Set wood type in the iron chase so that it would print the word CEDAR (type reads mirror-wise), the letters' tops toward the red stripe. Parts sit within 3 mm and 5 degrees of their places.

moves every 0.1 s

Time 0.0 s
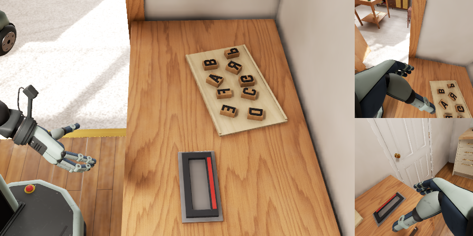C550 R451690390570552549545521413081t513490603i518589604m503590605r489590602e365631349 L479665507575564517550462422080t513510603i518411604m503411605r489410602e387619461

R499499500 L499499500
B503501497
B511505489
L500500500 B522510479
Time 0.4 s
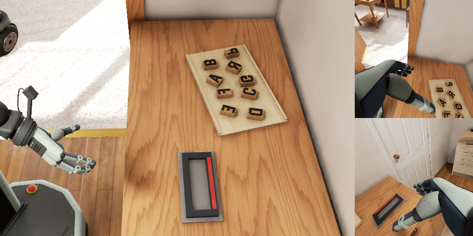C550 R452689388572551547543521412081t513490603i518589604m503590605r489590602e366632349 L482664504576564515548462421080t513510603i518411604m503411605r489410602e389619460

R503502500 B532515469
B540518460
B547520453
B551522450
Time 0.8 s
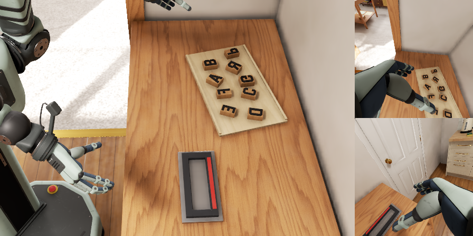C550 R466690374577552538532521408081t513490603i518589604m503590605r489590602e374632346 L510665486577564506538462416080t513510603i518411604m503411605r489410602e409619454

B552522449
B551522450
B547520454
B541518459
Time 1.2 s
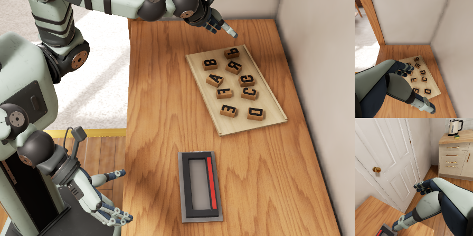C550 R479690356581552527518521404081t513490603i518589604m503590605r489590602e383631342 L539666460576564495525462411080t513510603i518411604m503411605r489410602e434619443

B533514467
B524511476
B513506487
hold
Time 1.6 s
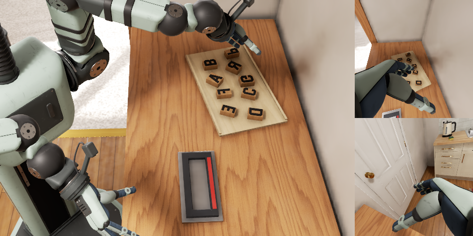C550 R483690347583552522512521403081t513490603i518589604m503590605r489590602e387631339 L549666448576564490520463409080t513510603i518411604m503411605r489410602e445619436

hold
hold
hold
hold
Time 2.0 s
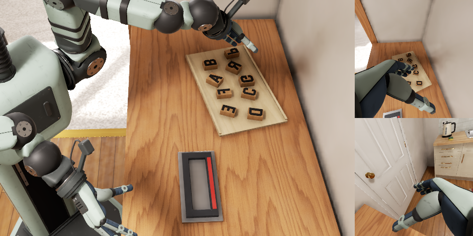C550 R482690348583552522512521403081t513490603i518589604m503590605r489590602e387631339 L548665448576564490520462410080t513510603i518411604m503411605r489410602e446619436

hold
hold
hold
hold
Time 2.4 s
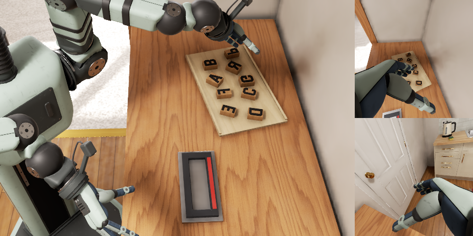C550 R482690348583552522512521403081t513490603i518589604m503590605r489590602e387631339 L548665448576564490520462410080t513510603i518411604m503411605r489410602e446619436

hold
hold
Li501500500r500507501
Lm501500500r500532497
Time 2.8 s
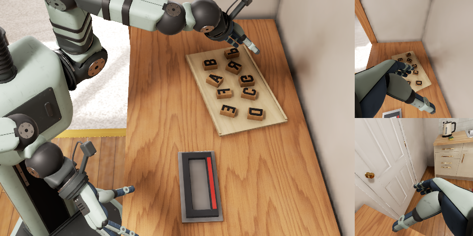C550 R482690347583552522512521403081t513490603i518589604m503590605r489590602e387632339 L548665448576564490520462410080t513510603i518411604m503411605r489413603e446619436

Li502500500m502500500r501553476
Lr502548460
Lr502526457
Lr501506474
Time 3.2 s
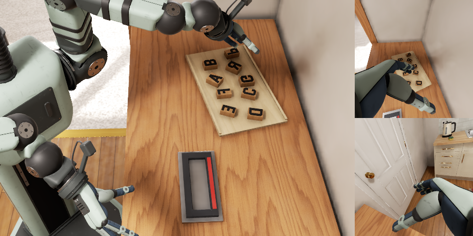C550 R482690348583552522512521403081t513490603i518589604m503590605r489590602e387632339 L548665448576564490520462410080t513510603i520411604m505411605r491467562e446619436

Lr501500489
Lr500500496
L500504504500501500500t500497501i500506501m500503500
L503512511500502501500t500493501i500510501m500507500r500500499
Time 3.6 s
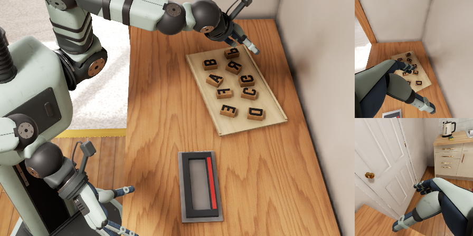C550 R482690347583552522512521403081t513490603i518589604m503590605r489590602e387632339 L549667449576564489519462409080t513509604i520414605m505412605r492466555e446619436

L506521520501507502500t500490501i500512501m500510500
L509529527501515504500t500493501i500505500m500511500
L510533531503523504500t500495500i500504500m500505500e511496519
L510533532506530502500t500496500m500504500e511498515
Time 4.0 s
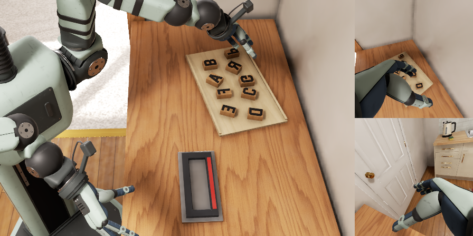C550 R482690348583552522512521403081t513490603i518589604m503590605r489590602e387632339 L553680460568569473497466406065t513500605i520423605m505422605r492466555e450617444

L509532529511533498500m500502500e515500511
L508532527514532493500t500497500i500502500m500503500e522503505
L508532526518530489500t500488500i500507500m500507499r500500498e531508495
L508530525522528487500t500499500i500501500m500501500r499500500e541514490
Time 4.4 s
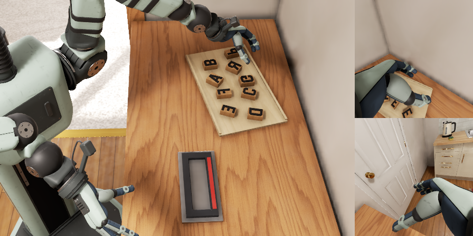C550 R482690348583552522512521403081t513490603i518589604m503590605r489590602e387632339 L557694471559570460452491413053t513493605i520428605m505427605r492466555e459618446

L508529524525526488500i500498500m500499500r500500501e547519493
L508529524527524491500r500500501e547518509
L508528525529522494500m500498500
L507528525531520496500
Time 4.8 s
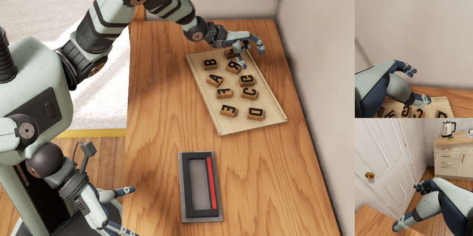C550 R482690348583552522512521403081t513490603i518589604m503590605r489590602e387631339 L561707482555578471426530439059t513497605i520424606m505425605r492466556e478626450

L507530523530520501500
L508531520528521510500
L509531517524523517500
L508531515520524521500
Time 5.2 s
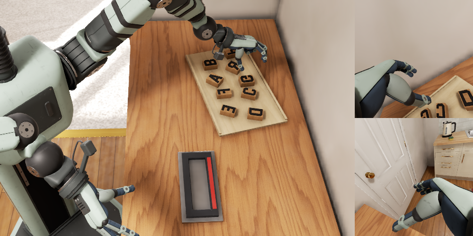C550 R482690348583552522512521403081t513490603i518589604m503590605r489590602e387632339 L564721491534593489407531480060t513497605i520424605m505424605r492466555e491634460

L507532514516525522500
L507534513511527523500
L505537511507525519500
L503539509505521511500
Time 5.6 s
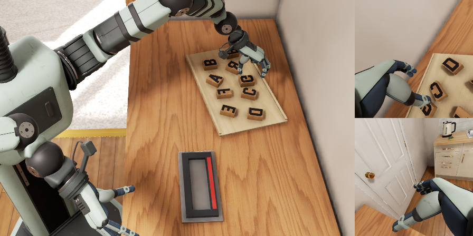C550 R482690348583552522512521403081t513490603i518589604m503590605r489590602e387632339 L566737496502600498402502520060t513497605i520424605m505424605r492466555e502647469

L501536505503514504500
L499528502502507501500
L498516500
L498506499
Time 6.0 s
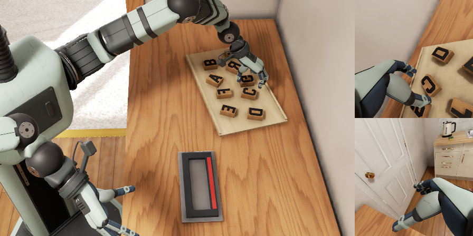C550 R482690348583552522512521403081t513490603i518589604m503590605r489590602e387632338 L566748497500600500404500529060t513497605i520424605m505424605r492466555e506656474

hold
hold
L499499501
L500501500
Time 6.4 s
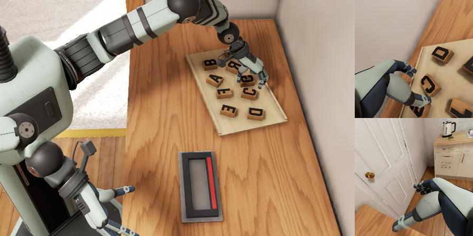C550 R482690348583552522512521403081t513490603i518589604m503590605r489590602e387632339 L566749498500600500404500529060t513497605i520424605m505424605r492466555e506656475

L500505499
L501510498
L502513497
L502514498
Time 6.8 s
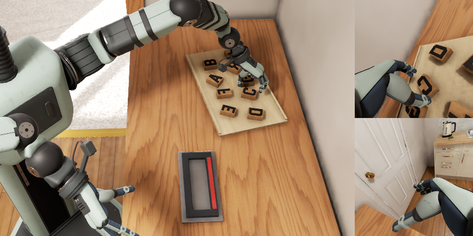C550 R482690348583552522512521403081t513490603i518589604m503590605r489590602e387632339 L568754497500600500404500529060t513497605i520424605m505424605r492466555e508659475

L500514499
L499511500
L498508500
L498505500
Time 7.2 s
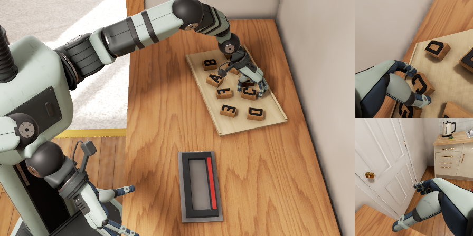C550 R482690348583552522512521403081t513490603i518589604m503590605r489590602e387632339 L568758497500600500404500529060t513497605i520424605m505424605r492466555e509663476

L498502500
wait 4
L498498500
hold
L498498499
hold
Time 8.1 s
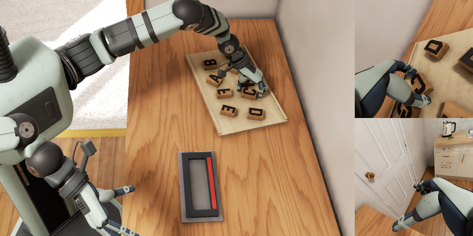C550 R482690348583552522512521403081t513490603i518589604m503590605r489590602e387632339 L568759497500600500404500529060t513497605i520424605m505424605r492466555e509663476

hold
Lt500499500i500501500m500502500
Lt500496500i500504500m500505500
hold
Lt500496500i500504500m500505500
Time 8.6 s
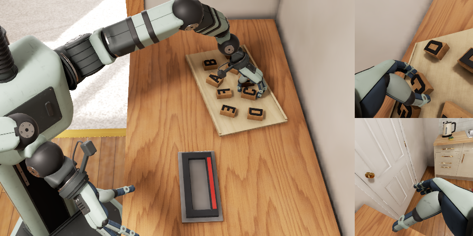C550 R482690348583552522512521403081t513490603i518589604m503590605r489590602e387632339 L568759496500600500404500529053t513494605i520428605m505429605r492466555e509663476

Lt500496500i500504500m500505500
Lt500496500i500504500
Lt500496500i500504500
Lt500497500i500501500
Lt500490499i500503499m500504499r500500498
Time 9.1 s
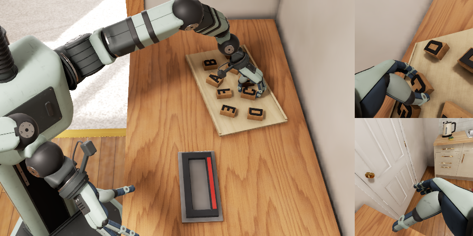C550 R482690348583552522512521403081t513490603i518589604m503590605r489590602e387632339 L568759496500600500404500529048t513492605i520431606m505431605r492466555e509663476

Lt501484498i500506499m500508498
L498497500t501483498i500507499r500500497
L498487500t501482497i499509499m500511498
L498476498i499510499r500500498
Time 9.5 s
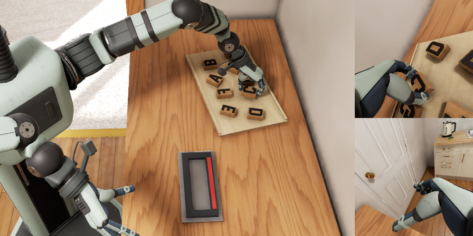C550 R482690348583552522512521403081t513490603i518589604m503590605r489590602e387632339 L567755496500600500404500529045t513490604i520432605m505432605r492466552e508662476

L493471486r500500498
L487472473r500500498
L481481461500498500500t500483498i500508500m500509499r500500498e491477461
L478491453500496500500t500484498i500507500r500500498e490482455
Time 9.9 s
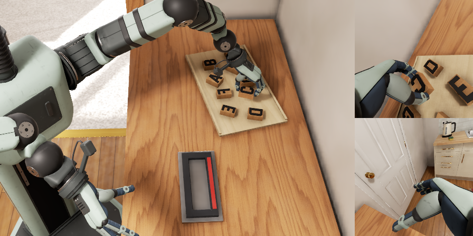C550 R482690348583552522512521403081t513490603i518589604m503590605r489590602e387632338 L562746484500600500404500527045t513490604i520432605m506433605r492466550e505651464

L477497450500495500500t500485498m500508498r500499498e488485454
L476499451500495500500t501486498i499506499r500499498e485487454
L476499452500495501500t501487499m499507498
L476499451500494501500t501488499i499505500r500499499
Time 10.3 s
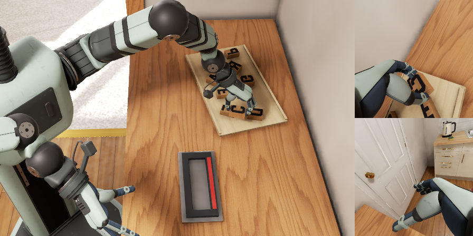C550 R482690348583552522512521403081t513490603i518589604m503590605r489590602e387632339 L553746462500600500402500519045t513491604i520433605m505433605r492465548e498645445

L477498450500494500500r500499499
L477498450500495500500t501486499i500506500
L477498450500495500500t501484498i500507499m500508498r500499499
L477499451500494500500
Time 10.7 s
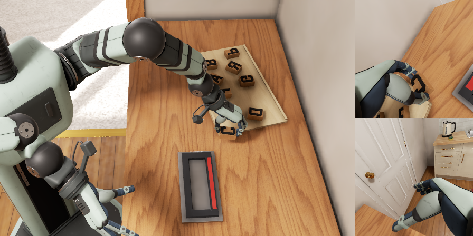C550 R482690348583552522512521403081t513490603i518589604m503590605r489590602e387632339 L543745440500600500401500511045t513491604i520433606m505433605r492464547e486643424

L477499451500494500500e462499464
L477499451500494500500t501485498e465493479
L477498451500494500500e470490489
L477498452500494500500e476492493
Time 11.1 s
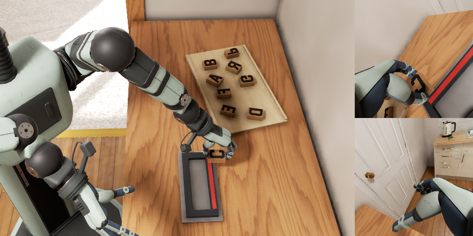C550 R482690348583552522512521403081t513490603i518589604m503590605r489590602e387632339 L534745419499600500400499502045t513491604i520433605m505433605r492464547e470640414

L478498451500495499500e482494495
L479500451500495499500e489497497
L480504454500496500500e499502498
L482508460e507506498
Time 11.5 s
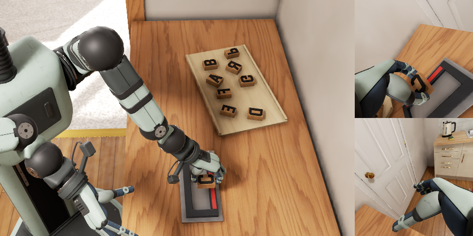C550 R482690347583552522512521403081t513490603i518589604m503590605r489590602e387631339 L525747398500600500400500495045t513491604i520433605m505433605r492464547e465639412

L487512473500499500500e513510497
L492514485t500486499i499506500m500507499e515512496
L496510494e510509498
hold
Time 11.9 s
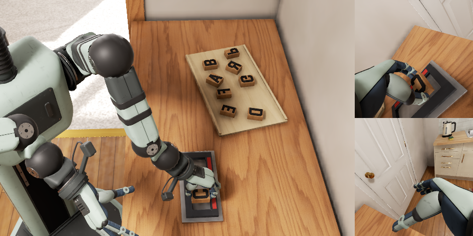C550 R482690347583552522512521403081t513490603i518589604m503590605r489590602e387631339 L522751392500600501400500495045t513491605i520432606m505433605r492464547e470642411

Li500506499
Lt500485498
hold
hold
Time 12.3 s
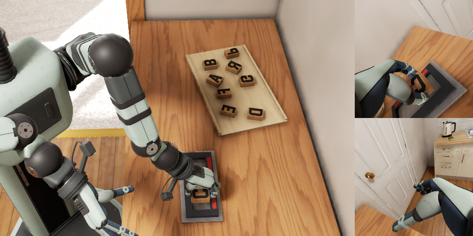C550 R482690347583552522512521403081t513490603i518589604m503590605r489590602e387632339 L522751392500600500400500495045t513490605i520432605m505433605r492464547e470643411

L501500501
L501500502
hold
hold
hold
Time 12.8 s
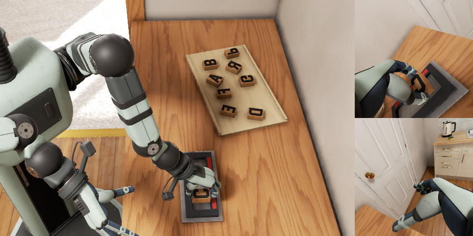C550 R482690347583552522512521403081t513490603i518589604m503590605r489590602e387632339 L522752392500600500400500495045t513490605i520432605m505432605r492464547e470643411

L500502500
L501505498e509506499
L501507497e513508500
L501508497500500501500e511509499
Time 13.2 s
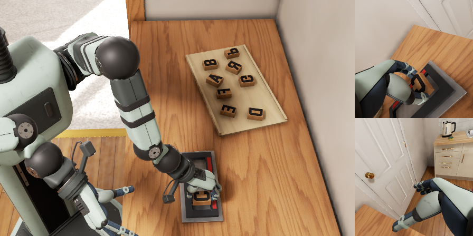C550 R482690347583552522512521403081t513490603i518589604m503590605r489590602e387631339 L523754391500600501400500495045t513490605i520432605m505432605r492464547e473644411

L500507498e507508498
L500505499e504507497
L499504500e503506497
L499504500e503506497
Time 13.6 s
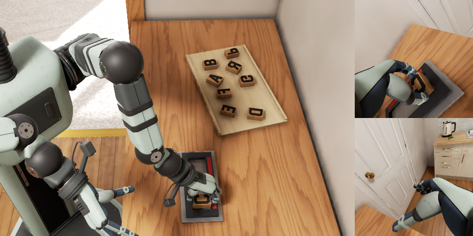C550 R482690347583552522512521403081t513490603i518589604m503590605r489590602e387631339 L523757390499600501400499495045t513490605i520432605m505432605r492464547e475647411

L500504500t501486498m500508498
L500505501
L499504500
L499503498
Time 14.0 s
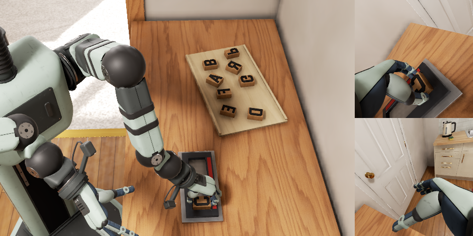C550 R482690347583552522512521403081t513490603i518589604m503590605r489590602e387631339 L523759390499600501400499495045t513490604i520432605m505433605r492464547e476648410

L499502498
L499502498e506505501
Le505504501
L499502499500500500500
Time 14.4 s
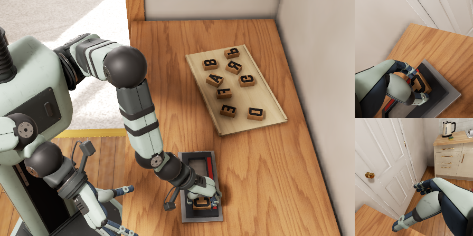C550 R482690348583552522512521403081t513490603i518589604m503590605r489590602e387631339 L523759389499600501400500494045t512491604i520433605m505433605r492464547e477649410

hold
hold
Lt502489499i499504500m500505499
Lt501496500i500501500m500502500
Lt500501500i500499500m500499500
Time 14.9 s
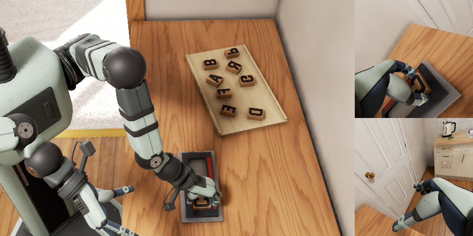C550 R482690348583552522512521403081t513490603i518589604m503590605r489590602e387632339 L523759389500600501400500494046t512491604i519433605m505433605r492464547e476650409

hold
Lt500501500i500499500m500499500
Li500498500m500499500
Lt501502500i501496500m500496500
Lt501506500i501491500m500491500r500501502
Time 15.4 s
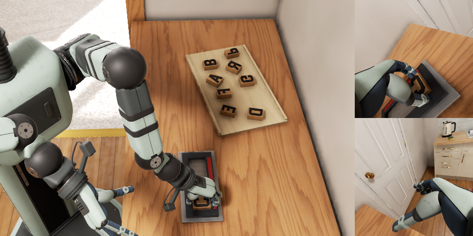C550 R482690347583552522512521403081t513490603i518589604m503590605r489590602e387632339 L523759389500600501400500494050t512494604i519431605m505431605r492464547e476650409

Lt501506500i501490500m500490500r500501504
Li501490500m500491500r500501504
Lt500501500m500494500r500501505
Lt500499500i500496500r500501504
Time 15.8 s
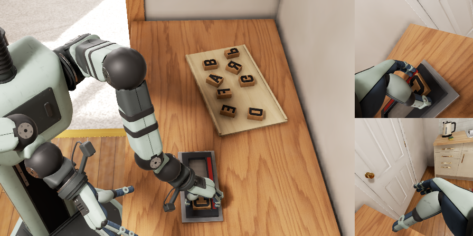C550 R482690347583552522512521403081t513490603i518589604m503590605r489590602e387631339 L523759389500600501400500494065t513499604i520421605m505423604r492465552e476650409

L500499502t500498500i500500501m500499501r500501504
L500489502t500492501i499506501m500504501
L500477503500499500500t501486500i499510501m500509500r500500499
L501466510499493499500t501482499i499511500m500511499
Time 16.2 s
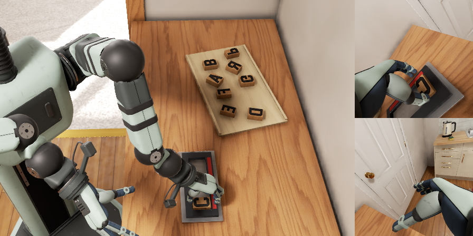C550 R482690347583552522512521403081t513490603i518589604m503590605r489590602e387631339 L524755389500600501400500494055t513493605i520425606m505425605r492466555e475646411

L503461519498485498500t500504499i500499499m500499500r500500501
L506467528495476495500t499510500
L508478535492469492500
L509488538489466490500i500498500
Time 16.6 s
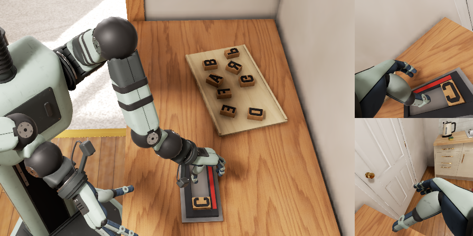C550 R482690348583552522512521403081t513490603i518589604m503590605r489590602e387631339 L527741402510599493411505456058t512496605i520424605m505425605r492466555e472637418

L509494538487465489500
L509497538487465488500
L508499539487465489500
L508499539487464492500
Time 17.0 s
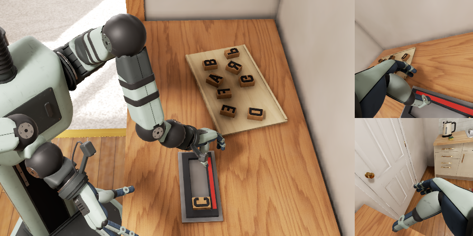C550 R482690347583552522512521403081t513490603i518589604m503590605r489590602e387631339 L531740418531594484446504416060t512497605i520424605m505425605r492466555e476637421

L509500539487464495500
L510500540488464499500
L510500540490464502500
L511499540491463504500
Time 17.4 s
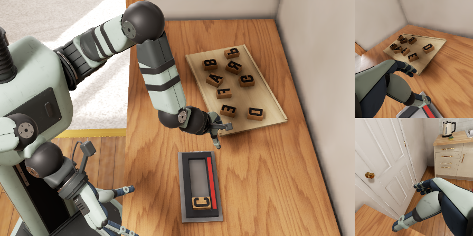C550 R482690348583552522512521403081t513490603i518589604m503590605r489590602e387631339 L536740435539591489498489401060t512497605i520424605m505425605r492466555e485637432

L511499539491464507500
L511499538493464511500
L511499537494465515500
L512499536495465517500
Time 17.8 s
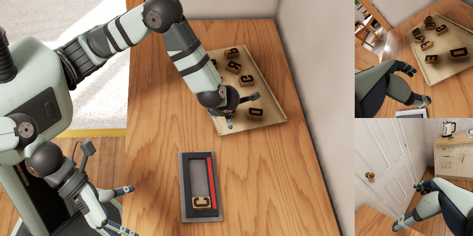C550 R482690348583552522512521403081t513490603i518589604m503590605r489590602e387631339 L541740452526597497552484416060t512497605i520424605m505425605r492466555e495641445

L512500536496465517500
L511503536497465516500
L511506537498466515500
L511512536498471510500
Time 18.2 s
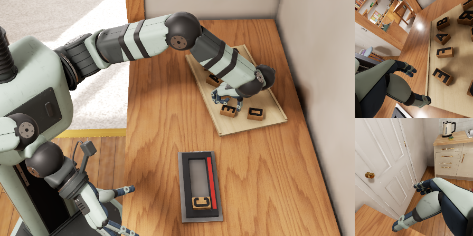C550 R482690348583552522512521403081t513490603i518589604m503590605r489590602e387631339 L546742469503600501588498453060t512497605i520424605m505425605r492466555e506656449

L509518533499478505500
L505521524500487502500
L501519512500495500500
L499511503
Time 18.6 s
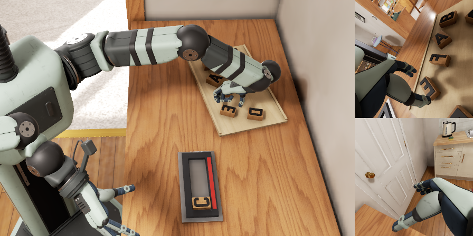C550 R482690348583552522512521403081t513490603i518589604m503590605r489590602e387631339 L548751477500600500595500468060t512497605i520424605m505425605r492466555e512670454

hold
hold
hold
hold
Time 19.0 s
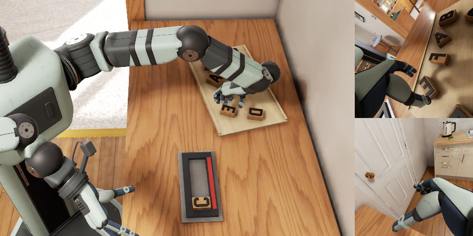C550 R482690348583552522512521403081t513490603i518589604m503590605r489590602e387631339 L548751477500600500595500468060t512497605i520424605m505425605r492466555e512670454

hold
hold
L497498499
hold
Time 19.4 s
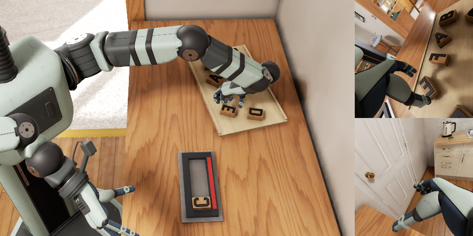C550 R482690348583552522512521403081t513490603i518589604m503590605r489590602e387631339 L548751477500600500595500468060t512497605i520424605m505425605r492466555e512670454

hold
hold
L499504500
L499510499
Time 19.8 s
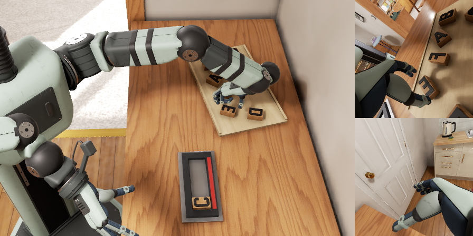C550 R482690348583552522512521403081t513490603i518589604m503590605r489590602e387631339 L548752477500600500595500468060t512497605i520424605m505425605r492466555e512670454

L499513499
L499513500
L498512500
L498510500
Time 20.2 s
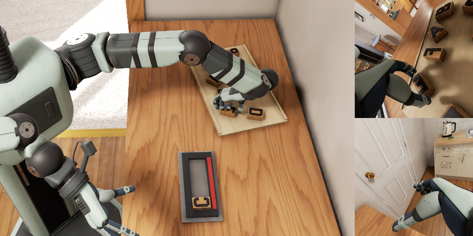C550 R482690348583552522512521403081t513490603i518589604m503590605r489590602e387631339 L548758477500600500595500468060t512497605i520424605m505425605r492466555e513675455

L498505500
hold
L498499500
hold
Lt500499500i500502500m500502500
Lt500496500i500505500m500505500
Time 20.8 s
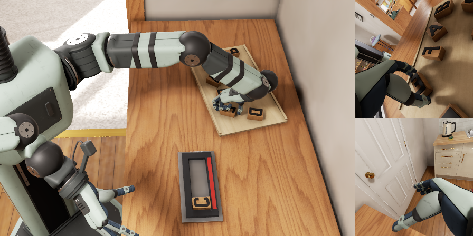C550 R482690348583552522512521403081t513490603i518589604m503590605r489590602e387631339 L548759477500600500595500468059t512497605i520425605m505425605r492466555e514676455

hold
Lt500496500i500505500m500505500
Lt500496500i500505500m500505500
Lt500496500
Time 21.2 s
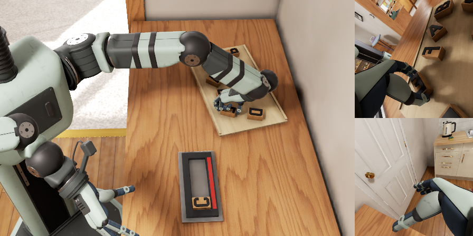C550 R482690348583552522512521403081t513490603i518589604m503590605r489590602e387631339 L548759477500600500595500468048t512492605i520431605m505431605r492466555e514676455

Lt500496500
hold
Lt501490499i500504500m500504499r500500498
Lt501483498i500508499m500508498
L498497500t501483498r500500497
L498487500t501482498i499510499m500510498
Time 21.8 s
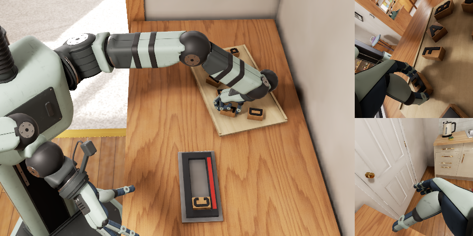C550 R482690348583552522512521403081t513490603i518589604m503590605r489590602e387631339 L548759477500600500595500468045t513490605i520433605m505432605r492466553e514675455

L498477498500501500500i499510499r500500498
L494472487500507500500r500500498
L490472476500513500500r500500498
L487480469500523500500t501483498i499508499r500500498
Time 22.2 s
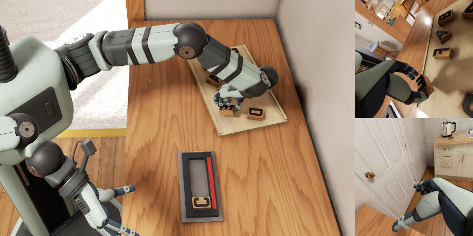C550 R482690348583552522512521403081t513490603i518589604m503590605r489590602e387631339 L546748470500600500589500455030t513481604i519439605m505439604r492466551e510665451

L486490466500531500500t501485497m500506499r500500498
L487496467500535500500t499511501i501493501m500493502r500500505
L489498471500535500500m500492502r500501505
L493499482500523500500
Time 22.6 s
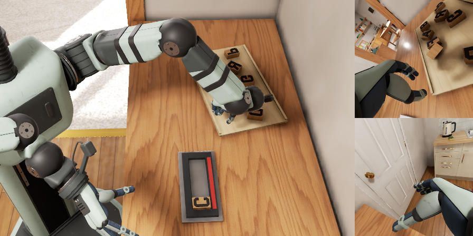C550 R482690348583552522512521403081t513490603i518589604m503590605r489590602e387631339 L541746456500600500557500418038t513485604i520435605m505435605r492467554e503655441

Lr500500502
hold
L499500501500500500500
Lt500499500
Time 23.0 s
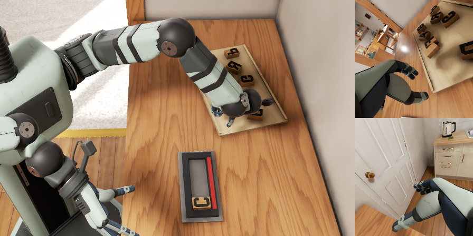C550 R482690348583552522512521403081t513490603i518589604m503590605r489590602e387631339 L542746456500600500554500416042t512488604i520434605m505434605r492466555e502654439

L500498504499503501500t500503500i500497500m500497500
L502498511498508503500t500507500i500493500m500493500
L503498515497516507500t500510500i500490500m500490500
L503499515496522510500
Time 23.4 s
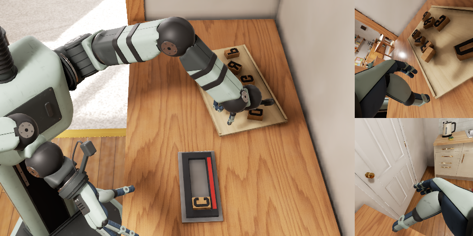C550 R482690348583552522512521403081t513490603i518589604m503590605r489590602e387631339 L543746460492600497539500408056t512495605i520426606m505426605r492466555e502653440

L504499514496527512500m500495500
L504499513496529513500
L504500513498530514500
L504500513500530514500
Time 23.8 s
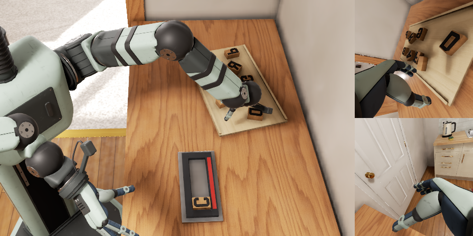C550 R482690348583552522512521403081t513490603i518589604m503590605r489590602e387631339 L544746466472596501497500400062t512498604i520423605m505423605r492466555e501654437

L503501513502530514500
L503501512503530514500
L503502512505530513500
L503503512506530513500
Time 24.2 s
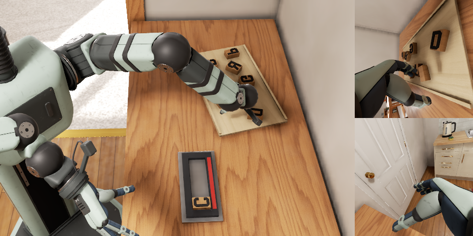C550 R482690348583552522512521403081t513490603i518589604m503590605r489590602e387631339 L546747472457588523453500412062t512498604i520423605m505423605r492466555e500657430

L502503511508530512500
L501503510509530511500
L501504511509529509500
L501504511509526507500
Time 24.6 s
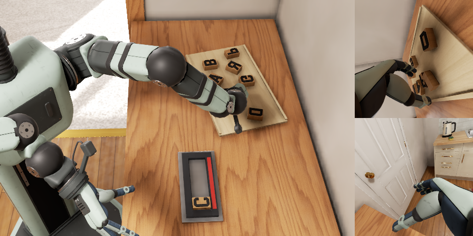C550 R482690348583552522512521403081t513490603i518589604m503590605r489590602e387631339 L547749478461576552420500440062t512498604i520423605m505423605r492466555e497660423

L501505512508519505500
L501505512505512503500
L501503509502506501500
hold
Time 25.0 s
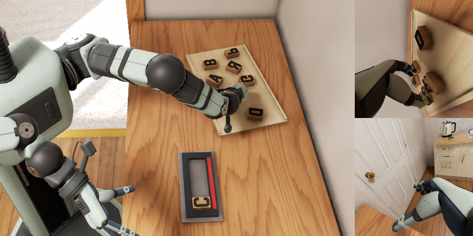C550 R482690348583552522512521403081t513490603i518589604m503590605r489590602e387631339 L548750482467571562412500453062t512498604i520423605m505423605r492466555e497664420

hold
L498499500500500500500
hold
L498502501
L498507502
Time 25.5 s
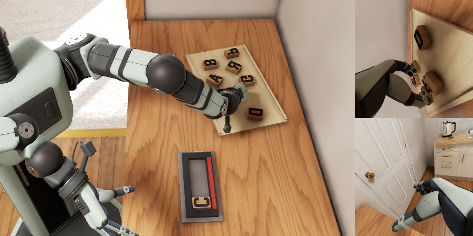C550 R482690348583552522512521403081t513490603i518589604m503590605r489590602e387631339 L548751483467571563411500453062t512498604i520423605m505423605r492466555e497664420

L497511504
L496514505
L496514505
L496512504
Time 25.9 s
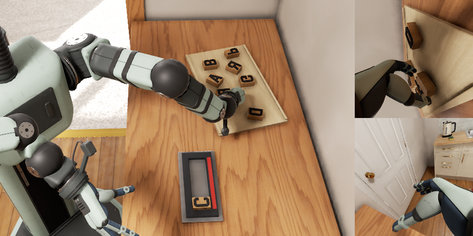C550 R482690348583552522512521403081t513490603i518589604m503590605r489590602e387631339 L547757485467571562412500453062t512498604i520423605m505423605r492466555e499668421

L497509503
L497508503
L498505502
hold
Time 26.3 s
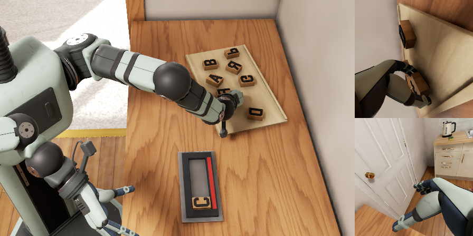C550 R482690348583552522512521403081t513490603i518589604m503590605r489590602e387631339 L546760485467571562412500453062t512498604i520423605m505423605r492466555e500671421

hold
L498499501t500499500m500501500
Lt500496500i500504500m500504500
Lt500495500i500507500m500508500
Lt500495500i500510500m500505500
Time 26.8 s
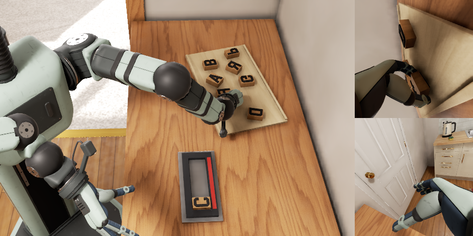C550 R482690348583552522512521403081t513490603i518589604m503590605r489590602e387631339 L546760486467571562412500453056t512495604i520427605m505426605r492466555e500671421

Lt500495500i500504500m500505500
Lt500496500i500504500m500504500
Lt501500500
Lt500496500i499504500
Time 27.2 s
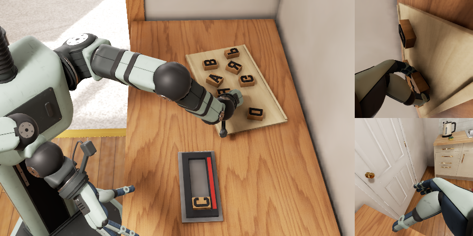C550 R482690348583552522512521403081t513490603i518589604m503590605r489590602e387631339 L546760486467571562412500453048t513493604i520432606m505432606r492466555e500671421

Lt501488499i499506499m500504499r500500498
Lt501481498i499508499m500506498
Lr500500497
L500494499t501482497i499511498m500509498
L500488497i499511499r500500498
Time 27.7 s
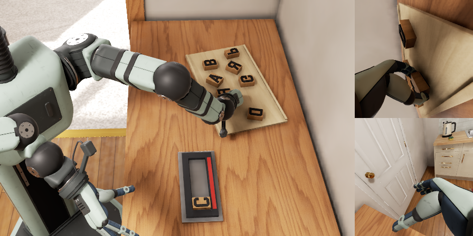C550 R482690348583552522512521403081t513490603i518589604m503590605r489590602e387631339 L546760486467571562412500453045t513490604i520433605m505432605r492466553e500671421

L500485497492502497500r500500498
L500485498480504494500t501483498m500508499r500500498
L499487499472505491500t501484498i500509499m500507499r500500498
L499490498469505490500t500486499i500508499m500506499r500500498e498454549
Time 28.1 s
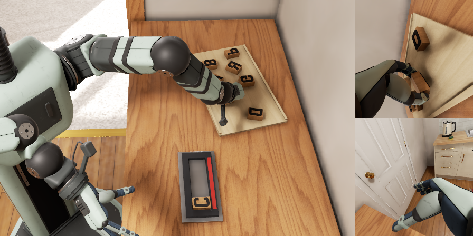C550 R482690347583552522512521403081t513490603i518589604m503590605r489590602e387631339 L547754484476586544409496458045t513491604i520433605m506433605r492466550e499655431

L499494497468506490500t500487499i500507499m499505499r500499498e498462557
L500496496467506490500t500488499r500499498e498470566
L500497496467506490500t501488499i499506499
L500498496468506490500r500499499
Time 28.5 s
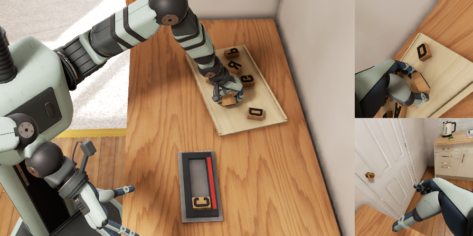C550 R482690348583552522512521403081t513490603i518589604m503590605r489590602e387632339 L548753481492600500405493469045t512491604i520433605m505433605r492465548e498641459

L499500496468506490500t501487499i499507499m500505499r500499499
L499502496467506490500t501486499e500519566
L500504497467506490500t501485499m500506499r500499499e505533556
L501506497468506490500e510545546
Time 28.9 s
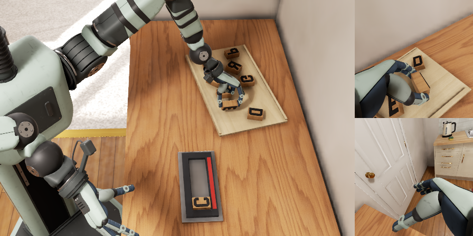C550 R482690348583552522512521403081t513490603i518589604m503590605r489590602e387632339 L549753478504591459402495479045t512491604i520433605m505433605r492464547e498648487

L500509498474505492500i500508499e510547535
L498511501482503494500t501485498e505540527
L498511500490501496500
L498510500
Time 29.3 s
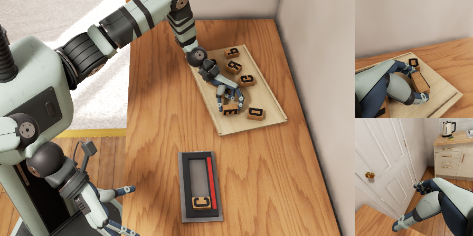C550 R482690348583552522512521403081t513490603i518589604m503590605r489590602e387632338 L549758477510571431401500486045t512491605i520433605m505433605r492464547e500665499

L498506500499500500500
hold
L499500500
Lt502486499
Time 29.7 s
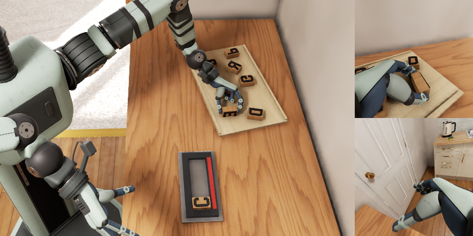C550 R482690348583552522512521403081t513490603i518589604m503590605r489590602e387632338 L549760477510571430401500486045t512491604i520433605m505433605r492464547e500667501

Lt501488499i499507500m500505499
Lt501494500i500503500m500502500
Lt499500500i500499500m500499500
Lt500501500
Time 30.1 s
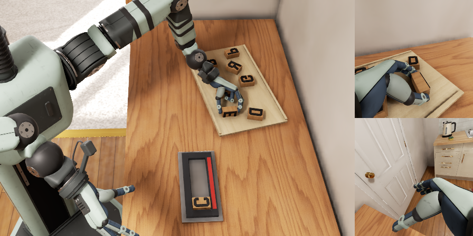C550 R482690348583552522512521403081t513490603i518589604m503590605r489590602e387632339 L549760477510571430401500486047t512492605i520432605m505432605r492464547e500667501

Li500499500m500499500
Lt500501500i500499500m500499500
Lt500502500i500498500m500498500
Lt500506500i500494500m500494500r500501501
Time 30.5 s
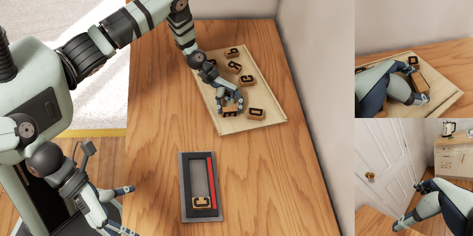C550 R482690348583552522512521403081t513490603i518589604m503590605r489590602e387632339 L549760477510571430401500486051t512494605i520430605m505430605r492464547e500667501

Lt500507500i500492500m500492500r500501504
Lt501504500r500502506
Lr500501506
Lr500501505
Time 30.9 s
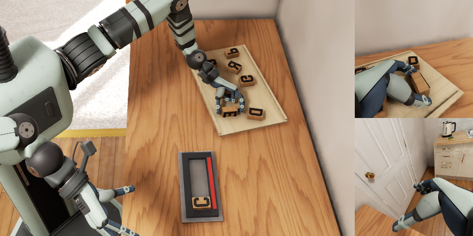C550 R482690348583552522512521403081t513490603i518589604m503590605r489590602e387632339 L549760477510571430401500486063t513499605i520423605m505423605r492466553e500667501

hold
L499498499505501500500
L499498497512501501500r500500501
L499497495519500502500
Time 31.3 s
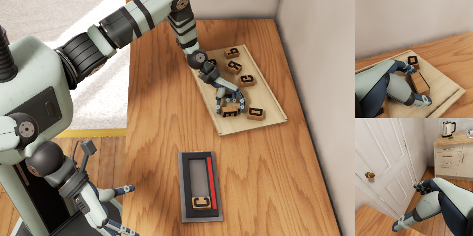C550 R482690348583552522512521403081t513490603i518589604m503590605r489590602e387632339 L549760476508579439401500487063t513498605i520423605m505423605r492466555e501663497

L498496495525500503500
L498496495529500504500
L499497495532500505500
L499498495533500504500
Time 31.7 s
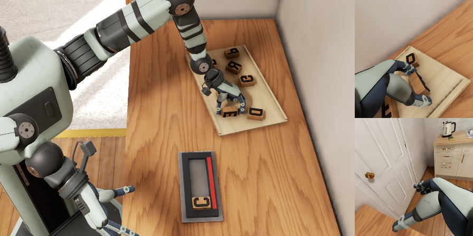C550 R482690348583552522512521403081t513490603i518589604m503590605r489590602e387632339 L549759475503597478401500487063t513498605i520423605m505423605r492466555e503650475

L499499495533500504500
L499500495533500504500
L499500494533500504500
L499500494533500504500
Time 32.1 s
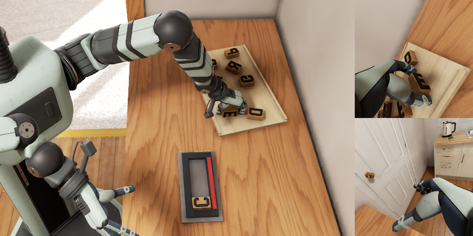C550 R482690348583552522512521403081t513490603i518589604m503590605r489590602e387632339 L549760474497597526401500487063t513498605i520423605m505423605r492466555e501650441

L500501495533499504500
L500502496531499504500
L499502497529500504500
L499502497523500503500
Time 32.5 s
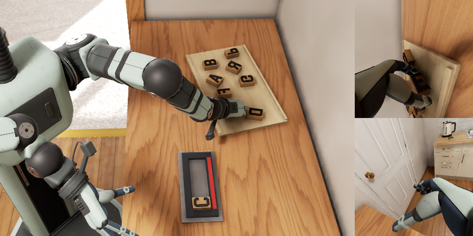C550 R482690348583552522512521403081t513490603i518589604m503590605r489590602e387631339 L549760473491576565401499487063t513498605i520423605m505423605r492466555e495665417

L499502497517500501500
L499501499510500501500
hold
L499500501501500500500
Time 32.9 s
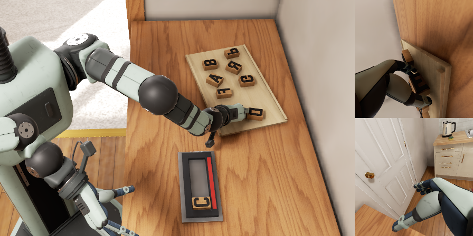C550 R482690348583552522512521403081t513490603i518589604m503590605r489590602e387631339 L549760473490567574401500487063t513498605i520423605m505423605r492466555e493672411

hold
Lm500501500
Lt500496500i500504500m500504500
L499499500t500493500i500507500m500508500
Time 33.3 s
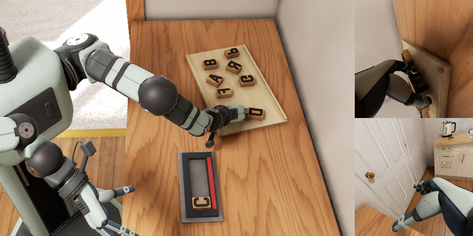C550 R482690348583552522512521403081t513490603i518589604m503590605r489590602e387631339 L549761473490567574401500487060t513497605i520425605m505425605r492466555e493673411

Lt500490500i500510500m500505500
Lt500496500i500505500m500505500
Lt500496500i500504500m500505500
Li499502500m500502500
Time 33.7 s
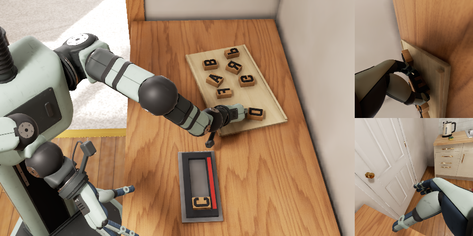C550 R482690348583552522512521403081t513490603i518589604m503590605r489590602e387631339 L549761473490567574401500487048t513492605i520431605m505431606r492466555e493672411

Lt500490499i499505499m500504499r500500498
Lt501484498i499507499m500506498
L499494501t501483498i499508499m500507498r500500497
L499488501499500500500t501482497i499510499m500509498
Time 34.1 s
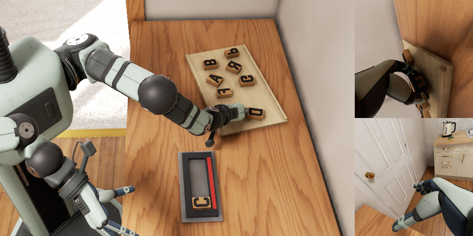C550 R482690348583552522512521403081t513490603i518589604m503590605r489590602e387631339 L549759473490567574401500487045t513490605i520432605m505432605r492466553e493672411

L499486502490503501500r500500498
L499489503478506502500r500500498
L498492505471508503500r500500498
L498495506468510503500
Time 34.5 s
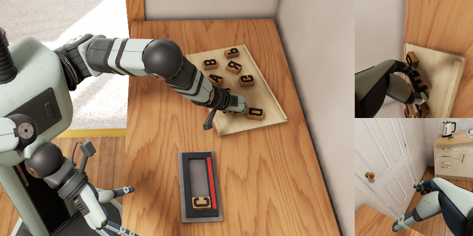C550 R482690347583552522512521403081t513490603i518589604m503590605r489590602e387631339 L549756474494587549400494497045t513489604i520432605m505432605r492466551e495656424

L498496506466510503500r500500498
L499496505466510503500
L499497505466510503500t500484498i500510499r500499498
L499499506466510503500
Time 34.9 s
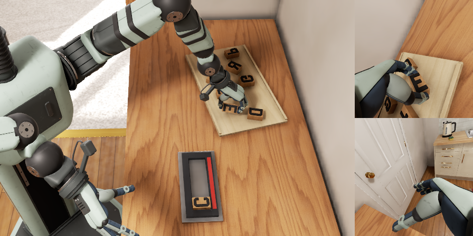C550 R482690348583552522512521403081t513490603i518589604m503590605r489590602e387632339 L549755474494600502401494515045t513489604i520432605m505432605r492466549e500644460

L499501506467510503500
L499502506467510503500t501485498i499509499m499508499r500499499
L499503506466510503500i499508499m499507499
L500504505466510503500
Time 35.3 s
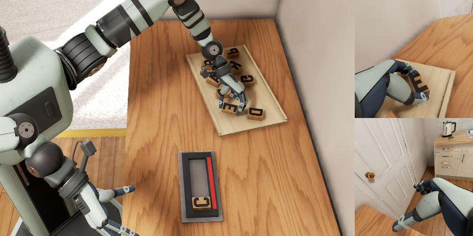C550 R482690348583552522512521403081t513490603i518589604m503590605r489590602e387632339 L549756475487589456405501532045t512490604i520432605m505432605r492464548e500656492

L499506504472508502500t502486499m500507499r500499499e496555547
L499507503479506501500e497549529
L498508501488503501500
L498509500t501484498
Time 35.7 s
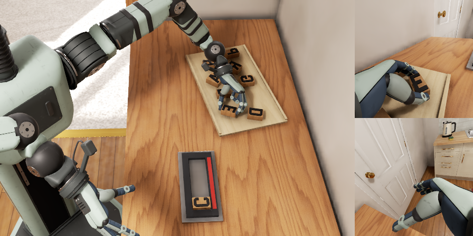C550 R482690348583552522512521403081t513490603i518589604m503590605r489590602e387632338 L549759476481574436408508538045t513490605i520433605m505432605r492464547e498675506

L498505500499500500500t501483498
L499502500t501483497
hold
Lt500484498
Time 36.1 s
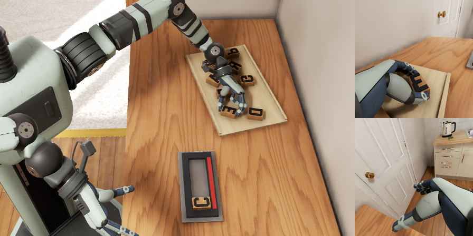C550 R482690348583552522512521403081t513490603i518589604m503590605r489590602e387632338 L549760476480574435408509538045t514490604i520432605m505432605r492464547e498677508

Lt499486499
Lt499494500i500504500m500503500
L498500500t499500500i500499500m500499500
hold
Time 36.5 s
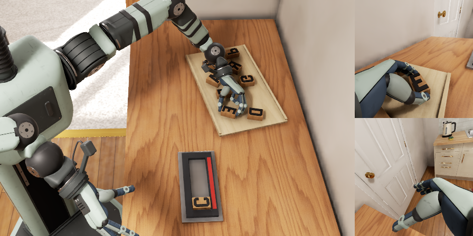C550 R482690348583552522512521403081t513490603i518589604m503590605r489590602e387632338 L549760476480574436408508538047t514491605i520431605m505431605r492464547e498677508

Lt500501500i500499500m500499500
Li500499500m500499500
Lt500502500i500498500m500498500
Lt500506500i500494500m500495500r500501501
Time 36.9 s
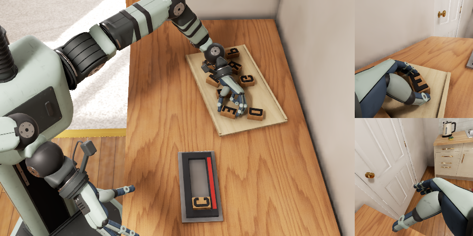C550 R482690348583552522512521403081t513490603i518589604m503590605r489590602e387632338 L549761476480574436408508538050t514493605i520429605m505430605r492464547e498677508

Lt499506500m500494500r500501504
Lt499504500
Lr500501504
L499498499505500498500r500501504
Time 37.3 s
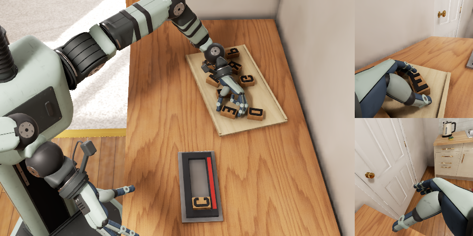C550 R482690348583552522512521403081t513490603i518589604m503590605r489590602e387632338 L549761476481574436408508538060t513497605i520424605m505424605r492465551e498677508

L498496498513500496500r500501504
L497495497521499494500r500501504
L497495496528498492500
L496496496531498492500
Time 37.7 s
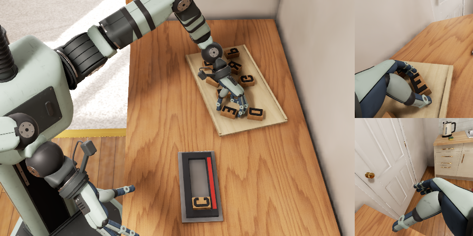C550 R482690348583552522512521403081t513490603i518589604m503590605r489590602e387632338 L549760476490593465407505538060t513497605i520424605m505424605r492466555e502662494

L496496496531499492500
L497497497526499493500
L498498498519499494500
L498499499511500497500
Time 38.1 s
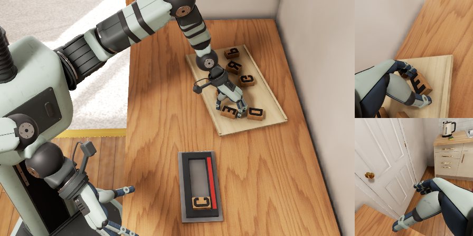C550 R482690348583552522512521403081t513490603i518589604m503590605r489590602e387631339 L549759475500600498407501537060t513497605i520424605m505424605r492466556e503651474

L498499499505500499500
hold
L499499500
Li500501500m500501500
Lt499496500i500505500m500504500
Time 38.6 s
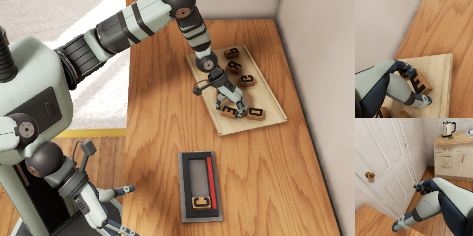C550 R482690348583552522512521403081t513490603i518589604m503590605r489590602e387631339 L548759475500600500407500537060t513497605i520424605m505424605r492466556e503650471

Lt499493500i500506500m500505500
Lt500496500i500506500m500505500
Lt500496500i500505500m500505500
Lt500496500m500505500
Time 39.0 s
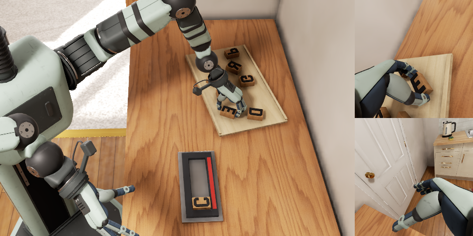C550 R482690348583552522512521403081t513490603i518589604m503590605r489590602e387631339 L549759475500600500407500537049t513492605i520431605m505431605r492466556e503650471

hold
Lm500502500
Lt501490499i499505500m500504499r500500498
Lt501483498i499508499m500507498
Li499509499m500508498r500500497
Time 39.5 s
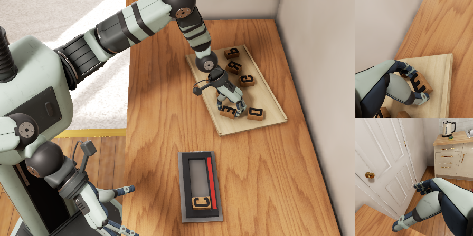C550 R482690348583552522512521403081t513490603i518589604m503590605r489590602e387631339 L548759475500600500407500537045t513490605i520432605m505432605r492466554e503650471

L499490500t501482498i499511499m500510498
L499478499r500500498
L495471489500506500500r500500498
L490471475500514500500t501483498i499509499m500508499r500500498
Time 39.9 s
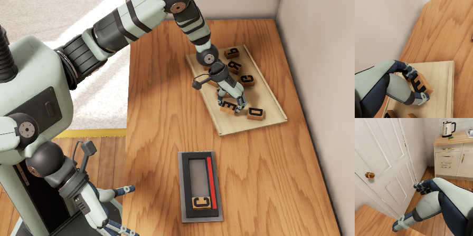C550 R482690348583552522512521403081t513490603i518589604m503590605r489590602e387631339 L548750472500600500409500542045t513491605i520433605m505433605r492466551e500644469

L487479467500524500500t501484498i500508499m500507499r500500498
L487490465500533500500t501485498i500507499r500500498
L487497466499538500500t501486498m500506498r500500498
L488499467499539500500t501487498i499506499r500499498
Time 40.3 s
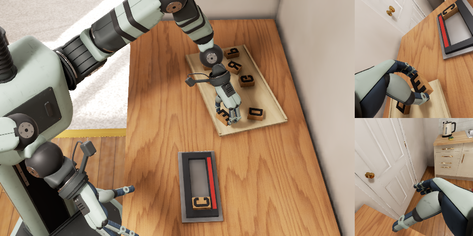C550 R482690348583552522512521403081t513490603i518589604m503590605r489590602e387631339 L542747457500600500441500580045t513491605i520433605m506433605r492466549e498642466

L488499467500539500500t500488499
L487498467500539500500m499506499r500499499
L487498467499538500500t501486499r500499499
L487498467499538500500t501485498i500507499
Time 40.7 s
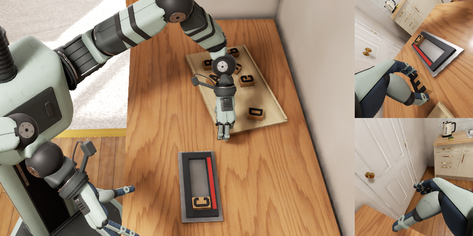C550 R482690348583552522512521403081t513490603i518589604m503590605r489590602e387631339 L538746443501600500495500600045t512491604i520433605m505433605r492465548e501646461

L487499467500539500500t501484498i500508499m500507499
L488499468500539500500r500499499
L488498468500538500500t501485499
L487498467499538500500t501486499i499507500
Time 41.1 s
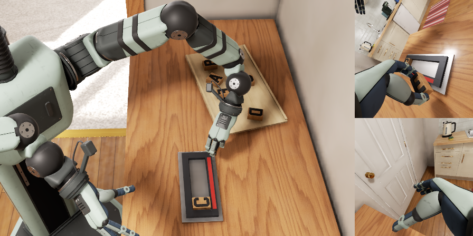C550 R482690348583552522512521403081t513490603i518589604m503590605r489590602e387631339 L533746429501600500551500586045t512491604i520433605m505433605r492464547e504651452

L487499467499539500500t501487499m500506499
L487499467500539500500
L487499467500538500500e505519481
L487499467499538501500t501487499e503521483
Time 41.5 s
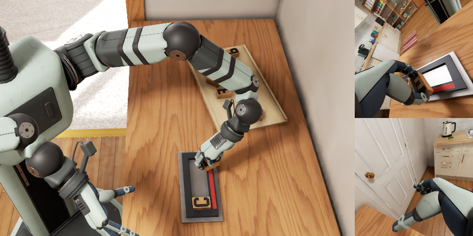C550 R482690348583552522512521403081t513490603i518589604m503590605r489590602e387631339 L528746414500600499590500543045t512491605i520433606m505433605r492464547e506658442

L486501466499534500500e503521481
L485505464500529500500e500521479
L487510469500520500500
L491515480500510500500
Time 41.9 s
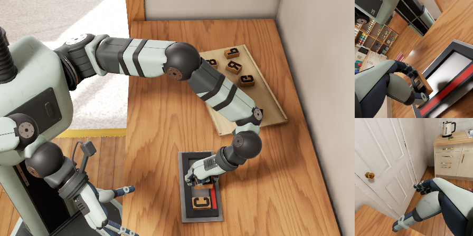C550 R482690347583552522512521403081t513490603i518589604m503590605r489590602e387631339 L523750400499600499600501507045t512491605i520433606m505433605r492464547e506667434

L495512491
L497505497
L498500500
hold
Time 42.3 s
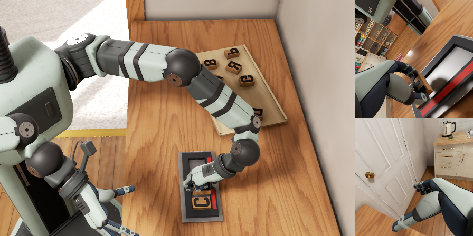C550 R482690348583552522512521403081t513490603i518589604m503590605r489590602e387631339 L523752399499600499600501506045t512491605i520433606m505433605r492464547e506670432

hold
L498501501500500499500
L498504501501500499500
L497507501502499499500
L497508501502499499500
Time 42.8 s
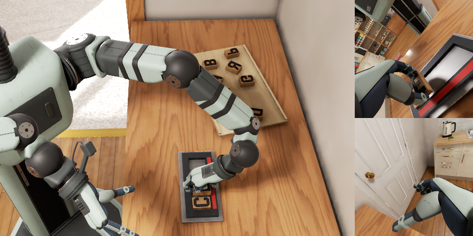C550 R482690348583552522512521403081t513490603i518589604m503590605r489590602e387631339 L523753399500600500600500506045t512491605i520433606m505433605r492464547e505670430

L497507501
L497506500
L498505500
L498505500
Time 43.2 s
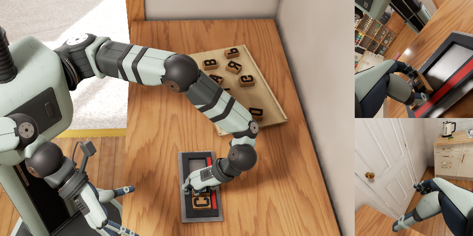C550 R482690348583552522512521403081t513490603i518589604m503590605r489590602e387631339 L522757399501600501600499506045t512491605i520433606m505433605r492464547e505672429

L498504500
L498503499501500500500
L499503498
L499503498
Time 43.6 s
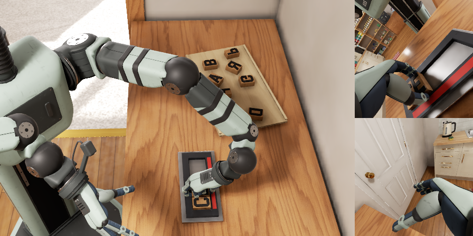C550 R482690348583552522512521403081t513490603i518589604m503590605r489590602e387631339 L522759398501600502600499506045t512491605i520433606m505433605r492464547e506674429

hold
hold
hold
Lt501491499i500504499m499504499
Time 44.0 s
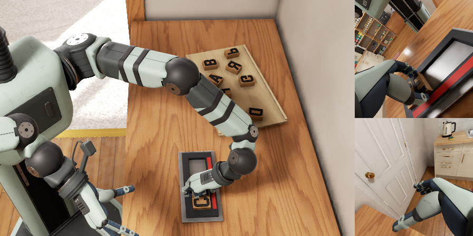C550 R482690348583552522512521403081t513490603i518589604m503590605r489590602e387631339 L522759398500600502600499506045t513491605i520433606m506433605r492464547e506674429

Lt500498500i500501500m500501500
Lt500501500i500499500m500499500
hold
L499501500t500501500i500499500m500498500
Li500498500
Lt500504500i500495500m500495500
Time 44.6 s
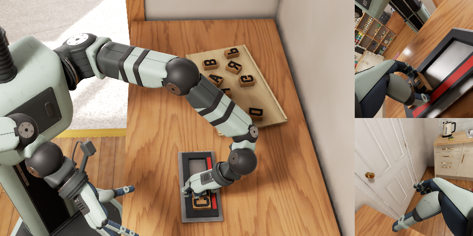C550 R482690348583552522512521403081t513490603i518589604m503590605r489590602e387631339 L522759398500600502600499506049t513494605i520432605m506432605r492464547e506675429

Lt500506500i499490500m500491501r500501503
Lt500504500i499489500m500490501r500502505
Lt500501500i499491500m500491501r500502506
L498497501i500498500m500492501r500502505
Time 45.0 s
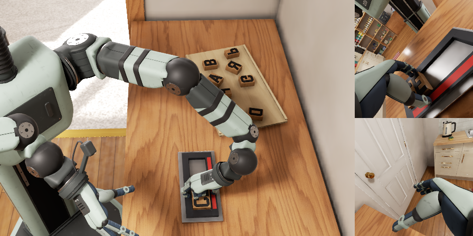C550 R482690348583552522512521403081t513490603i518589604m503590605r489590602e387631339 L522759398500600502600499507063t513498605i519421606m505424605r492466552e506675429

L498487501i500502500m500493500r500501504
L500474503500497499500i500503500m500499500
L505464511500489499500m500503500
L510463520500480500500m500505500
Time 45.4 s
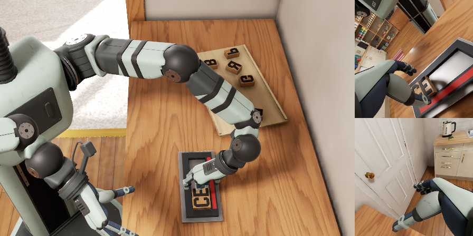C550 R482690347583552522512521403081t513490603i518589604m503590605r489590602e387631339 L524748401501600502598498518062t513497605i519424606m506421606r492467555e505666432

L515472527500472500500i500501500r500500501
L518483530500466500500
L519491531500463500500
L519496531500462500500
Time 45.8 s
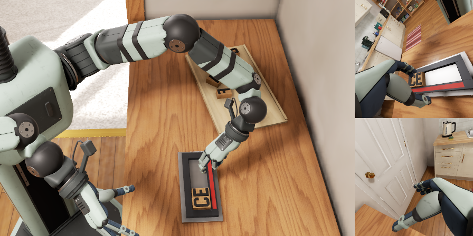C550 R482690348583552522512521403081t513490603i518589604m503590605r489590602e387631339 L532741414500600502577499564060t513497605i519424606m506424605r492467556e505656446

L518498531500462500500
L518498531500463499500
L518498531500463499500
L518499531500462499500
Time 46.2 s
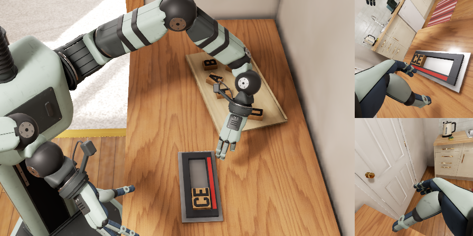C550 R482690348583552522512521403081t513490603i518589604m503590605r489590602e387631339 L540741425499600501537499593060t513497605i519424606m506424605r492467556e504649458

L519500530500463499500
L519499531500463499500
L518499531500462499500
L518499530500462499500
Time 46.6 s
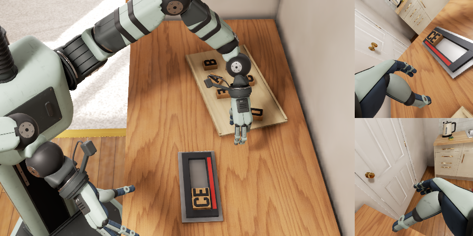C550 R482690348583552522512521403081t513490603i518589604m503590605r489590602e387631339 L549741440499600500474500597060t513497605i519424606m506424605r492467556e500644467

L518499530501463500500
L518499530501463500500
L519499530500462499500
L519499531500462499500e495495504
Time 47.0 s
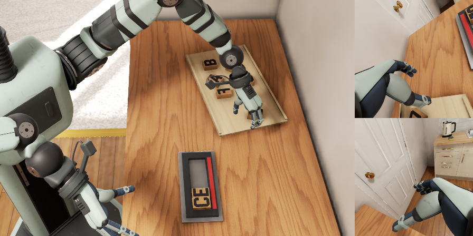C550 R482690348583552522512521403081t513490603i518589604m503590605r489590602e387632339 L558741454499600499426500567060t513497605i519424606m506424605r492467556e497641470

L519499531501463499500e497497501
L519501532501465499500
L520503533501470499500
L520507532501477499500
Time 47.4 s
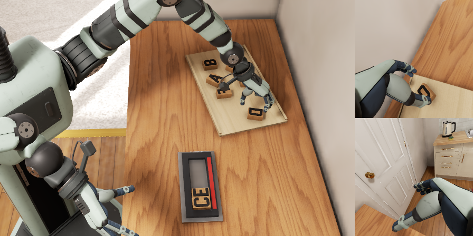C550 R482690348583552522512521403081t513490603i518589604m503590605r489590602e387632339 L567742468500600500403500525060t513497605i519424606m506424605r492467556e497641471

L515511525500487500500
L508512516500495500500
L503507507
hold
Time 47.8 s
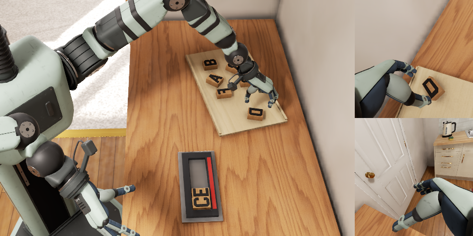C550 R482690348583552522512521403081t513490603i518589604m503590605r489590602e387632339 L571747474500600500401500517060t513497605i519424606m506424605r492467556e500646473

L498498499
hold
hold
L498504501500499500500
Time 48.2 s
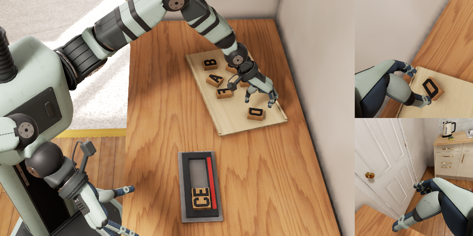C550 R482690348583552522512521403081t513490603i518589604m503590605r489590602e387632339 L571746474500600500401500517060t513497605i519424606m506424605r492467556e500646473

L498510500
L498515500
L499518499
L498518499
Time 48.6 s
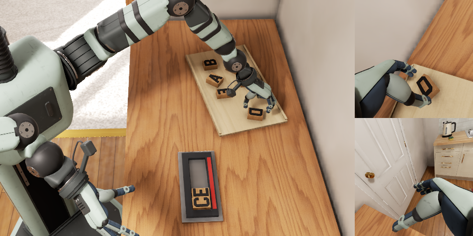C550 R482690348583552522512521403081t513490603i518589604m503590605r489590602e387632339 L571754473500600500401500516060t513497605i519424606m506424605r492467556e503650473

L498515500
L498511500
L498508501
L499504500
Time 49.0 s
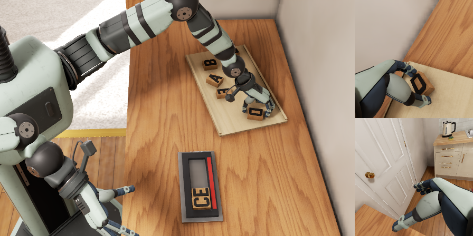C550 R482690348583552522512521403081t513490603i518589604m503590605r489590602e387632339 L571759474500600500401500516060t513497605i519424606m506424605r492467556e505654474

hold
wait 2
Lt500497500i500502500m500503500
Lt500496500i500506500m500505500
Lt500496500i500509500m500505500
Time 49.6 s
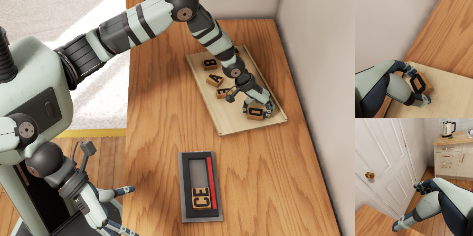C550 R482690348583552522512521403081t513490603i518589604m503590605r489590602e387632339 L571759474500600500401500516056t513495605i519426606m505427605r492467556e505654474

Lt500496500i500504500m500505500
Lt500496500i500504500m500505500
Lt500496500
Lt500501500i501500500m500501500
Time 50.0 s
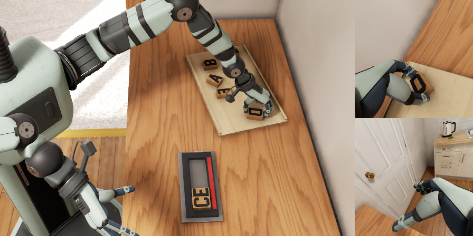C550 R482690348583552522512521403081t513490603i518589604m503590605r489590602e387632339 L571759474500600500401500516048t513493605i520432606m505432605r492467556e505654474

Lt500494500i500503500m500503500r500500499
Lt501487499i500506499m500506499r500500498
Lt501482498i499508499m500508498r500500497
L498492500
L498481500t501481497i499510499m499510498r500500498
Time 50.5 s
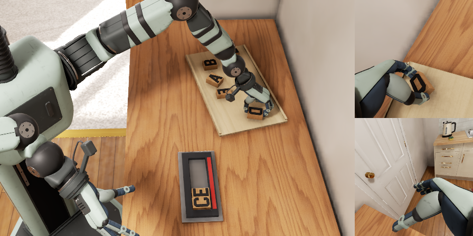C550 R482690348583552522512521403081t513490603i518589604m503590605r489590602e387632339 L571757474500600500401500516045t513491605i520433605m506433605r492467553e505653474

L494473493500504500500r500500498
L486471483500511500500t501482498r500500498
L480476475500520500500t500483498i500509499m500509498r500500498
L478486472500530500500t500484498m500508498r500500498
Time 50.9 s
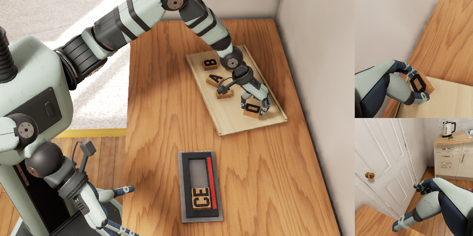C550 R482690348583552522512521403081t513490603i518589604m503590605r489590602e387632339 L565747466500600500407500538045t513491605i520433605m505433605r492466551e500645472

L478495472500536500500t500485498i500508499r500500498
L479499474500538501500t500486498i499507499m500507498r500500498
L480499475500538501500t500487499m500507499r500499498
L480498474499538500500t501487499i499506500m500506499
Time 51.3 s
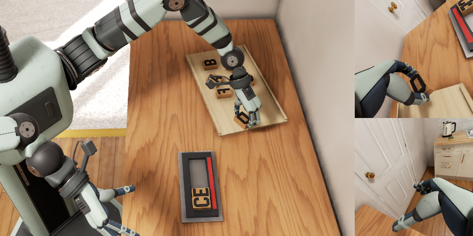C550 R482690348583552522512521403081t513490603i518589604m503590605r489590602e387632339 L557746456500600501436499577045t512491604i520433605m505433605r492466548e500645472

L479498474499538500500
L479499474500538500500r500499499
L480499474500538500500
L480498474500539501500
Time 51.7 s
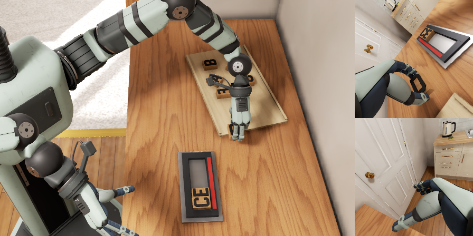C550 R482690348583552522512521403081t513490603i518589604m503590605r489590602e387632339 L548746443501600501496499600045t512491605i520433606m505433605r492465547e503649469

L480498475500538501500
L480499475500538500500
L479499474500538500500
L479498474500538500500
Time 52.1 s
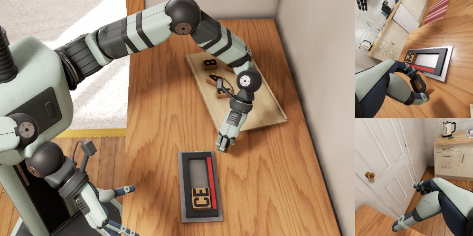C550 R482690348583552522512521403081t513490603i518589604m503590605r489590602e387632339 L540746432501600501551499586045t512491605i520433606m505433605r492465547e506654460

L479498474500538500500
L479498475500537501500
L479499474500537501500
L479499474499538500500
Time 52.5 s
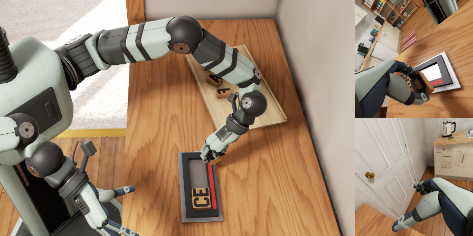C550 R482690348583552522512521403081t513490603i518589604m503590605r489590602e387631339 L532745420501600500590499545045t512491605i520433606m505433605r492465547e507658448

L478501473499535500500
L476505471500530500500
L478510474500521500500
L484514482500511500500
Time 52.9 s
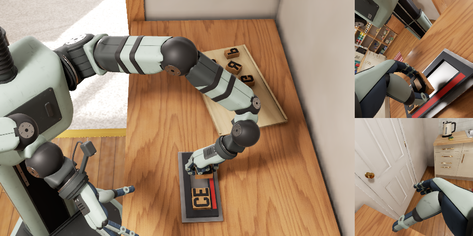C550 R482690347583552522512521403081t513490603i518589604m503590605r489590602e387631339 L523749409501600500600499507045t512491605i520433606m505433605r492465547e504662434

L490512490
L496506497
hold
hold
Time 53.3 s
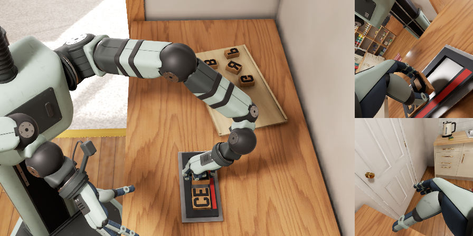C550 R482690348583552522512521403081t513490603i518589604m503590605r489590602e387631339 L522751407501600500600499506045t512491605i520433606m505433605r492465547e504665430

hold
L498502500
L498506500501500499500
L498508500
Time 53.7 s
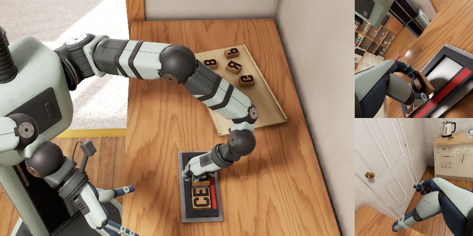C550 R482690348583552522512521403081t513490603i518589604m503590605r489590602e387631339 L522753407501600501600499506045t512491605i520433606m505433605r492465547e503665430

L497508499501500500500
L497508500501500500500
L498506500
L499505500
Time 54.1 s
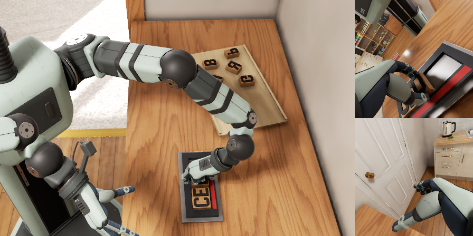C550 R482690348583552522512521403081t513490603i518589604m503590605r489590602e387631339 L522757407501600502600499505045t512491605i520433606m505433605r492465547e504668428

L498505500
L498504499
L499504498
L499503498
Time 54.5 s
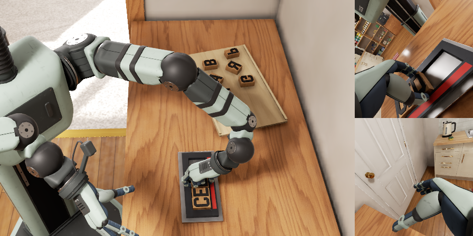C550 R482690348583552522512521403081t513490603i518589604m503590605r489590602e387631339 L522759406501600501600499505045t513491605i520433606m505433605r492465547e504670428

L499502499
L499501499
hold
hold
Lt500490499i500505499m499505499r500499500
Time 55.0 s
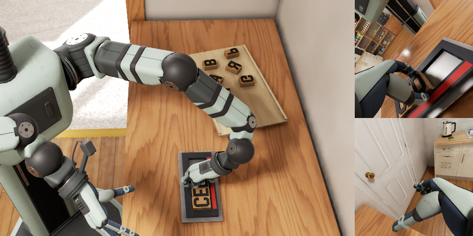C550 R482690348583552522512521403081t513490603i518589604m503590605r489590602e387631339 L522759406501600502600499505045t513491605i520433606m506433605r492465547e504670428

Lt500497500i500502500m500502500
Lt500501500i500499500m500499500r500501500
Lr500501500
Lt500501500i500499500m500499500
L498501500i500498500m500498500
Lt500503500i500496500m500496500
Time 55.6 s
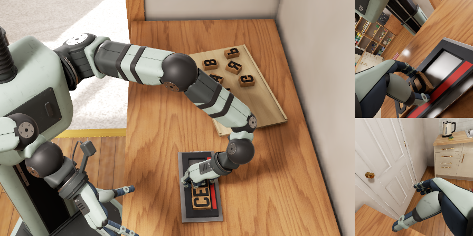C550 R482690348583552522512521403081t513490603i518589604m503590605r489590602e387631339 L522759406501600502600499506049t513493605i520432606m506432605r492465547e504670428

Lt500507500i500490500m500491500r500500502
Lt500506500i500489500m500490501r500501505
Lt500502500i500490499m500491500r500500506
L499499501m499493500r500501505
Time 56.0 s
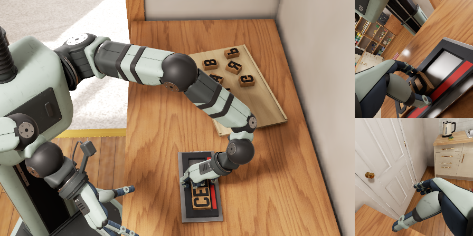C550 R482690348583552522512521403081t513490603i518589604m503590605r489590602e387631339 L522759406501600501600499505063t513499605i520422606m506425605r492466551e504670428

L499489501i500501500r500500504
L499478504500499500500i500503500m500498500
L500471516500494500500m500503500
L503471531500488500500t500499500i500502500m500504500
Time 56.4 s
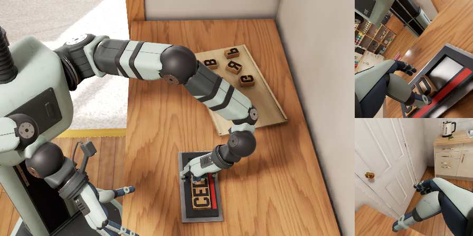C550 R482690347583552522512521403081t513490603i518589604m503590605r489590602e387631339 L522751408501600502600499509063t513498605i520423605m505420605r492466555e503664431

L505479541500480500500i500501500m500504500
L506489546500473500500
L507495546500469500500
L507498545500467500500
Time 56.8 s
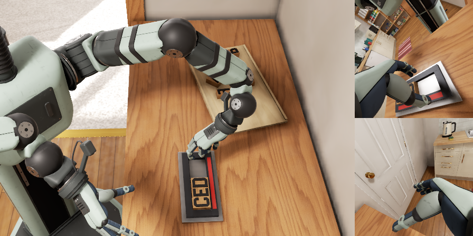C550 R482690348583552522512521403081t513490603i518589604m503590605r489590602e387631339 L525745427500600501589499545060t513497605i520424605m505424605r492466555e504654443

L506499544500466500500
L506499544500466500500
L506499544500467500500
L505499544500467500500
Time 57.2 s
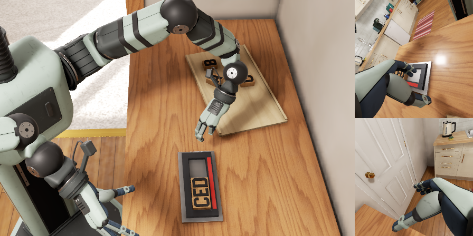C550 R482690348583552522512521403081t513490603i518589604m503590605r489590602e387631339 L528745446499600501556500583060t513497605i520424605m505424605r492466555e504650459

L506499543500466499500
L506499543501466499500
L506499544501466500500
L506499544500466500500
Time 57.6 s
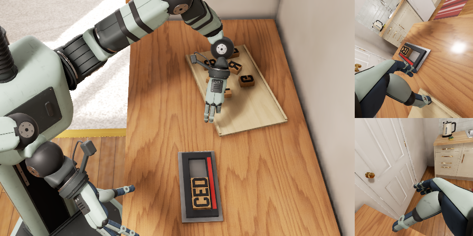C550 R482690348583552522512521403081t513490603i518589604m503590605r489590602e387632339 L531745463499600501514499599060t513497605i520424605m505424605r492466555e501647473

L506499544500467499500
L506499544500467499500
L506499543500466500500e488497526
L506500543500466500500e493500518
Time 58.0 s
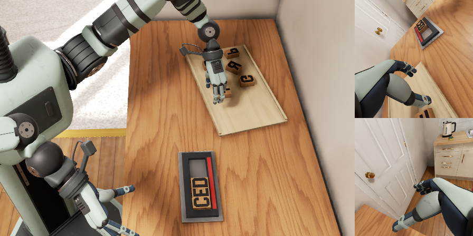C550 R482690348583552522512521403081t513490603i518589604m503590605r489590602e387632339 L534745484499600500458500591060t513497605i520424605m505424605r492466555e496646486

L506500544501467499500e498504511
L507501546501469499500e502507507
L507504545501475499500e504513511
L506507542501483500500e502515516
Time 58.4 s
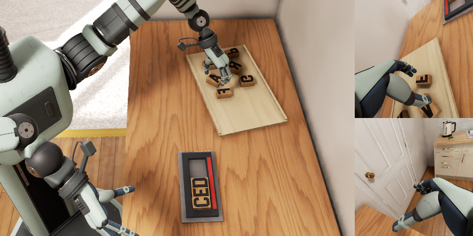C550 R482690348583552522512521403081t513490603i518589604m503590605r489590602e387632338 L538746504500600500423500564060t513497605i520424605m505424605r492466555e496649491

L504510532500490500500e501516518
L502511521
L500508509500499499500
hold
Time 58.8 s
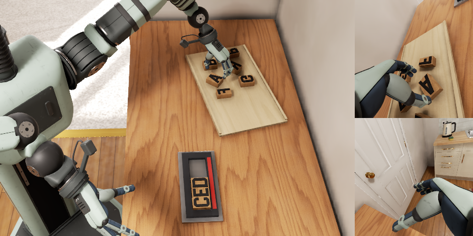C550 R482690348583552522512521403081t513490603i518589604m503590605r489590602e387632338 L539751514500600499417500556060t513497605i520424605m505424605r492466555e497655497

L498499499
hold
hold
L498504499
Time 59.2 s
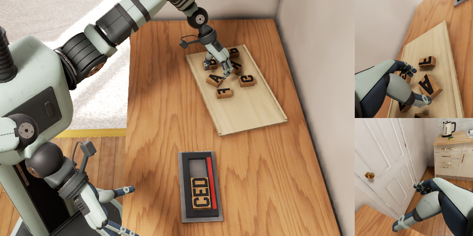C550 R482690348583552522512521403081t513490603i518589604m503590605r489590602e387632338 L539751514500600500417500556060t513497605i520424605m505424605r492466555e497655497

L497509498
L497512498
L498512499
L498512500
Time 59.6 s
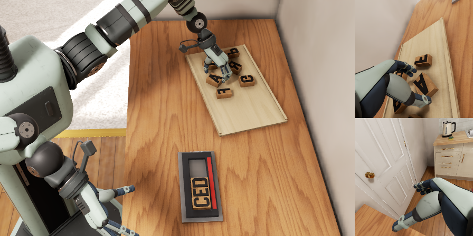C550 R482690348583552522512521403081t513490603i518589604m503590605r489590602e387632338 L539756513500600500417500556060t513497605i520424605m505424605r492466555e497657498

L498509500
L498504500
L499501500
hold
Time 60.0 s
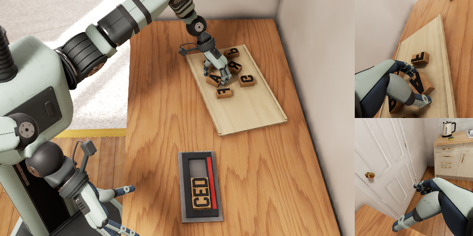C550 R482690348583552522512521403081t513490603i518589604m503590605r489590602e387632338 L538759513500600500417500556060t513497605i520424605m505424605r492466555e498659499

hold
Lt500499500i500502500m500502500
Lt500496500i500506500m500505500
hold
Lt500496500i500505500m500505500
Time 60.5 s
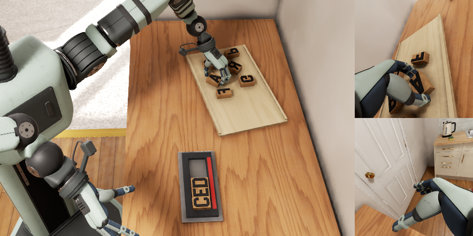C550 R482690348583552522512521403081t513490603i518589604m503590605r489590602e387632338 L539759513500600500417500556052t513494605i520429605m505428605r492466555e498659499

Lt500496500i500505500m500505500
Lt500496500
Lt500496500m500503500
Li500501500m500501500
Lt500490500i500504500m500504500r500500499
Lt501483498i499508499m500507499r500500497
L498497500t501483498i499509499m500508498
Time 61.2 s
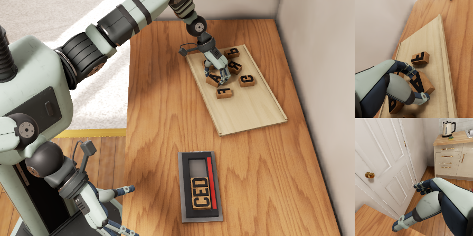C550 R482690348583552522512521403081t513490603i518589604m503590605r489590602e387632338 L539759513500600500417500556046t513491605i520432605m505432605r492466554e498659499

L498486500t501482497i499510499m500509498
L498475497i499511499m500510498r500500498
L496470483500506500500r500500498
L492473468500513500500i499510499m500509498r500500498
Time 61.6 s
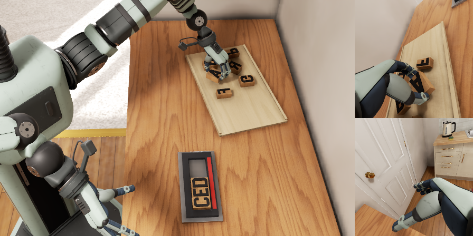C550 R482690348583552522512521403081t513490603i518589604m503590605r489590602e387632338 L538751510500600500419500559045t513491605i520433605m505433605r492466551e497653494

L491482457500523500500
L491492455500531501500t501484498i500508499m500507499r500500498
L491498456500535501500t501485498
L491499457500537500500t500486498i500507499m500506499r500499498
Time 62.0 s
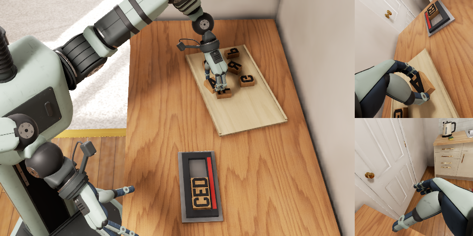C550 R482690348583552522512521403081t513490603i518589604m503590605r489590602e387632339 L535746491500600500450499587045t513491605i520433605m505433605r492466549e499649485

L491498458500538500500
L490498458500537500500t500487499e507502479
L490498457500537500500t501487499r499499499e504499481
L490498457500537500500t501488499i499506500m500506499e505500478
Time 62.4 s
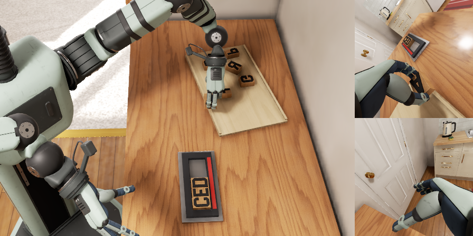C550 R482690348583552522512521403081t513490603i518589604m503590605r489590602e387632339 L531746473500600501504499600045t513491604i520433605m505433605r492465548e502649476

L491498458500537500500
L491498458500537500500
L491498457500537500500
L491498458500537501500e502504469
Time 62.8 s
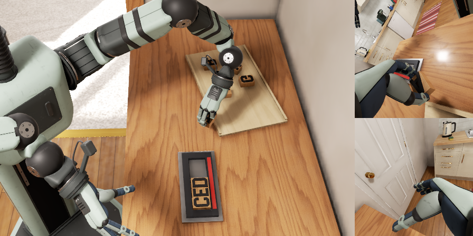C550 R482690348583552522512521403081t513490603i518589604m503590605r489590602e387632339 L528745455501600501557498582045t513491604i520433606m506433605r491464547e505651461

L490498458499537501500
L490498458499536500500
L490499457500536499500
L490499456500535499500e495507465
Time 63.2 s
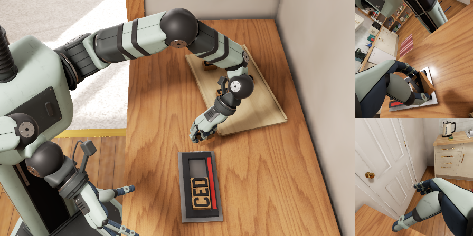C550 R482690348583552522512521403081t513490603i518589604m503590605r489590602e387631339 L525745436501600500592499540045t513491604i520433606m506433605r491464547e504653445

L490502455500530500500t502488499m499505499e495509471
L491506458500523500500e497513474
L492512469500513500500
L495515481499505500500t501487499
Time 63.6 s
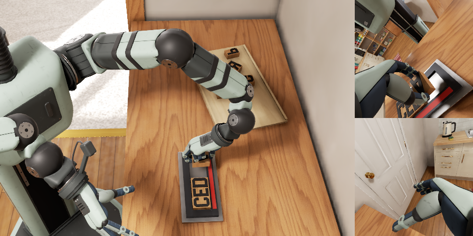C550 R482690347583552522512521403081t513490603i518589604m503590605r489590602e387631339 L522748419501600500600499506046t514491604i520433606m505433605r491464547e502657433

L497510492
Lt501486499i500507499m500506499
hold
Lt500487499
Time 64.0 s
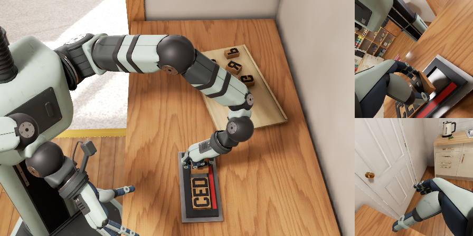C550 R482690348583552522512521403081t513490603i518589604m503590605r489590602e387631339 L521751417501600499600499505045t514491605i520433606m505433605r491464547e502660432

L499500500
L499502500501500500500
L498505500501501500500
L498507499501501500500
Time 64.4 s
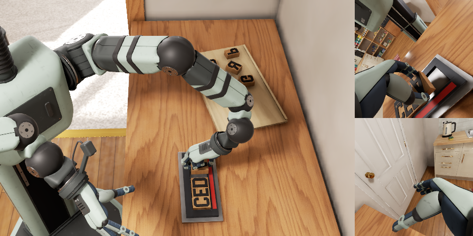C550 R482690348583552522512521403081t513490603i518589604m503590605r489590602e387631339 L521752417501600500600499504045t513491605i520433606m505433605r491464547e502661431

L498508499
L498507500501500500500
L498505500
L498505500
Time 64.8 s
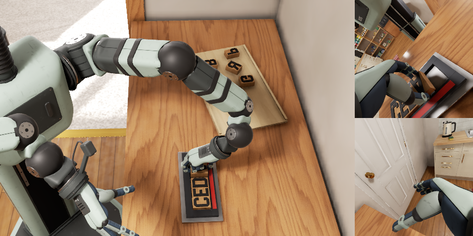C550 R482690348583552522512521403081t513490603i518589604m503590605r489590602e387631339 L521755416501600502600499504045t513491605i520433606m505433605r491464547e503663430

L499505500
L499504500
L499504500
L499504499
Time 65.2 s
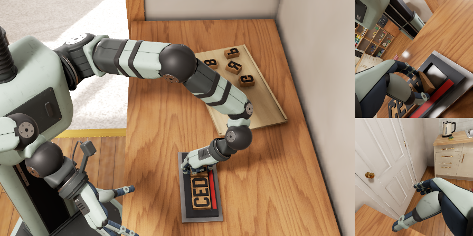C550 R482690348583552522512521403081t513490603i518589604m503590605r489590602e387631339 L521758416501600502600499504045t513491605i520433606m505433605r491464547e503665430

L499503498
L499502498
L499502498
hold
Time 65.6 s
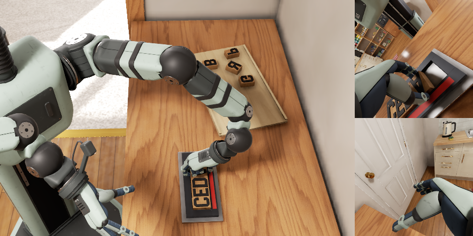C550 R482690348583552522512521403081t513490603i518589604m503590605r489590602e387631339 L521759415501600502600499504045t513491605i520433606m505433605r491464547e504666430

hold
hold
Lt500493500i499504500m500503500
Lt500501500i500501500m500501500
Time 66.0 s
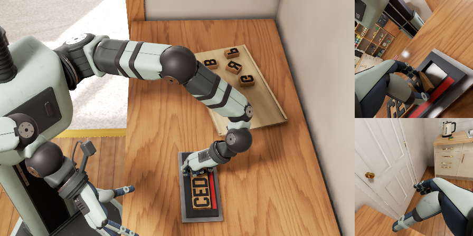C550 R482690348583552522512521403081t513490603i518589604m503590605r489590602e387631339 L521759415500600502600499504046t513492605i520433606m505433605r491464547e504666430

Li500499500m500499500
hold
Lt500501500i500499500m500498500
Li500498500m500498500
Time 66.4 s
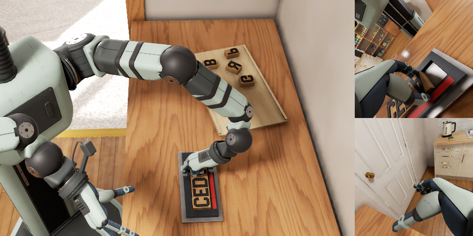C550 R482690348583552522512521403081t513490603i518589604m503590605r489590602e387631339 L521759415501600502600499504048t514493605i520432606m505432605r491464547e504666430

Lt500505500i500494500m500494500
Lt499505500i500491500m500490501r500501504
Lt499503500i500490500m500490501
Li500493499m500491500r500501504
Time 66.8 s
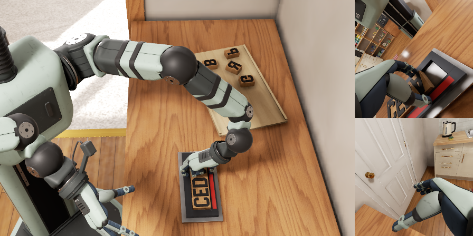C550 R482690348583552522512521403081t513490603i518589604m503590605r489590602e387631339 L521759415501600501600499504061t513497605i520422606m505425605r491465550e504666430

L498494501i500499500r501501504
L498482501i500502500m500495500r501501504
L502472510500497500500i500503500m500501500
L506469526500492500500m500504500r500500502
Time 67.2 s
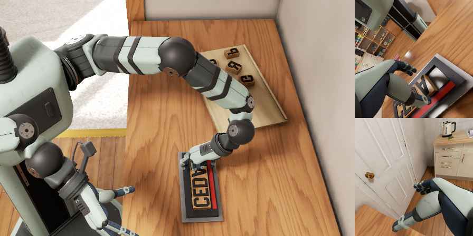C550 R482690347583552522512521403081t513490603i518589604m503590605r489590602e387631339 L522751418501600501600499508062t513497605i520424605m505420605r492466555e503661432

L511475539500484500500
L513485546500476500500
L514493549500470500500
L515497548500467500500
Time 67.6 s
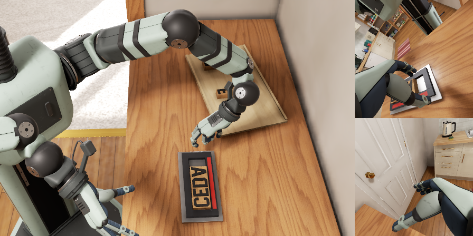C550 R482690348583552522512521403081t513490603i518589604m503590605r489590602e387631339 L528745438500600501590499544061t513497605i520424605m505424605r492466555e505654448

L514499546500466500500
L513499546500466500500
L513499546500466500500
L513499546500466499500
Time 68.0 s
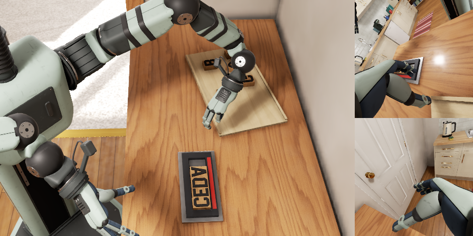C550 R482690348583552522512521403081t513490603i518589604m503590605r489590602e387631339 L535745458499600501556500583061t513497605i520424605m505424605r492466555e506653469

L514499546500466499500
L514499546500466500500
L514499546500466500500
L514499547501466499500
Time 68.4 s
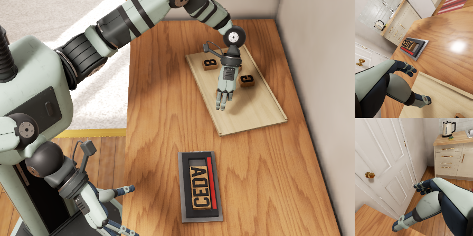C550 R482690348583552522512521403081t513490603i518589604m503590605r489590602e387632339 L541745478499600500508500600060t513497605i520424605m505424605r492466555e501654487

L513499546501466499500
L513499546501466499500e491505522
L514499546500466499500e496509515
L514499546500466499500e501511509
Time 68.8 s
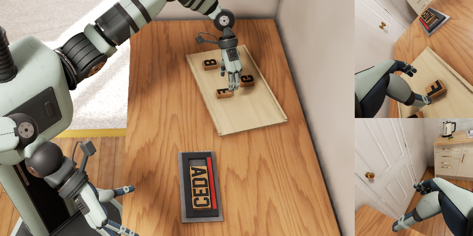C550 R482690348583552522512521403081t513490603i518589604m503590605r489590602e387632338 L548745498500600500458500591060t513497605i520424605m505424605r492466555e497656497

L514500547501467500500e502511507
L514500548501467500500e501512509
L514502548500471499500e499516513
L513505547500478499500e499525517
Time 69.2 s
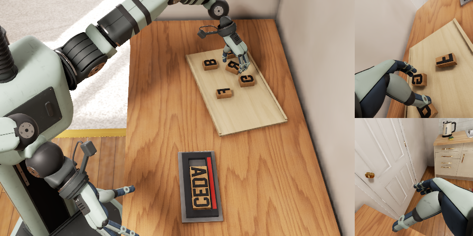C550 R482690348583552522512521403081t513490603i518589604m503590605r489590602e387632338 L553746516499600500425500567060t513497605i520424605m505424605r492466555e497661501

L511508540500486499500e498529519
L508512527500493499500e497528517
L504510515e497521512
L500505506
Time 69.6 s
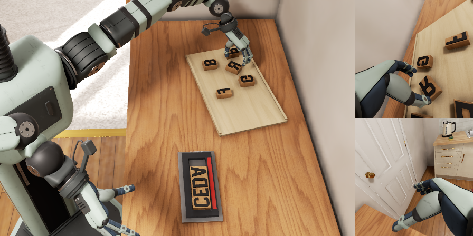C550 R482690348583552522512521403081t513490603i518589604m503590605r489590602e387632338 L557751529500600499417500556060t513497605i520424605m505424605r492466555e496672508

L498500501501500500500
L498498499
hold
L498502500
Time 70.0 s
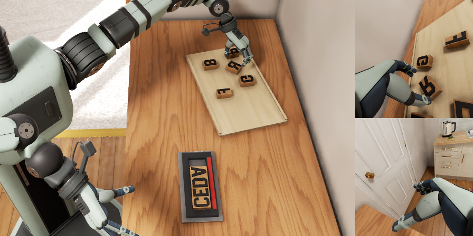C550 R482690348583552522512521403081t513490603i518589604m503590605r489590602e387632338 L557751529500600500417500556060t513497605i520424605m505424605r492466555e496672508

L498507500
L497511500
L497513499
L498513499
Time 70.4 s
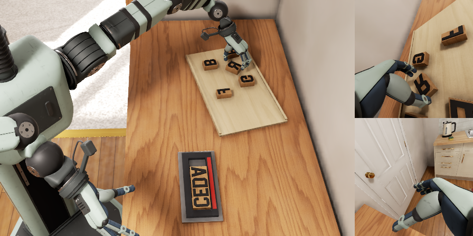C550 R482690348583552522512521403081t513490603i518589604m503590605r489590602e387632338 L557756529500600500417500556060t513497605i520424605m505424605r492466555e496675509

L498511499
L498507500
hold
hold
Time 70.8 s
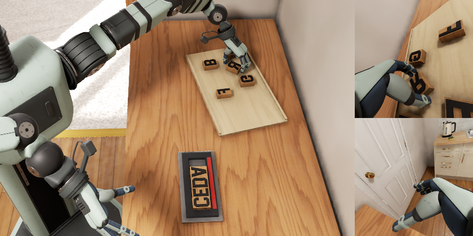C550 R482690348583552522512521403081t513490603i518589604m503590605r489590602e387632338 L557759529500600500417500556060t513497605i520424605m505424605r492466555e496677510

hold
L499499499t500497500i500504500m500504500
L499500499t500494500i500506500m500505500
Lt500495500m500505500
Lt500496500i500506500m500505500
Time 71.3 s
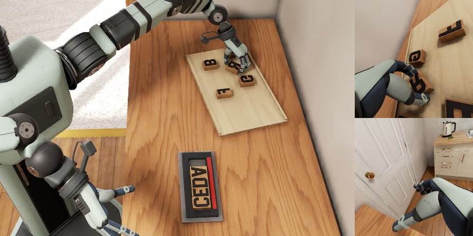C550 R482690348583552522512521403081t513490603i518589604m503590605r489590602e387632338 L557759529500600500417500556051t513493605i520430605m505428605r492466555e496677510

L498499500t500496500m500505500
hold
Lt500498500m500501500
Lt501491500i499504500m500503500r500500499
Lt501485498i499508499m500506499r500500497
L499497500t501483498m500507499
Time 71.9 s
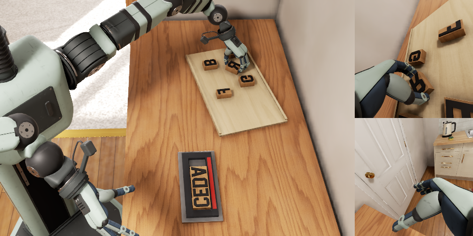C550 R482690348583552522512521403081t513490603i518589604m503590605r489590602e387632338 L557759529500600500417500556046t513491605i520432605m505432605r492466554e496677510

L499487500t501482497i499510499m500509498
L498475497500501500500i499511499m500510498r500500498
L493471485500505500500r500500498
L488472471500510500500m500509498r500500498
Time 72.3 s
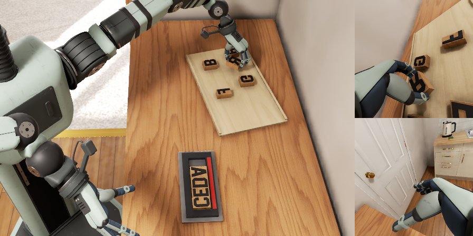C550 R482690348583552522512521403081t513490603i518589604m503590605r489590602e387632338 L556751527500600500419500559045t513490605i520433605m505433605r492466551e497671507

L484481460500518500500
L482491455500526500500t501484498i500509499m500507499r500500498e506485483
L483498455500531501500i500508499e503491489
L484498457500534501500t501485498r500499498e503494492
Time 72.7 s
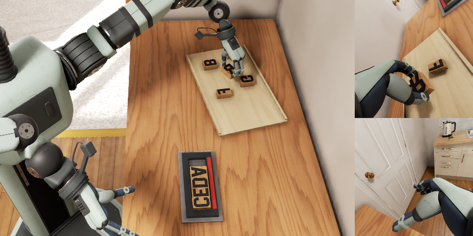C550 R482690348583552522512521403081t513490603i518589604m503590605r489590602e387632338 L550747508500600501444499583045t513490605i520433605m506433605r492466549e500662498

L483498458499535500500r500499498e503495492
L483498458499535500500t500486498e504495489
L483498457500535501500i499507499m499506498r500499499e505494485
L484497457500535500500m499506499e507494479
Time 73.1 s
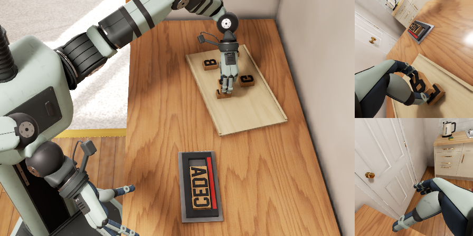C550 R482690348583552522512521403081t513490603i518589604m503590605r489590602e387632338 L543746490500600501493499600045t512491604i520433605m506433605r492465547e501659492

L483498458500534500500t501487499e507493477
L483498458500534500500e509495472
L483498458500534500500e510497465
L484498458500534500500t502486499e508497462
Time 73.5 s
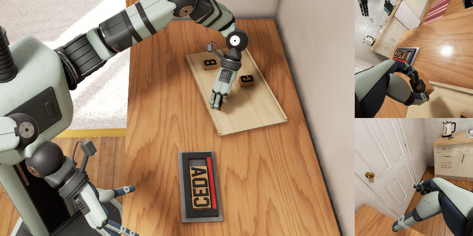C550 R482690348583552522512521403081t513490603i518589604m503590605r489590602e387632339 L537746472501600501543499590045t512491604i520433605m505433605r492464547e505656479

L483498458500534500500e506496462
L483498458500534500500
L483498458500534500500
L483498458500535500500e498499455
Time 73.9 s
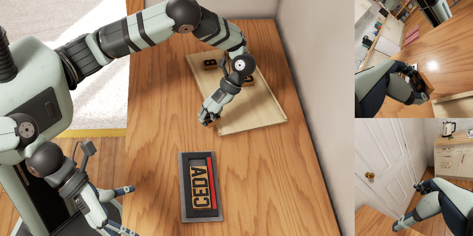C550 R482690348583552522512521403081t513490603i518589604m503590605r489590602e387631339 L531745454501600501582499557045t513491605i520433605m505433605r492464547e507654460

L483498458500534500500t500485498e494499455
L483499457500531500500e491501453
L482503457500525500500
L483507460500518500500
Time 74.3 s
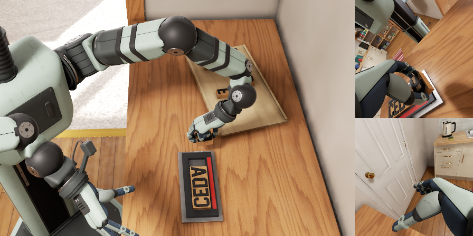C550 R482690348583552522512521403081t513490603i518589604m503590605r489590602e387631339 L524746435501600500599498514045t513491604i520433605m505433605r492464547e503654439

L488512471500510500500
L493514483
L496510493t501487499
hold
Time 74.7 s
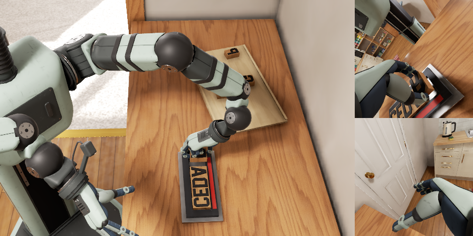C550 R482690348583552522512521403081t513490603i518589604m503590605r489590602e387631339 L521751426501600500600499505045t513491604i520433605m505433605r492464547e501658432

hold
hold
L499502500499500500500t501485498
L499506499i499508499m500507498
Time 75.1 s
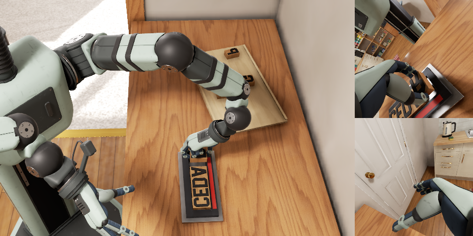C550 R482690348583552522512521403081t513490603i518589604m503590605r489590602e387631339 L521752426501600500600499506045t513491605i520433605m505433605r492464547e502658432

L499509499498500500500
L498509500498500500500
L498506499m500506499
L498503498
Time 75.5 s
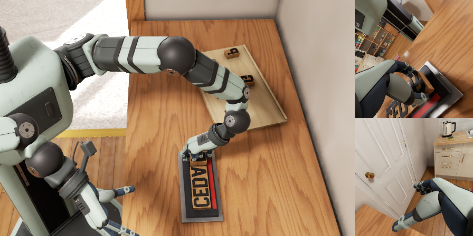C550 R482690348583552522512521403081t513490603i518589604m503590605r489590602e387631339 L521755426501600498600499506045t513491604i520433605m505433605r492464547e503661432

L498501497
L498501498
L499502500
L499502501
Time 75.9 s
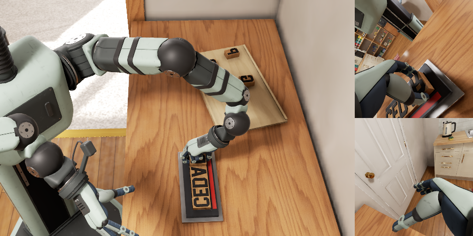C550 R482690348583552522512521403081t513490603i518589604m503590605r489590602e387631339 L521756425501600498600499506045t513491604i520433605m505433605r492464547e503662431

L499502501
L499503500
L498503500
L499503500
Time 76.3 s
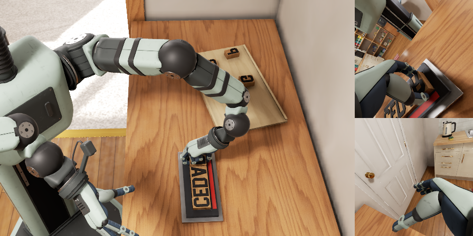C550 R482690348583552522512521403081t513490603i518589604m503590605r489590602e387631339 L521758425501600498600499506045t513490604i520433605m505433605r492464547e503663431

L499503501
L499503501
Lt501486499
hold
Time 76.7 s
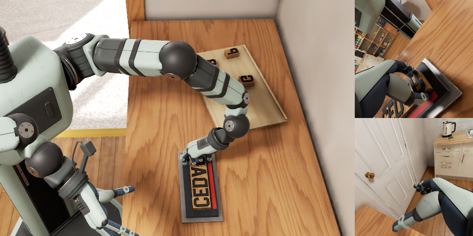C550 R482690348583552522512521403081t513490603i518589604m503590605r489590602e387631339 L521759425501600498600499506045t513490604i520433605m505433605r492464547e504664431

hold
Lt500489499i500506500m500505499
Lt500496500i500502500m500502500
Lt500501500i500499500m500499500
hold
Lt500501500i500499500m500499500
Lt500501500i500499500m500499500
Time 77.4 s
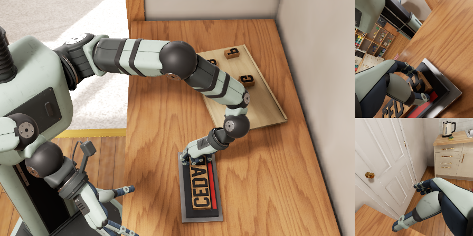C550 R482690348583552522512521403081t513490603i518589604m503590605r489590602e387631339 L521759425501600498600499506048t513493605i520431605m505431605r492464547e504664431

Lt500503500i500497500m500496500
Lt500506500i500492500m500492500r500501502
Lt500508500i500487500m500487500r500501504
Li500486500m500487500r500501504
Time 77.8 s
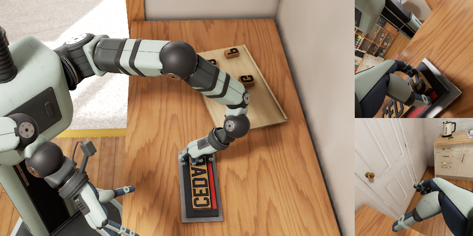C550 R482690348583552522512521403081t513490603i518589604m503590605r489590602e387631339 L521759425501600498600499506063t513499605i520422605m505423605r492465550e504664431

Li500489499m500489500r500501505
Li500499500m500492500r500501504
L498498500i500503500r500501504
L498489500i500505501m501500500
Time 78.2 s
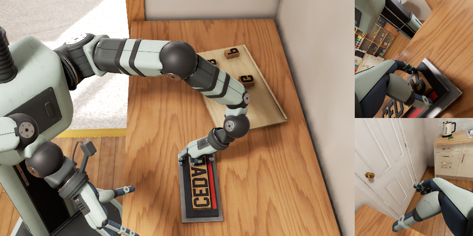C550 R482690348583552522512521403081t513490603i518589604m503590605r489590602e387631339 L521759425501600498600499506072t513501605i520418605m505414605r492466555e504664431

L498478500499500499500i500503500m500505500
L497469501497500494500m500506500
L496465501494500488500
L495467501491500482500
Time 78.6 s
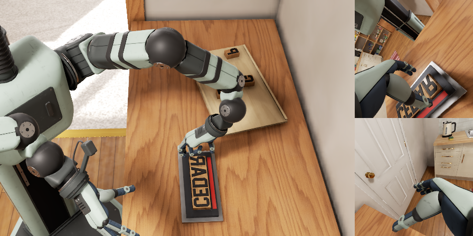C550 R482690348583552522512521403081t513490603i518589604m503590605r489590602e387631339 L521746425513599491599487506069t513501605i520421605m505419605r492467555e497652429

L495471501490500478500m500501500
L496474502489500475500
L497475503489500475500
L497475503489501475500
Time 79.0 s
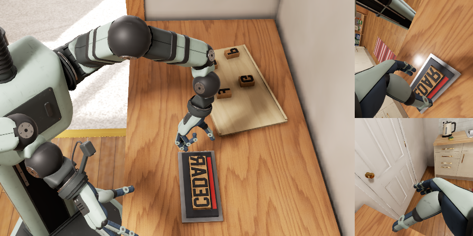C550 R482690348583552522512521403081t513490603i518589604m503590605r489590602e387631339 L521734425548585476588454512068t513501605i520421605m505420605r492467555e479639421

L496476502489501476500
L496477502489500478500
L497478502490500480500
L498480501493500485500
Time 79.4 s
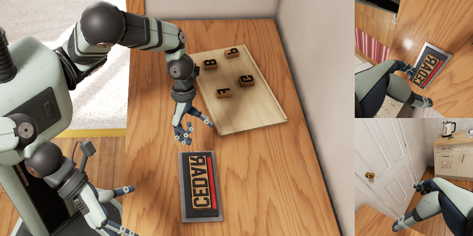C550 R482690348583552522512521403081t513490603i518589604m503590605r489590602e387631339 L520723425571561464569431520068t513501605i520421605m505420605r492467555e466631422

L499483501496500491500
L499489501498500496500
hold
hold
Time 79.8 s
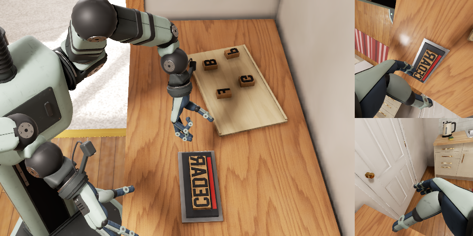C550 R482690348583552522512521403081t513490603i518589604m503590605r489590602e387631339 L520719425574555463565427522068t513501605i520421605m505420605r492467555e462629423

hold
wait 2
L499500501
L500500501
hold
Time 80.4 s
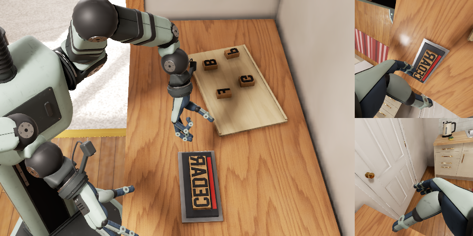C550 R482690348583552522512521403081t513490603i518589604m503590605r489590602e387631339 L520720425574556463565428522068t513501605i520421605m505420605r492467555e462629423

hold
hold
hold
hold
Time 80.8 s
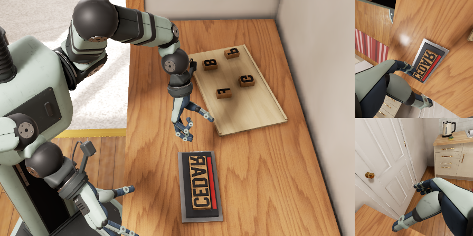C550 R482690348583552522512521403081t513490603i518589604m503590605r489590602e387631339 L520720425574556463565428522068t513501605i520421605m505420605r492467555e462629423

hold
hold
hold
hold
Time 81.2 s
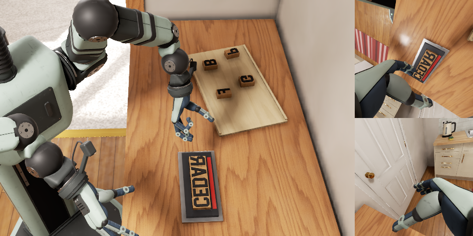C550 R482690348583552522512521403081t513490603i518589604m503590605r489590602e387631339 L520720425574556463565428522068t513501605i520421605m505420605r492467555e462629423

done
